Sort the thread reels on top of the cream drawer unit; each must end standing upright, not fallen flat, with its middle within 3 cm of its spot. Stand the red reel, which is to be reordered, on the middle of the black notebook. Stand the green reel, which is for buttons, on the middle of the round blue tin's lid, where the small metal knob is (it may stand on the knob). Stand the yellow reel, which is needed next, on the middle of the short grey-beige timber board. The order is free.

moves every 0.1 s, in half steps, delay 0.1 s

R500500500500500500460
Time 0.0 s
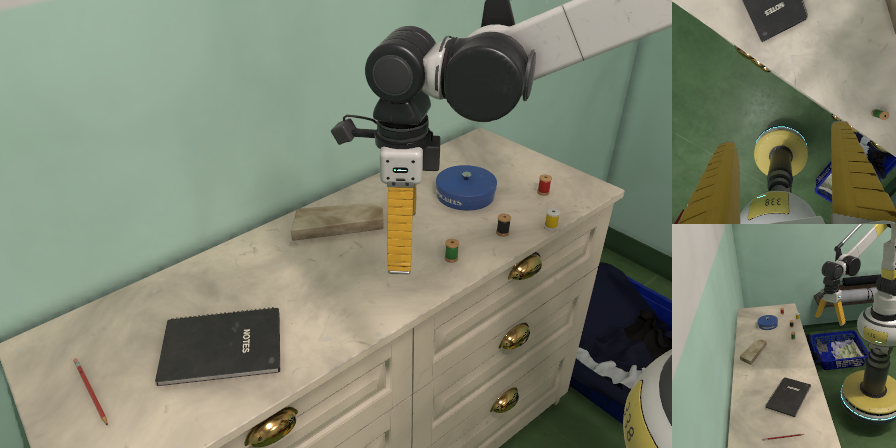C536 R519633417500600500515500599111e611527377

R507504508500500500460
R519510521500502500460
R538520541501506502500
R556528560501508504461
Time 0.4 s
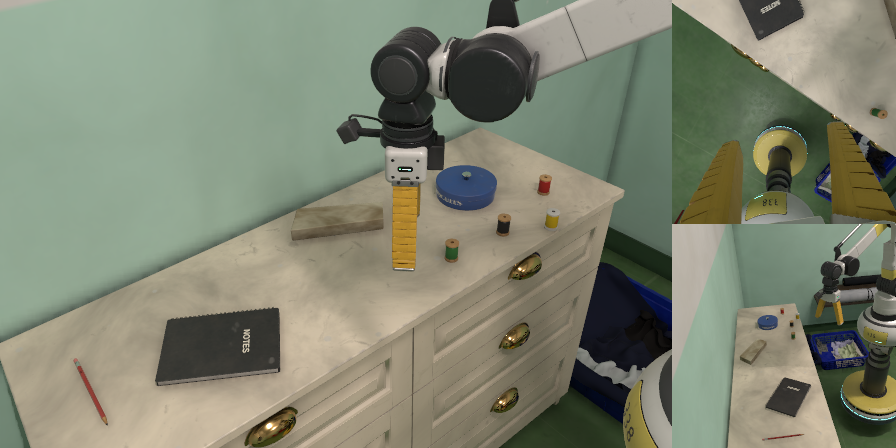C536 R523635422500600500517500599080e613527377

R568534571501508504500
R571536576501510504500
R573538580504512505500
R572536578504512505500
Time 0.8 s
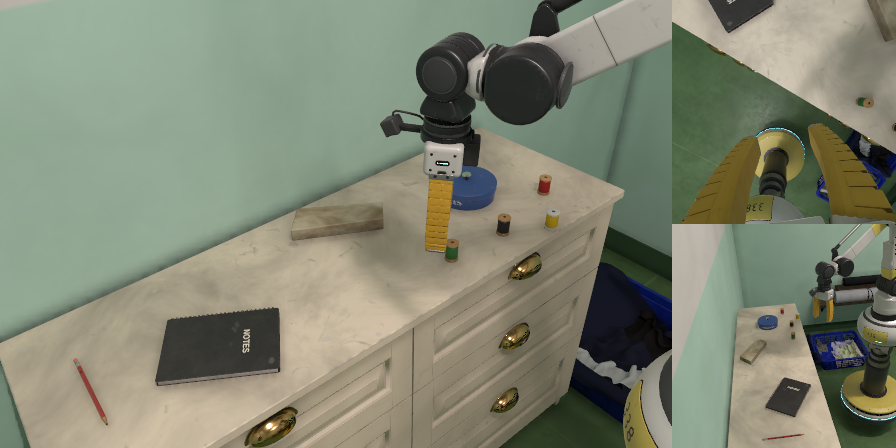C536 R536642435496600500523501597065e615527379

R571536576503512503500
R570536579503514503500
R571536581504514505500
R571536576504514505500
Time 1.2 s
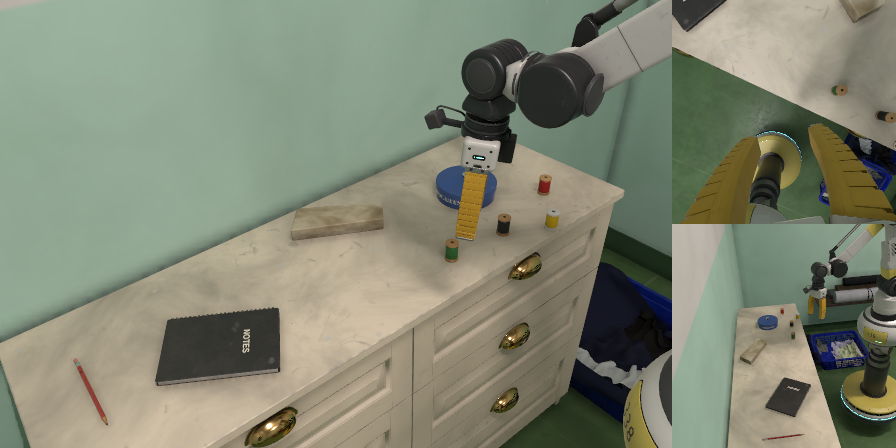C536 R553650453491600502533501594065e616527384

R572536578506516505500
R571536581505516503500
R570536577505514503500
R572538578506514505500
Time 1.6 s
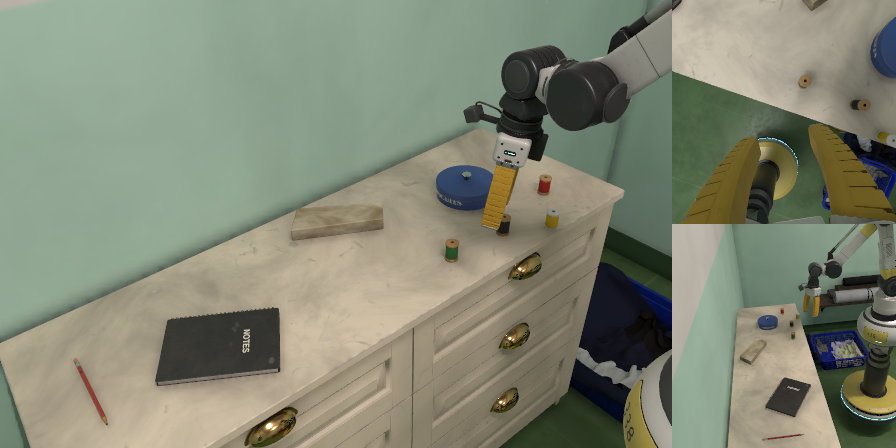C536 R568658469487599505543501590065e615529393

R572536578506514505500
R570536577503514503500
R570536579503514503500
R570536579505514503500
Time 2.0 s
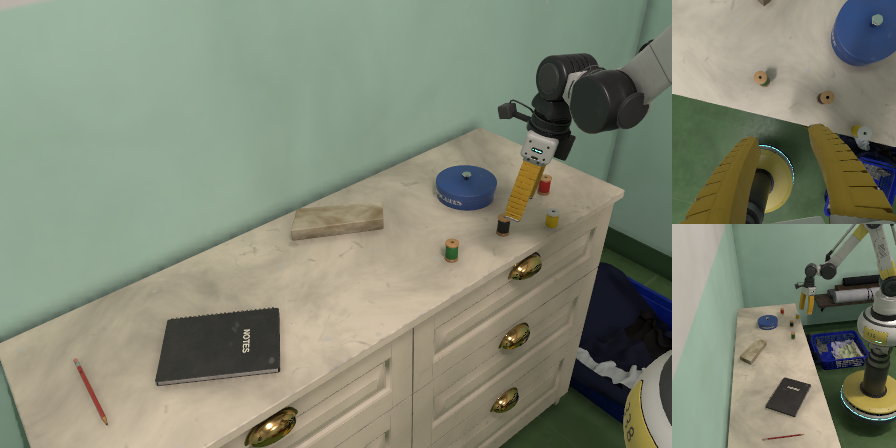C536 R581665483484598508551501586065e616532402

R574536578505514503500
R571536576505512503500
R567542576505512503500
R564546572504510501500
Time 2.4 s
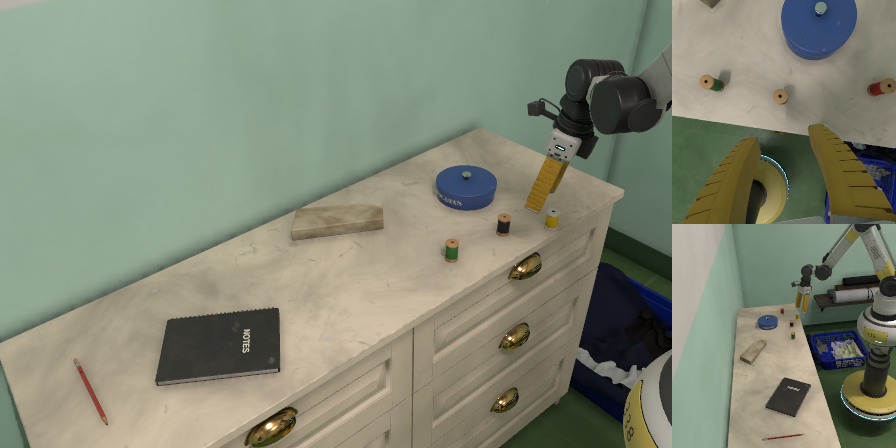C536 R596673499481597512558501581065e620538416

R553544557502508501500
R537538539
R519526521502504499500
R507512508
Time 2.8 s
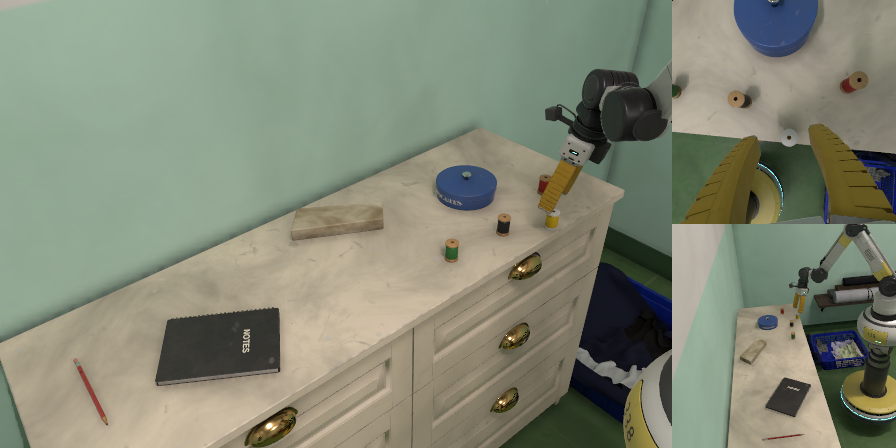C536 R606682510480597515562501578065e624546428

hold
hold
hold
R500512500
R502528499
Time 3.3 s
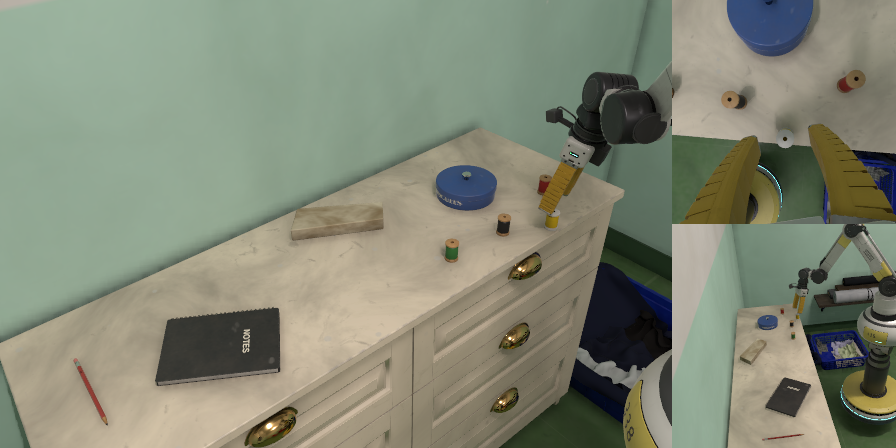C536 R607682511481597515563500578065e624547429

R502546499
R502556499500500500480
R500550500
R500534500
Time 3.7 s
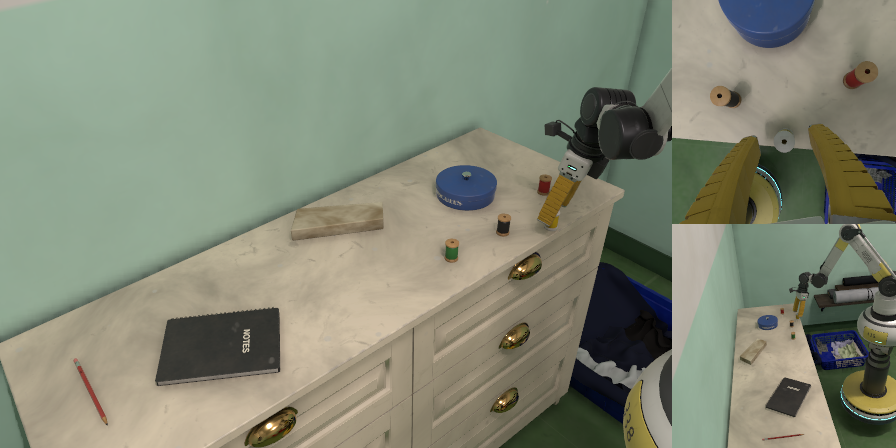C536 R607691510481597516563500578065e624552435

R499516498
hold
hold
R500500500500500500460
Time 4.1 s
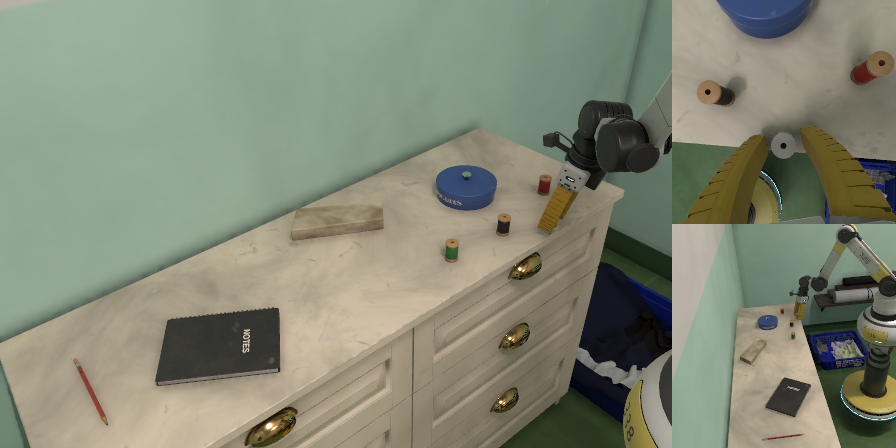C536 R607696510481597516563500578045e624555438

R500500500500500500460
R500500500500500500469
hold
R500496500
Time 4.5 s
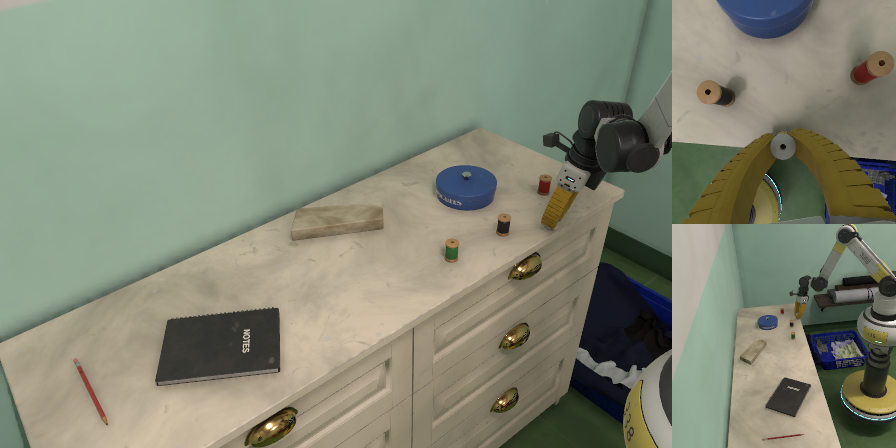C536 R607696510481597516563500578012e624555438

R498480501
R492462500
R471442502
R447430506
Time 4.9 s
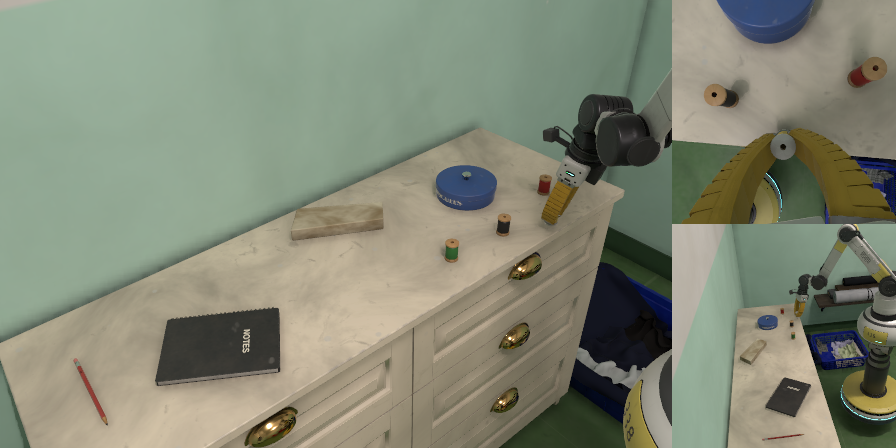C536 R606692510481597515563500578012e623552435

R421440507
R402460509
R391478512
R386488512
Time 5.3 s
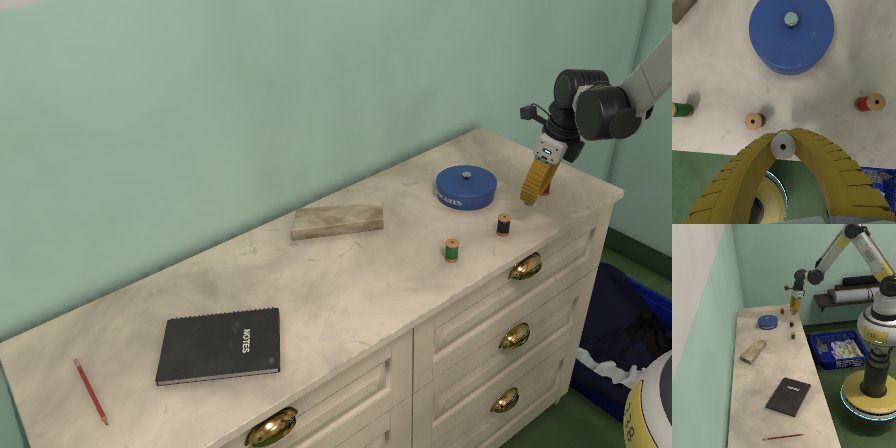C536 R592680512482597515563500578012e617546428

R386496512
R388498511
R388498511
R388498511
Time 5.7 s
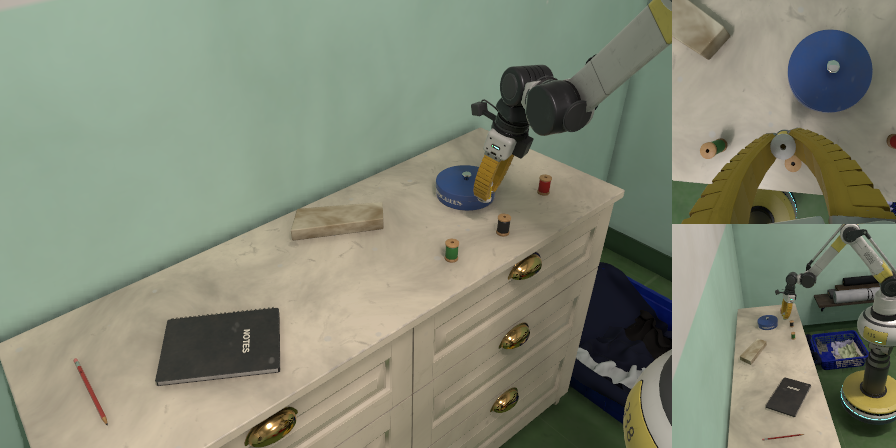C536 R565678515482597515563500578012e605550429

R390500511
R390500511
R390498511
R386496512
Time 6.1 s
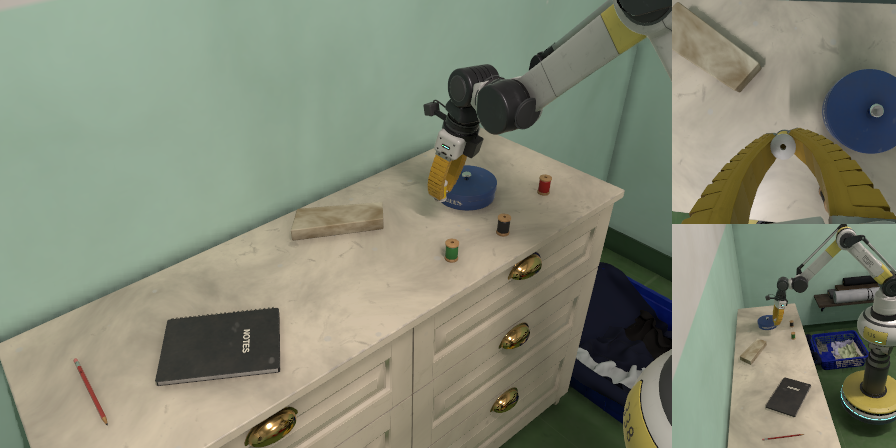C536 R545678517482597515563499578012e597554430

R386498512
R388498511
R390498511
R391500512
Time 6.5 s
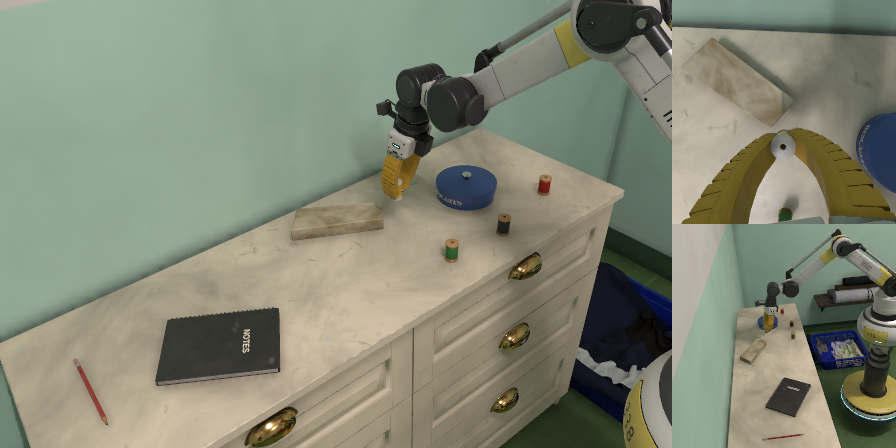C536 R521677520482597515563500578012e586563432

R391508512
R399518512
R423524507
R454526506
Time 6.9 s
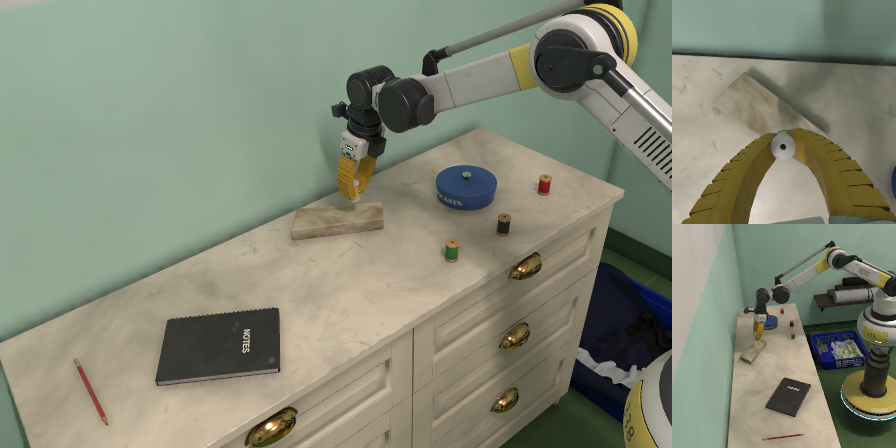C536 R499679522482597515563500578012e575576434

R480516504
hold
hold
R502500499
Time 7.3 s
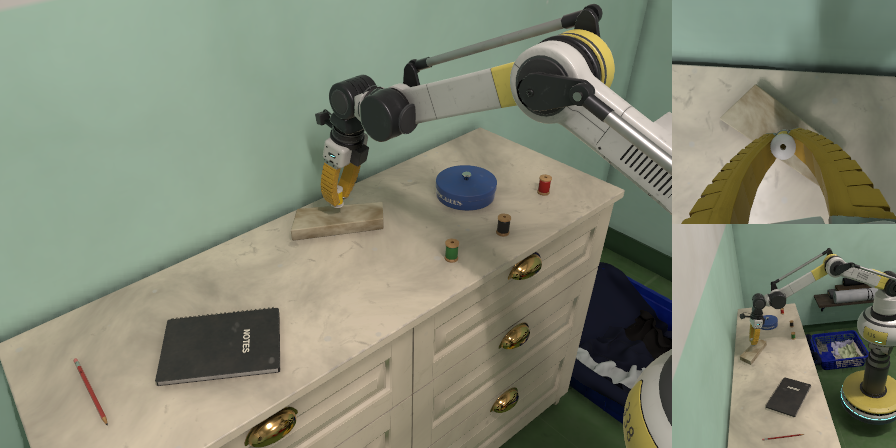C536 R492682523481597516563500578012e572582435

hold
hold
R501510502
R501522502
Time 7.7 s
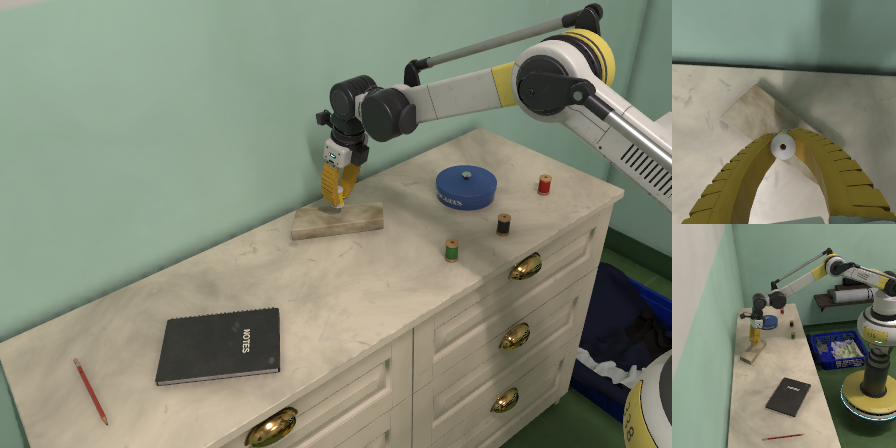C536 R492682523481597516563500578012e572582435

R501528502
R500526500
R500518500
R500512500500500500540
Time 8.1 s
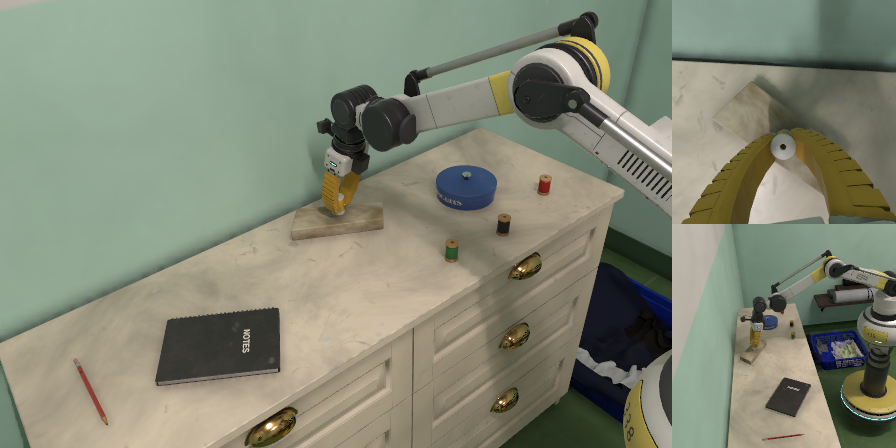C536 R493688523481597516563500578012e571585436

R500506500500500500540
R500502500500500500540
R500502500500500500540
R500502500500500500540
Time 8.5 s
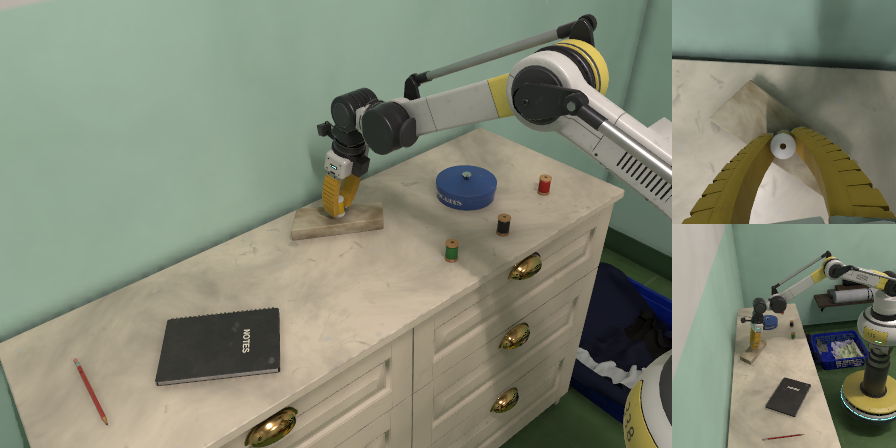C536 R493689523481597516563500578032e571586436

R500500500500500500519
hold
hold
R500496500
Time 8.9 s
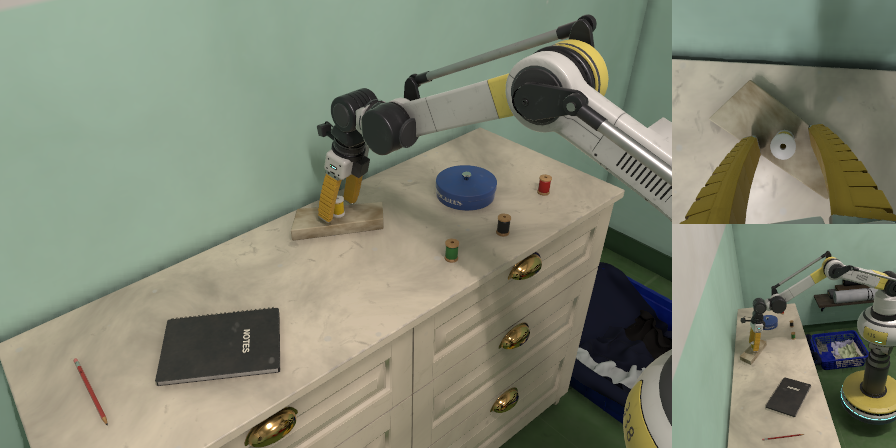C536 R493689523481597516563500578065e571586436

R500480500
R504460499
R518442490
R535434479498500499500
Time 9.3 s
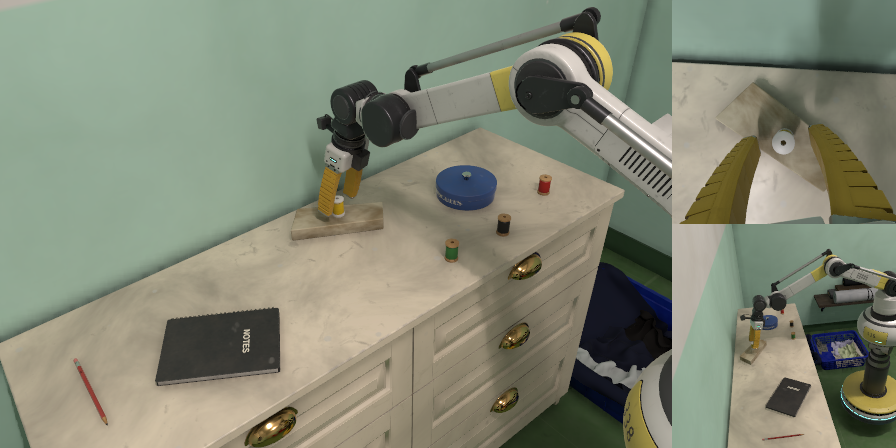C536 R493683523481597516563500578065e572583435

R562450462
R583476451497500497500
R598494443496500495500
R599504440496500493500
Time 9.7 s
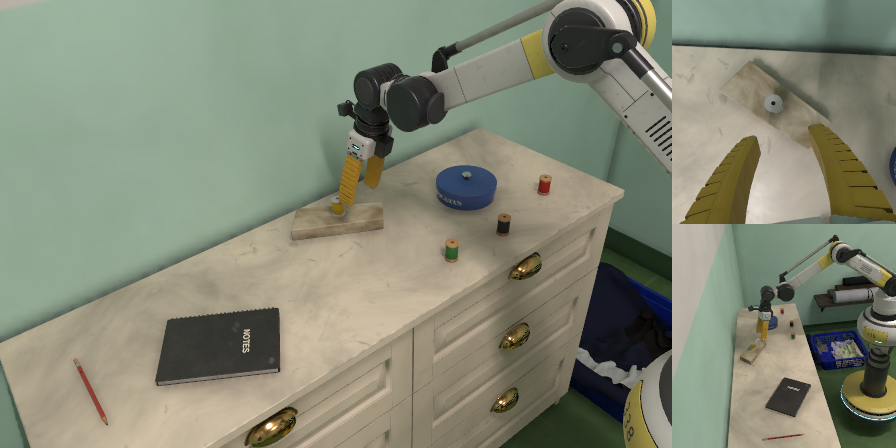C536 R507675514482597514563500578065e579567430

R598510443496500493500
R600510442494500494500
R598508443494500494500
R600512442494500494500
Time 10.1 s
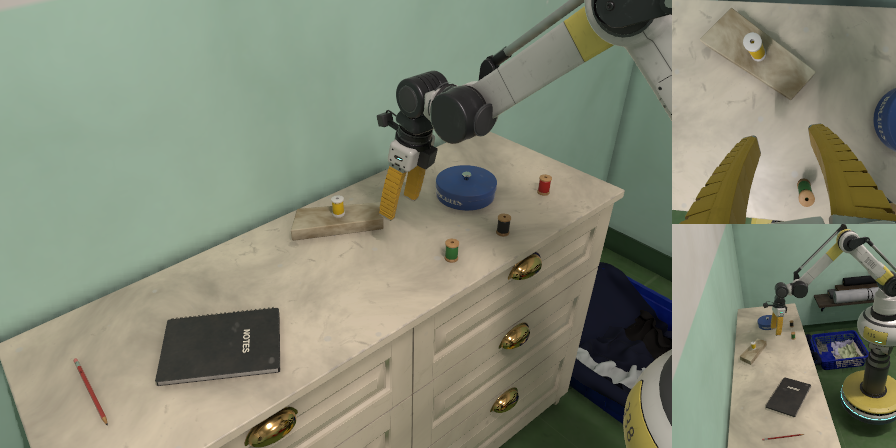C536 R530676501485598512563500578065e590552423

R598518443494500494500
R591524447
R566530461496500495500
R540530475
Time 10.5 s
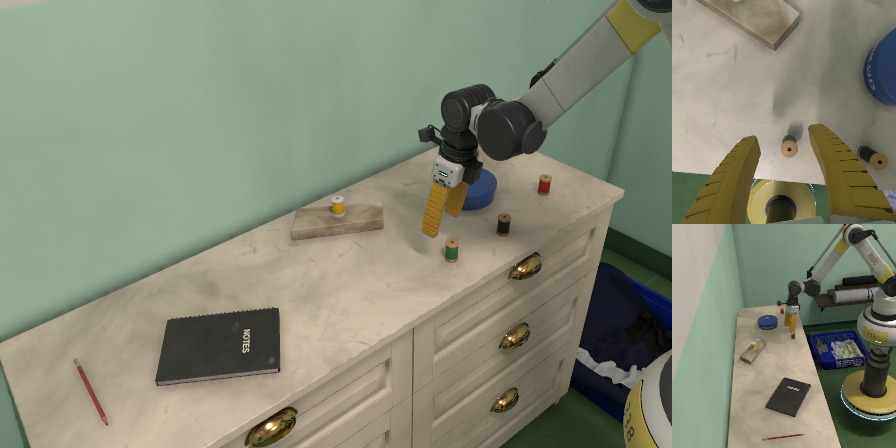C536 R547680491487599510563500578065e596547420

R517520488
hold
hold
hold
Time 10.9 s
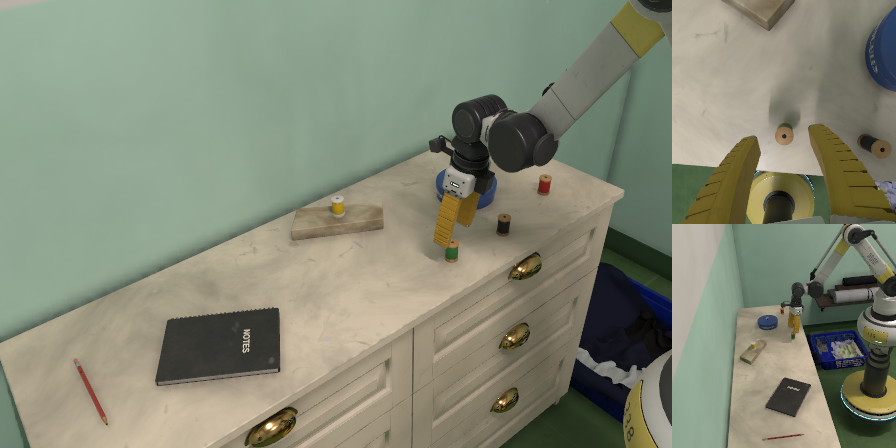C536 R550683488489599509563500578065e596547420

hold
R500512500
R500526500
R501544502
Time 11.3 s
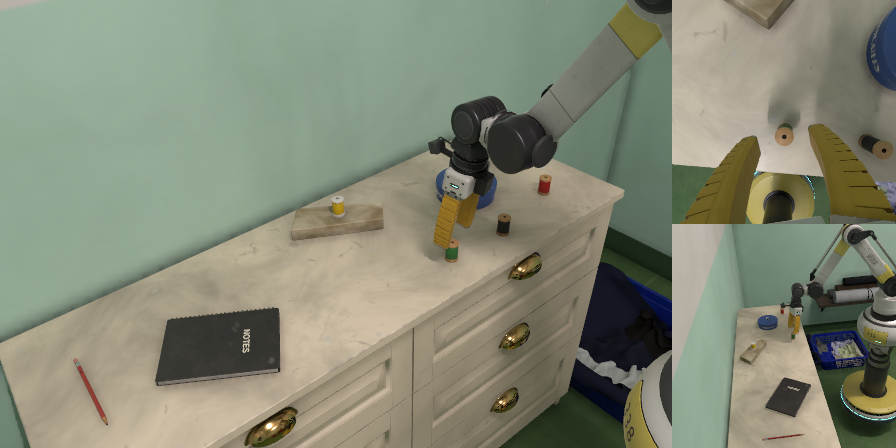C536 R550685488489599509563500578065e596548421

R500554500500500500479
R500546500
R500532500
R500514500
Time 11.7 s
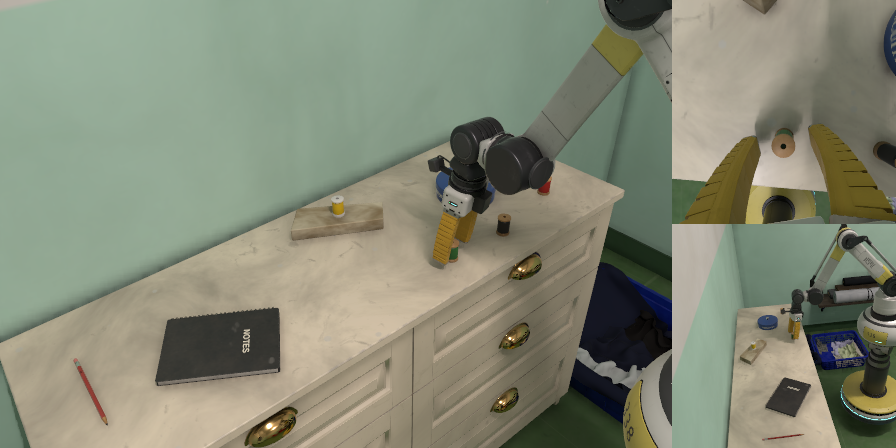C536 R550695488489599509563500578053e592554427

R500504500
hold
R500500500500500500460
R500500500500500500460
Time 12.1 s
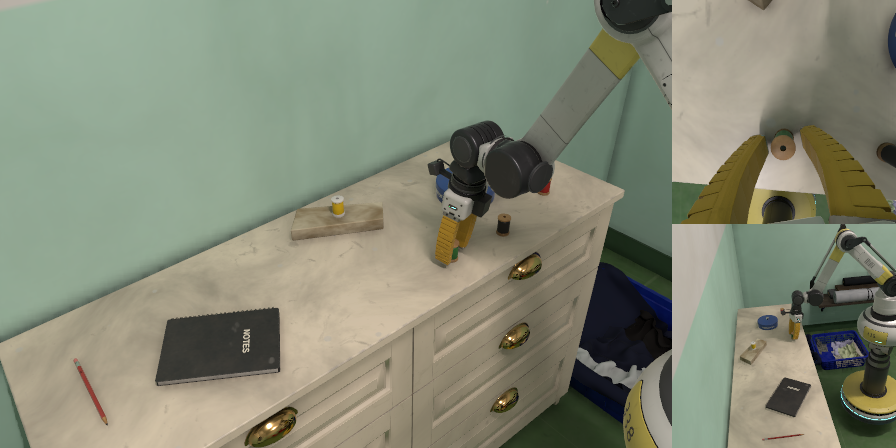C536 R550696488489599509563500578040e592555427

R500500500500500500469
hold
R500492500
R501476502
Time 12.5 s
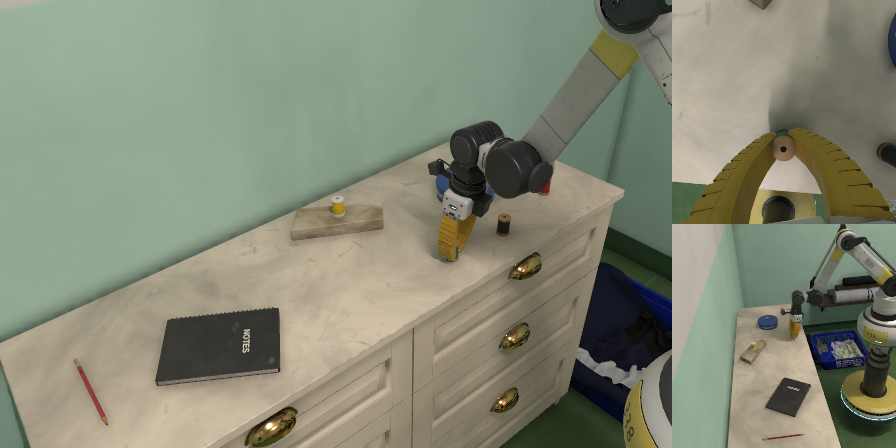C536 R550696488489599509563500578012e592555427

R505456515
R511440536
R518440559
R524450578500500500500
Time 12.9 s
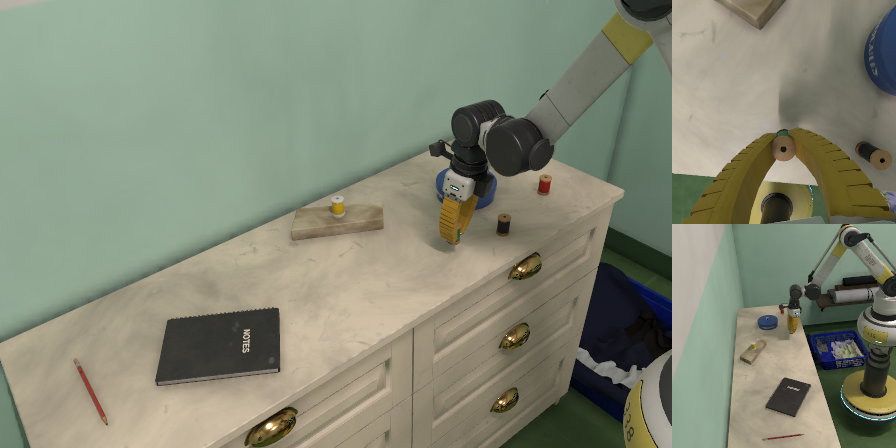C536 R552686493489599509563500578012e595551424

R526462590
R525472595
R526474599
R527476596
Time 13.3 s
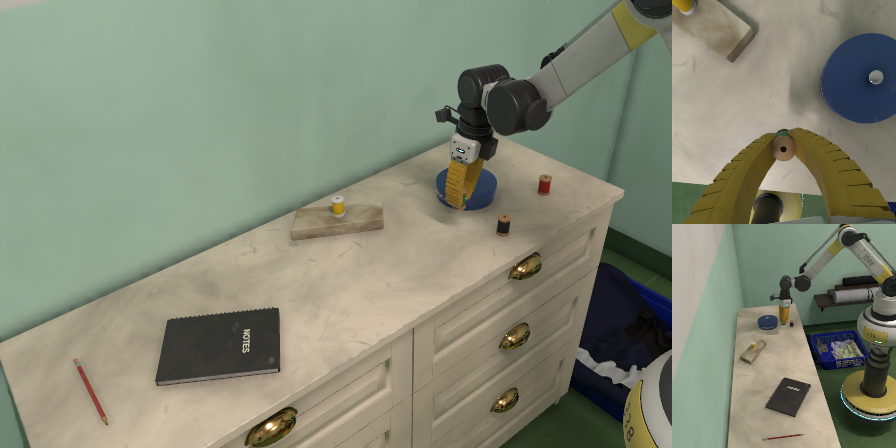C536 R557678512489599508563501578012e600551428

R528476598
R527476596
R527482596
R527494594
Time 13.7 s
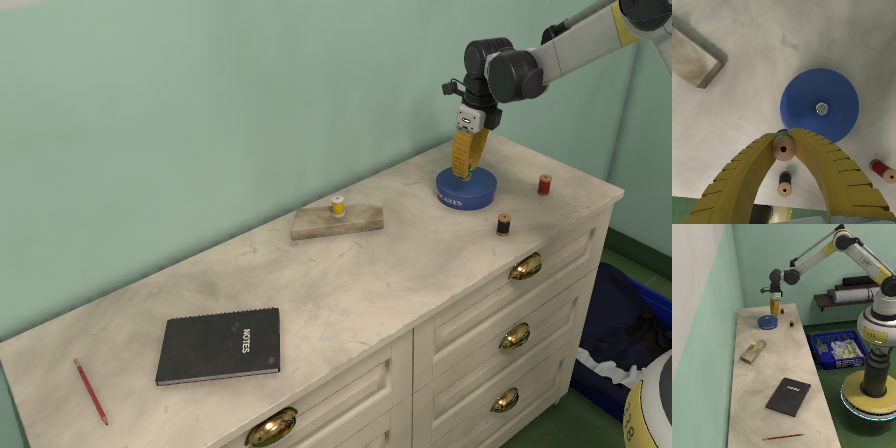C536 R563673532489599508563501578012e603558436

R522506579
R515516556
R506518527
R503510510
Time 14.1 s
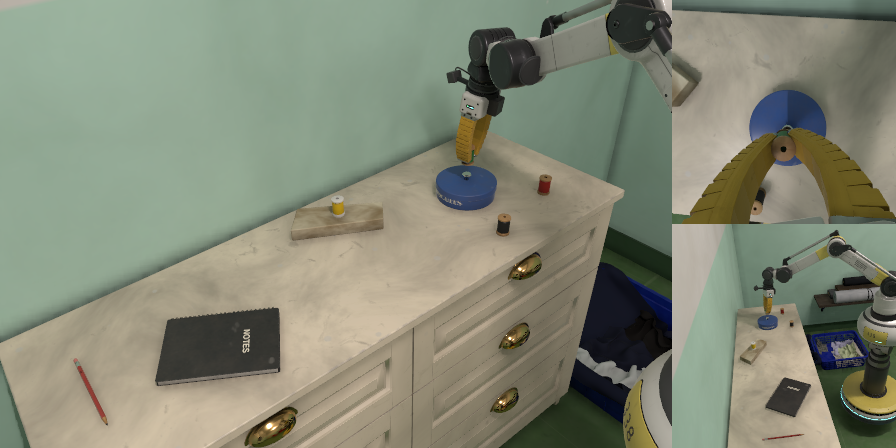C536 R567674547489599508563501578012e605568444

hold
hold
hold
R498510501
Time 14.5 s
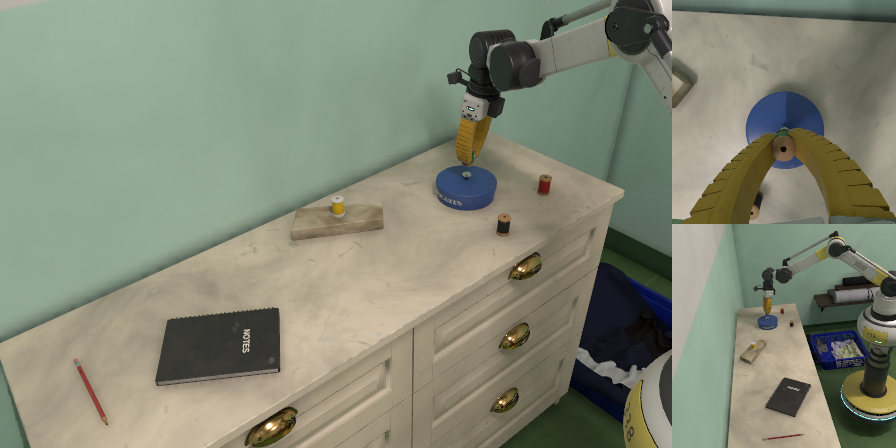C536 R568675547489599509563500578012e605569445

R498522501
R498528501
R500526500
R500518500
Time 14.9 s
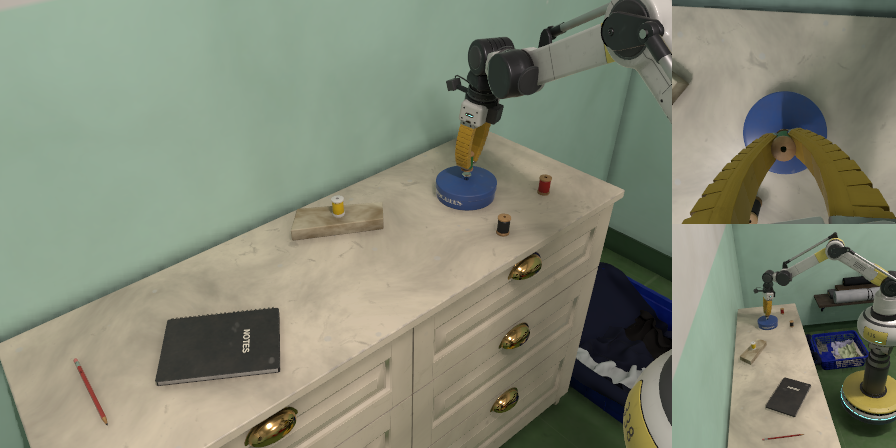C536 R567679547489599509563500578012e604571446

R500512500500500500540
R500506500500500500540
R500502500500500500540
R500502500500500500540
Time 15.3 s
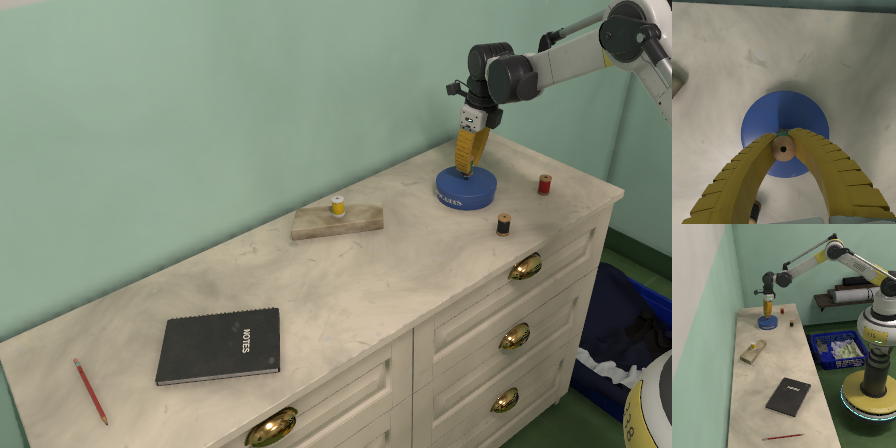C536 R567681547489599509563500578012e604572447

R500502500500500500540
R500500500500500500528
hold
hold
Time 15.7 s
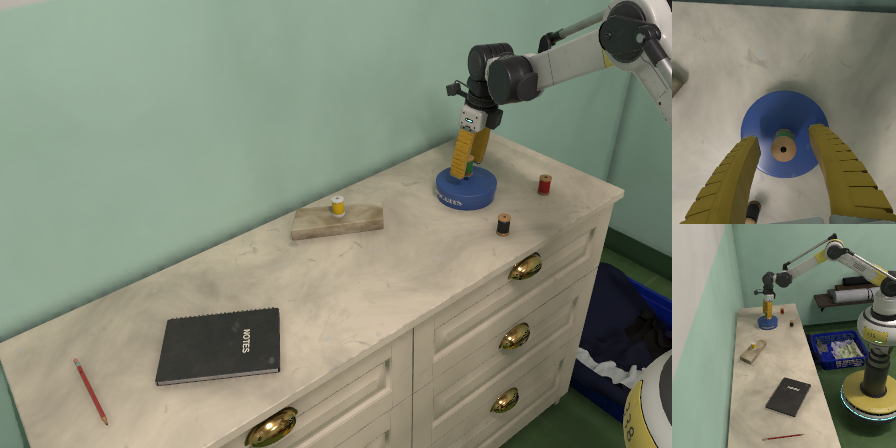C536 R567681547489599509563500578065e604572447

R500498500
R500484500
R502468499
R512450498
R527440498
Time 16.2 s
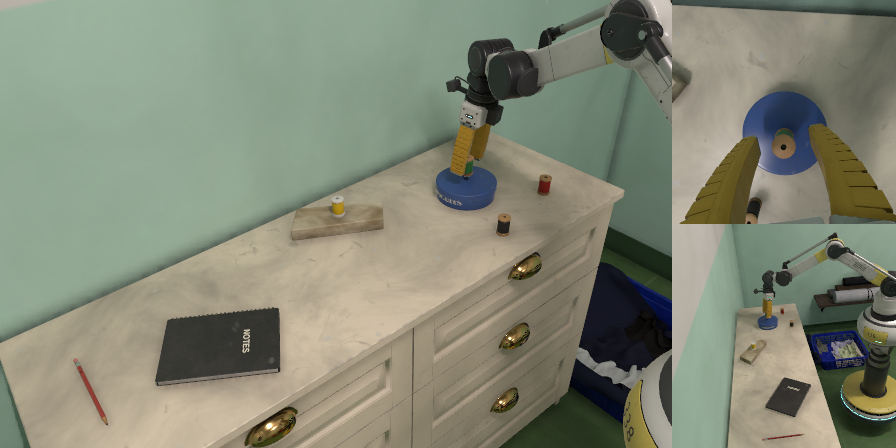C536 R567678547489599509563500578065e604571446

R554456498
R580484496
R596510498
R601522496
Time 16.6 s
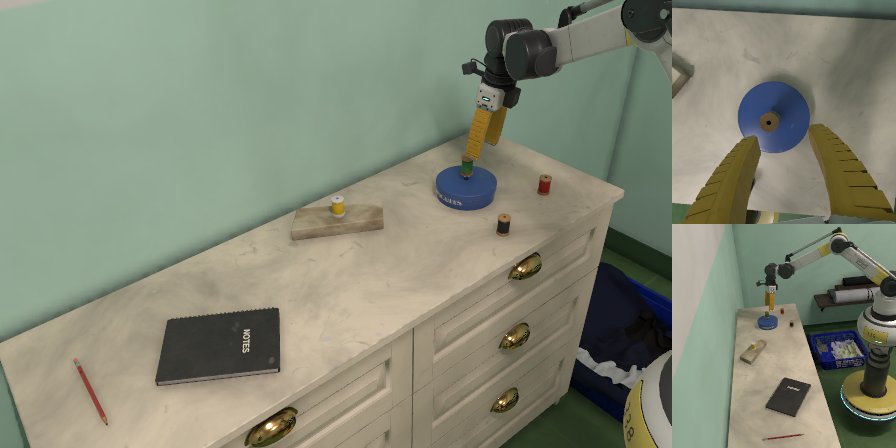C536 R578670547489599509563500578065e610564443

R599528495
R597530495
R596536498
R585540497
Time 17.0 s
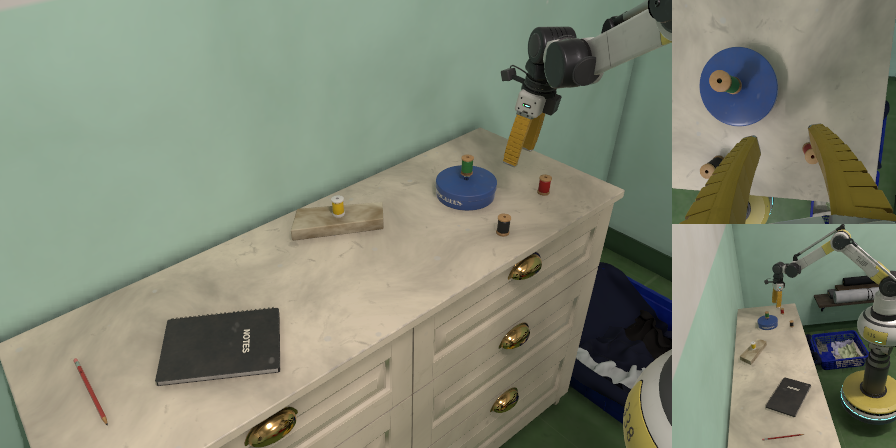C536 R601676545488599509563500578065e621563444

R562538498
R537528497
R516516499
hold
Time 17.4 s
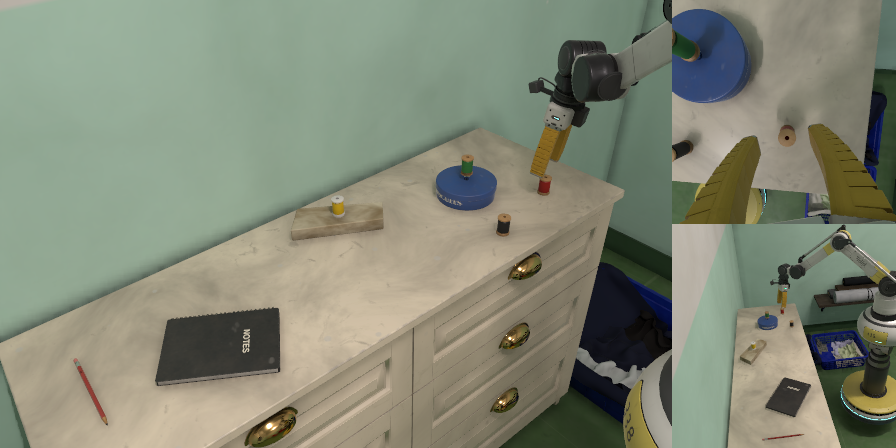C536 R612682545488599509563500578065e624565446

hold
hold
R500512500
R500528500
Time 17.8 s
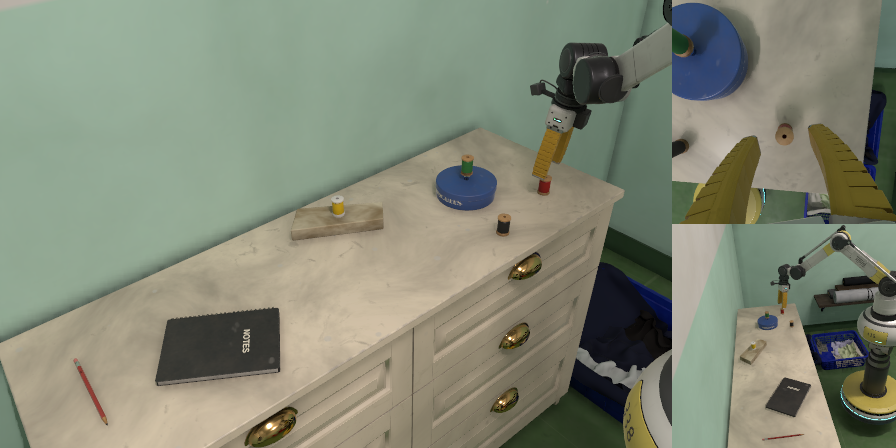C536 R613683545489599509563500578065e625565446

R500544500
R500552500500500500480
R500546500
R500530500
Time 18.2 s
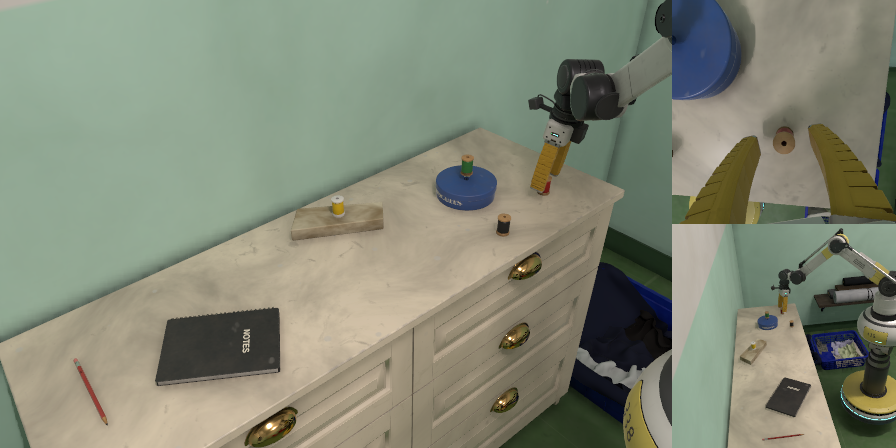C536 R613693545489599509563500578065e624570449

R500514500
hold
hold
R500500500500500500460
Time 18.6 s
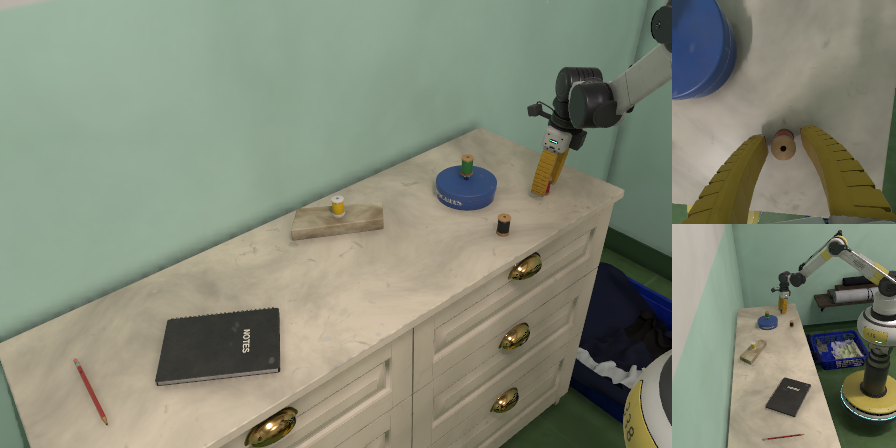C536 R613696545489599509563500578046e624573451

R500500500500500500460
R500500500500500500469
hold
R499496498
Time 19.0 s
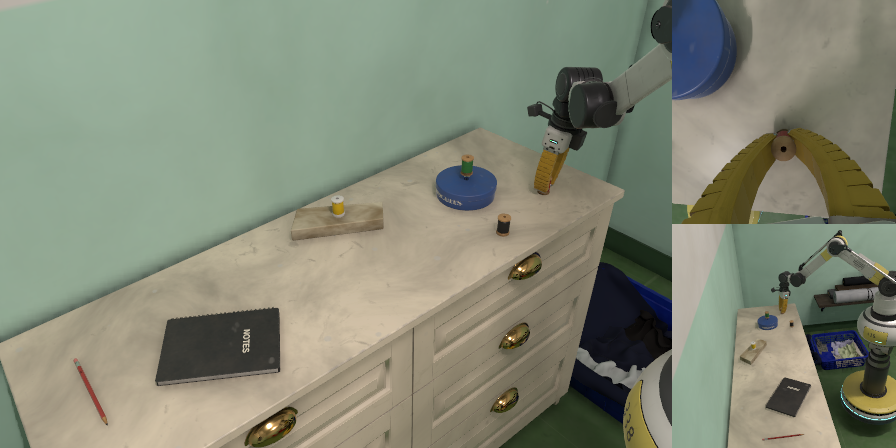C536 R613696545489599509563500578012e624573451

R498480499
R490460495
R469444480
R445440464
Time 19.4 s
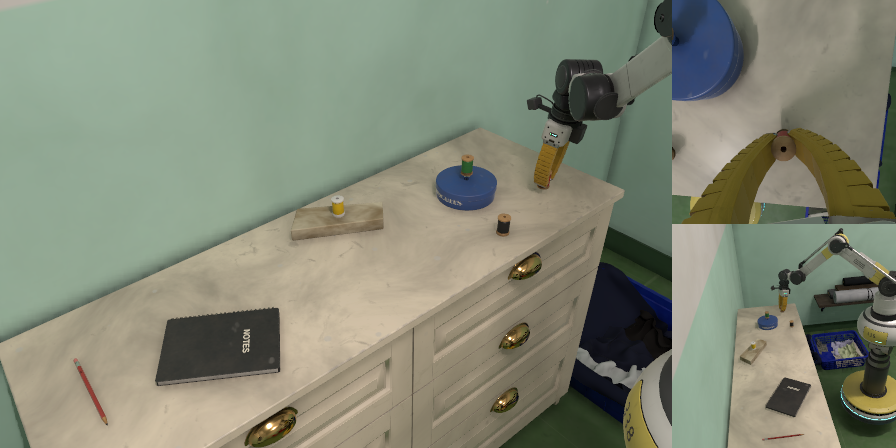C536 R611690544489599509563500578012e624570449

R424454450
R411476441
R404492437
R404498437
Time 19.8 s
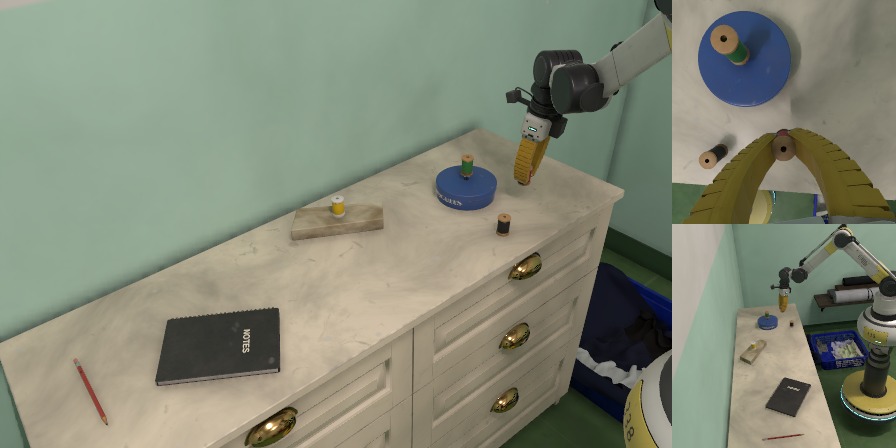C536 R592682532490599510563499578012e615558439

R404498439
R404498439
R404500437
R404500437
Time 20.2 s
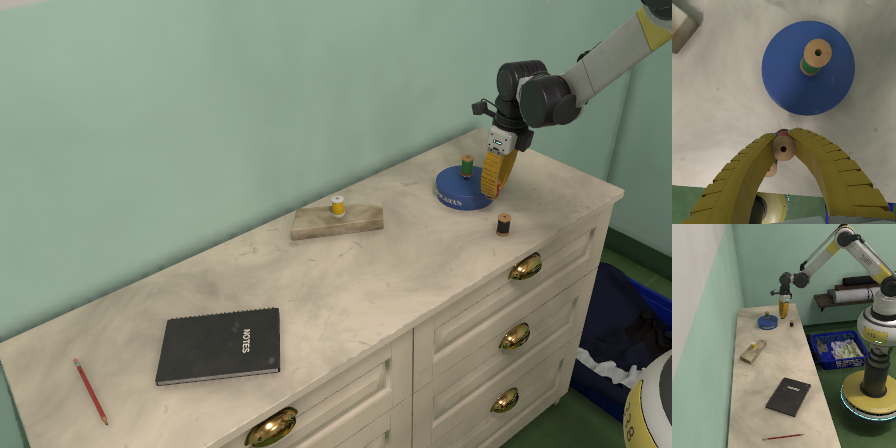C536 R572682519490599510563499578012e606554433

R405500437
R406500439
R404500437
R404500437
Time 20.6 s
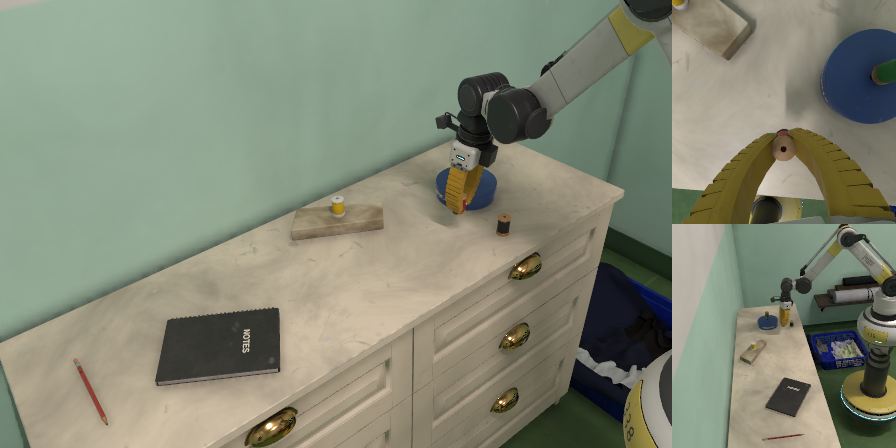C536 R554682508490599509563499578012e599553429

R404500437
R404498437
R401498436
R404500437
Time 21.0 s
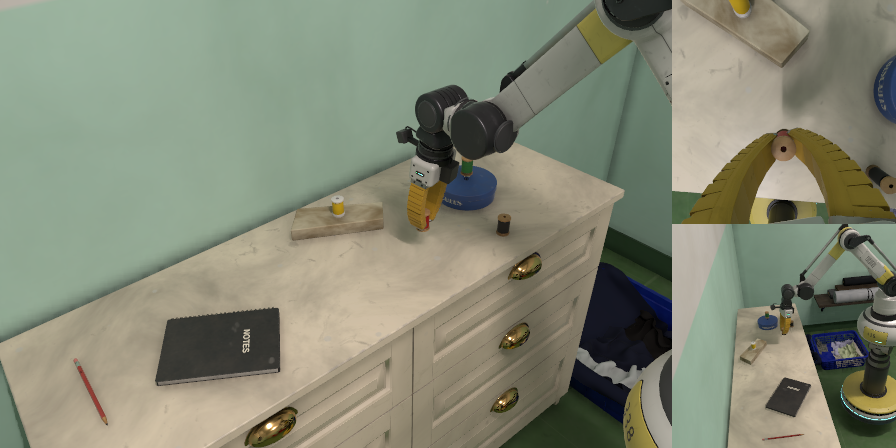C536 R534681495490599509563499578012e590552423

R404500437
R404500439
R406500439
R406500439
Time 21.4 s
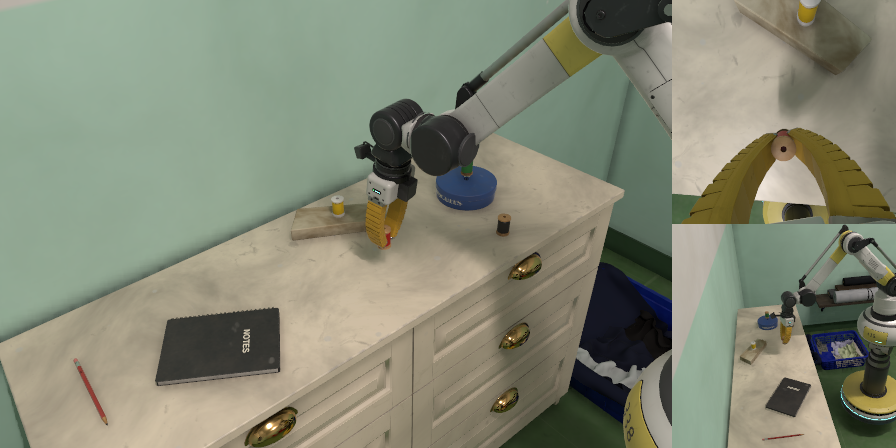C536 R513681482490599509563499578012e581554418

R404498437
R404500437
R404500439
R404500437
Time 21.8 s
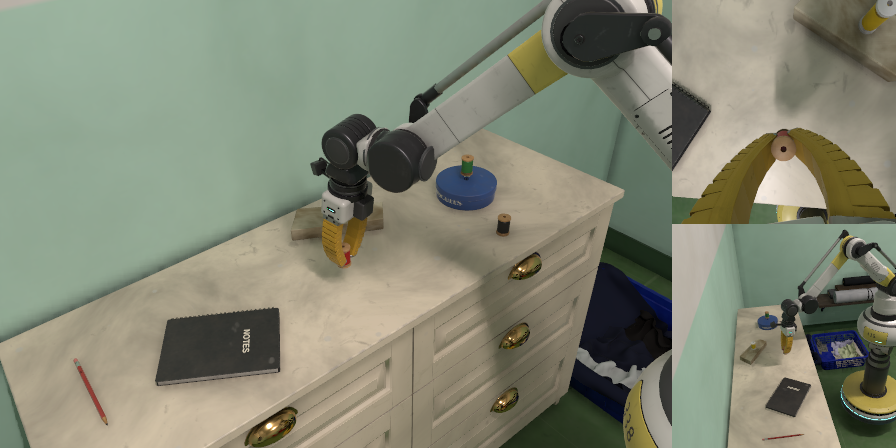C536 R493681469490599509563499578012e572557412

R404500437
R404500437
R404500437
R406500439
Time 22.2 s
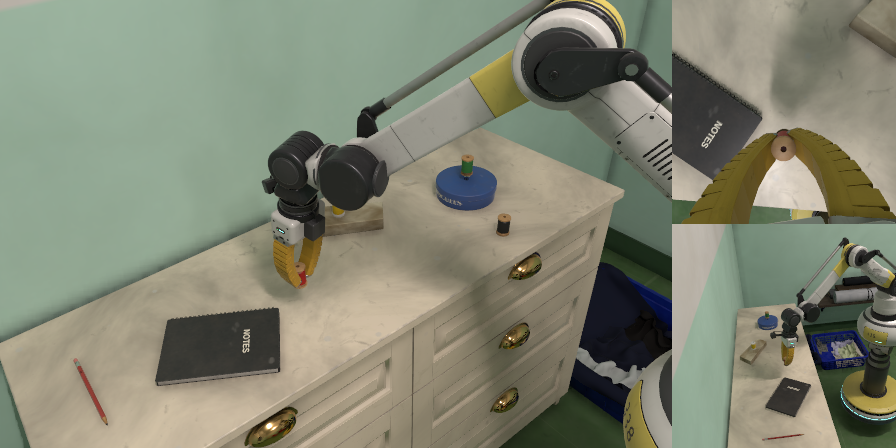C536 R472681456490599509563499578012e562563406

R404500437
R404500437
R404508439
R412518443
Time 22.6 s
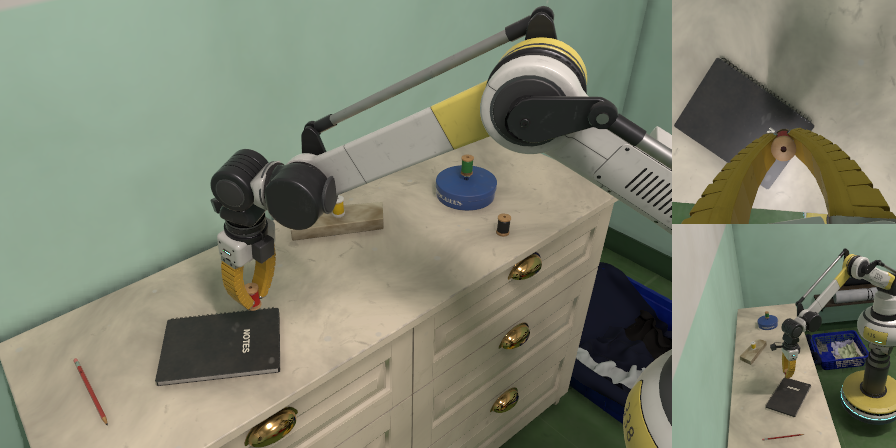C536 R452681443490599509563499578012e553573401

R433526458
R453526470
R479518487
hold
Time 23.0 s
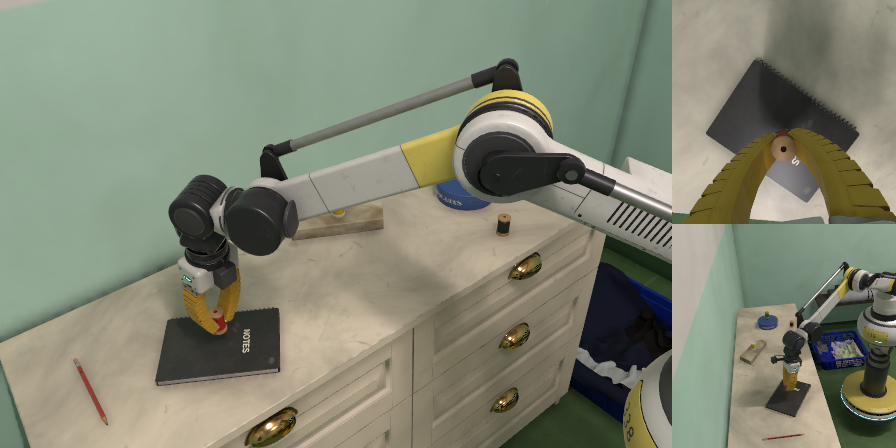C536 R439687435489599509563499578012e545587397

hold
hold
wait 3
R499500502
hold
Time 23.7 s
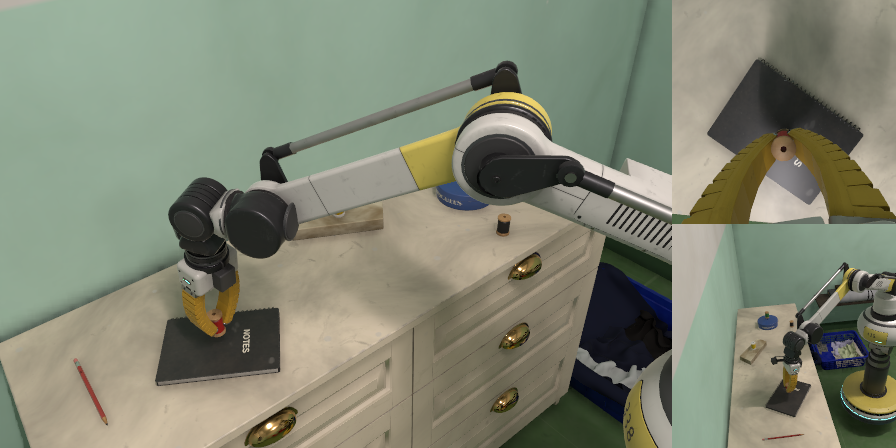C536 R439687435489599509563500578012e545586397

hold
hold
R501510498
R501520498
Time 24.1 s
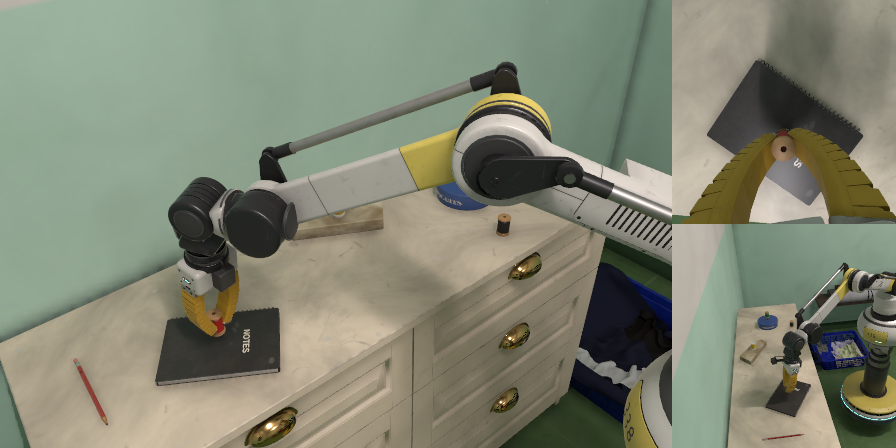C536 R439687435489599509563500578012e545587397

R499524498
R500524500
R500520500
R500514500500500500540
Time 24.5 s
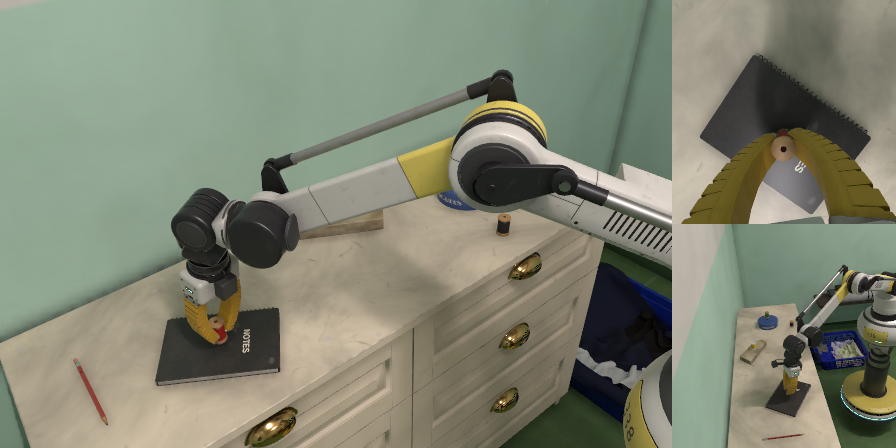C536 R439692435489599509563500578012e544590397

R500506500500500500540
R500502500500500500540
R500502500500500500540
R500502500500500500540
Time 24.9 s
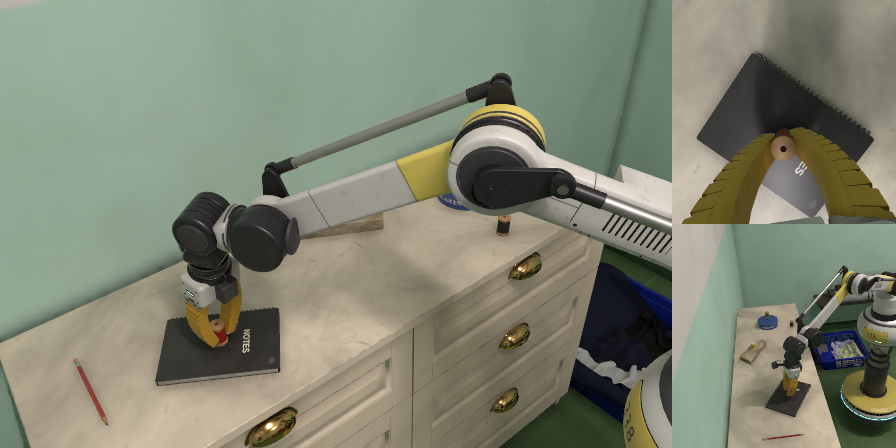C536 R439693435489599509563500578039e544590397

R500500500500500500525
hold
hold
R500496500
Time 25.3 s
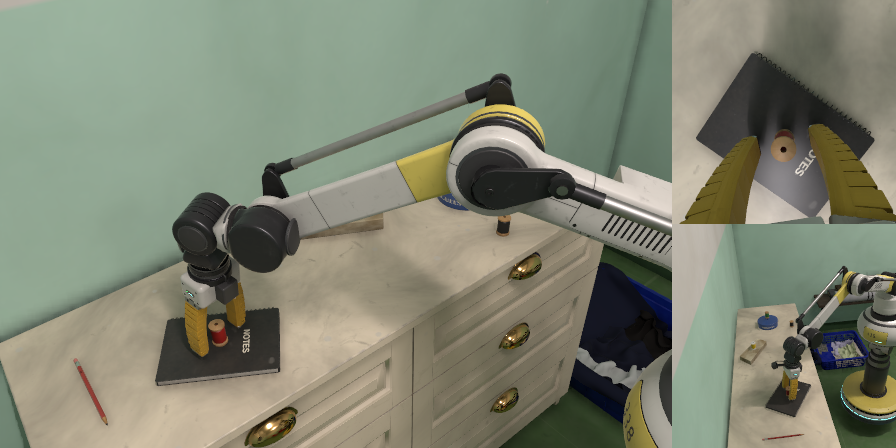C536 R439693435489599509563500578065e544590397

R500486500
R502470499
R502446499
R504426499
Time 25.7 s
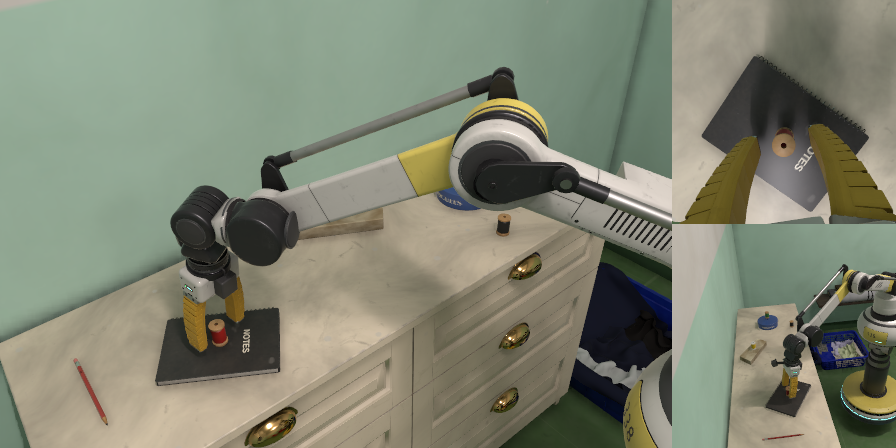C536 R439689435489599509563500578065e544588397

R513414496
R525414492
R534416488
R538426486
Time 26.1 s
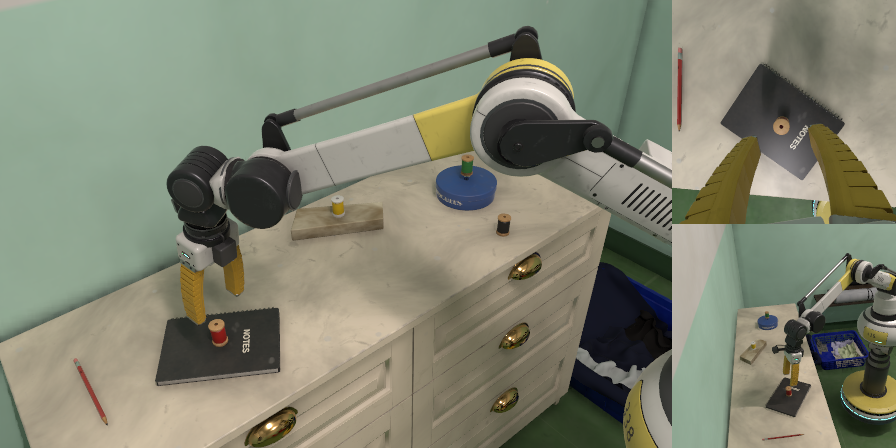C536 R443671434489599509563500578065e549576395

R531448491
R521466494
R510484497
hold
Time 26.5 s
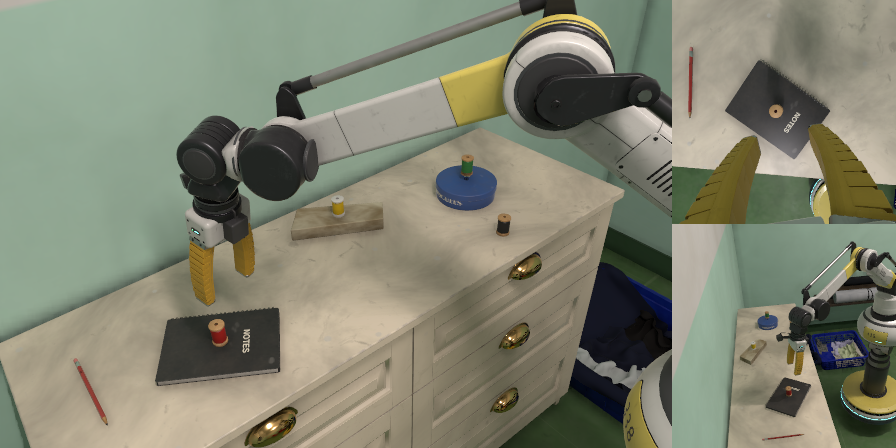C536 R449661432489599509563500578065e556565393

hold
hold
hold
hold
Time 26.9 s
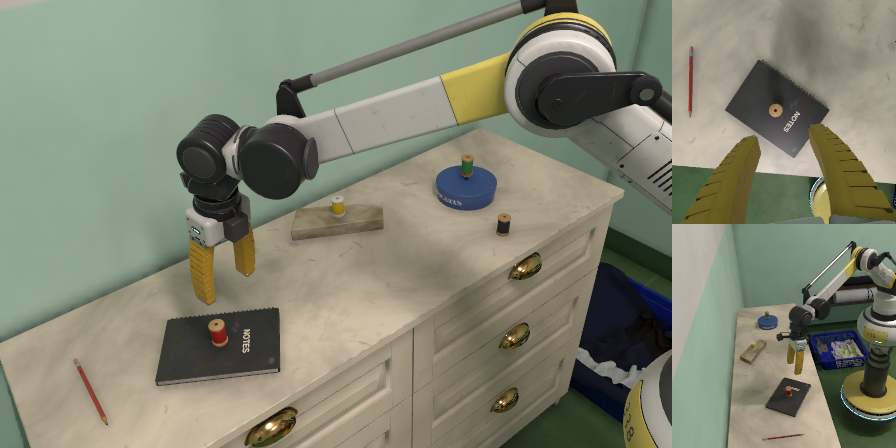C536 R449661432489599509563500578065e556564393

hold
hold
hold
hold
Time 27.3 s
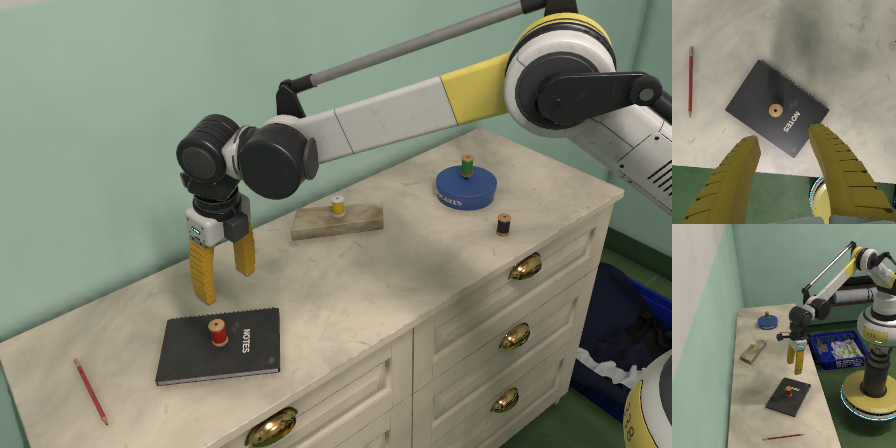C536 R449661432489599509563500578065e556564393

hold
hold
hold
hold
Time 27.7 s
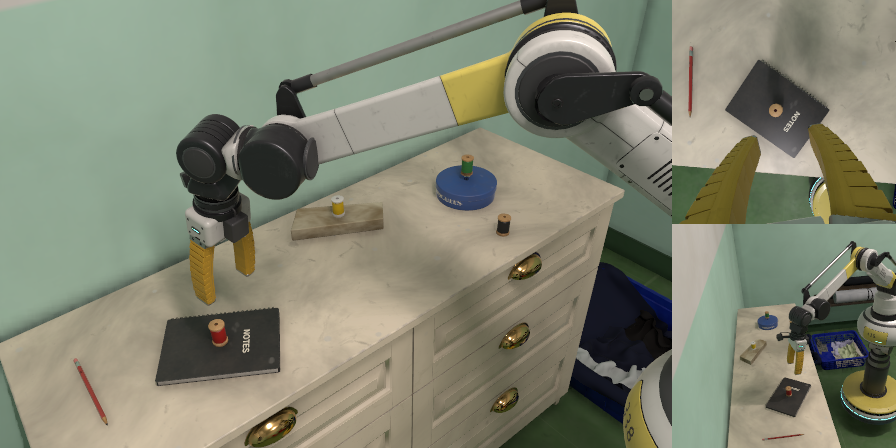C536 R449661432489599509563500578065e556564393

done
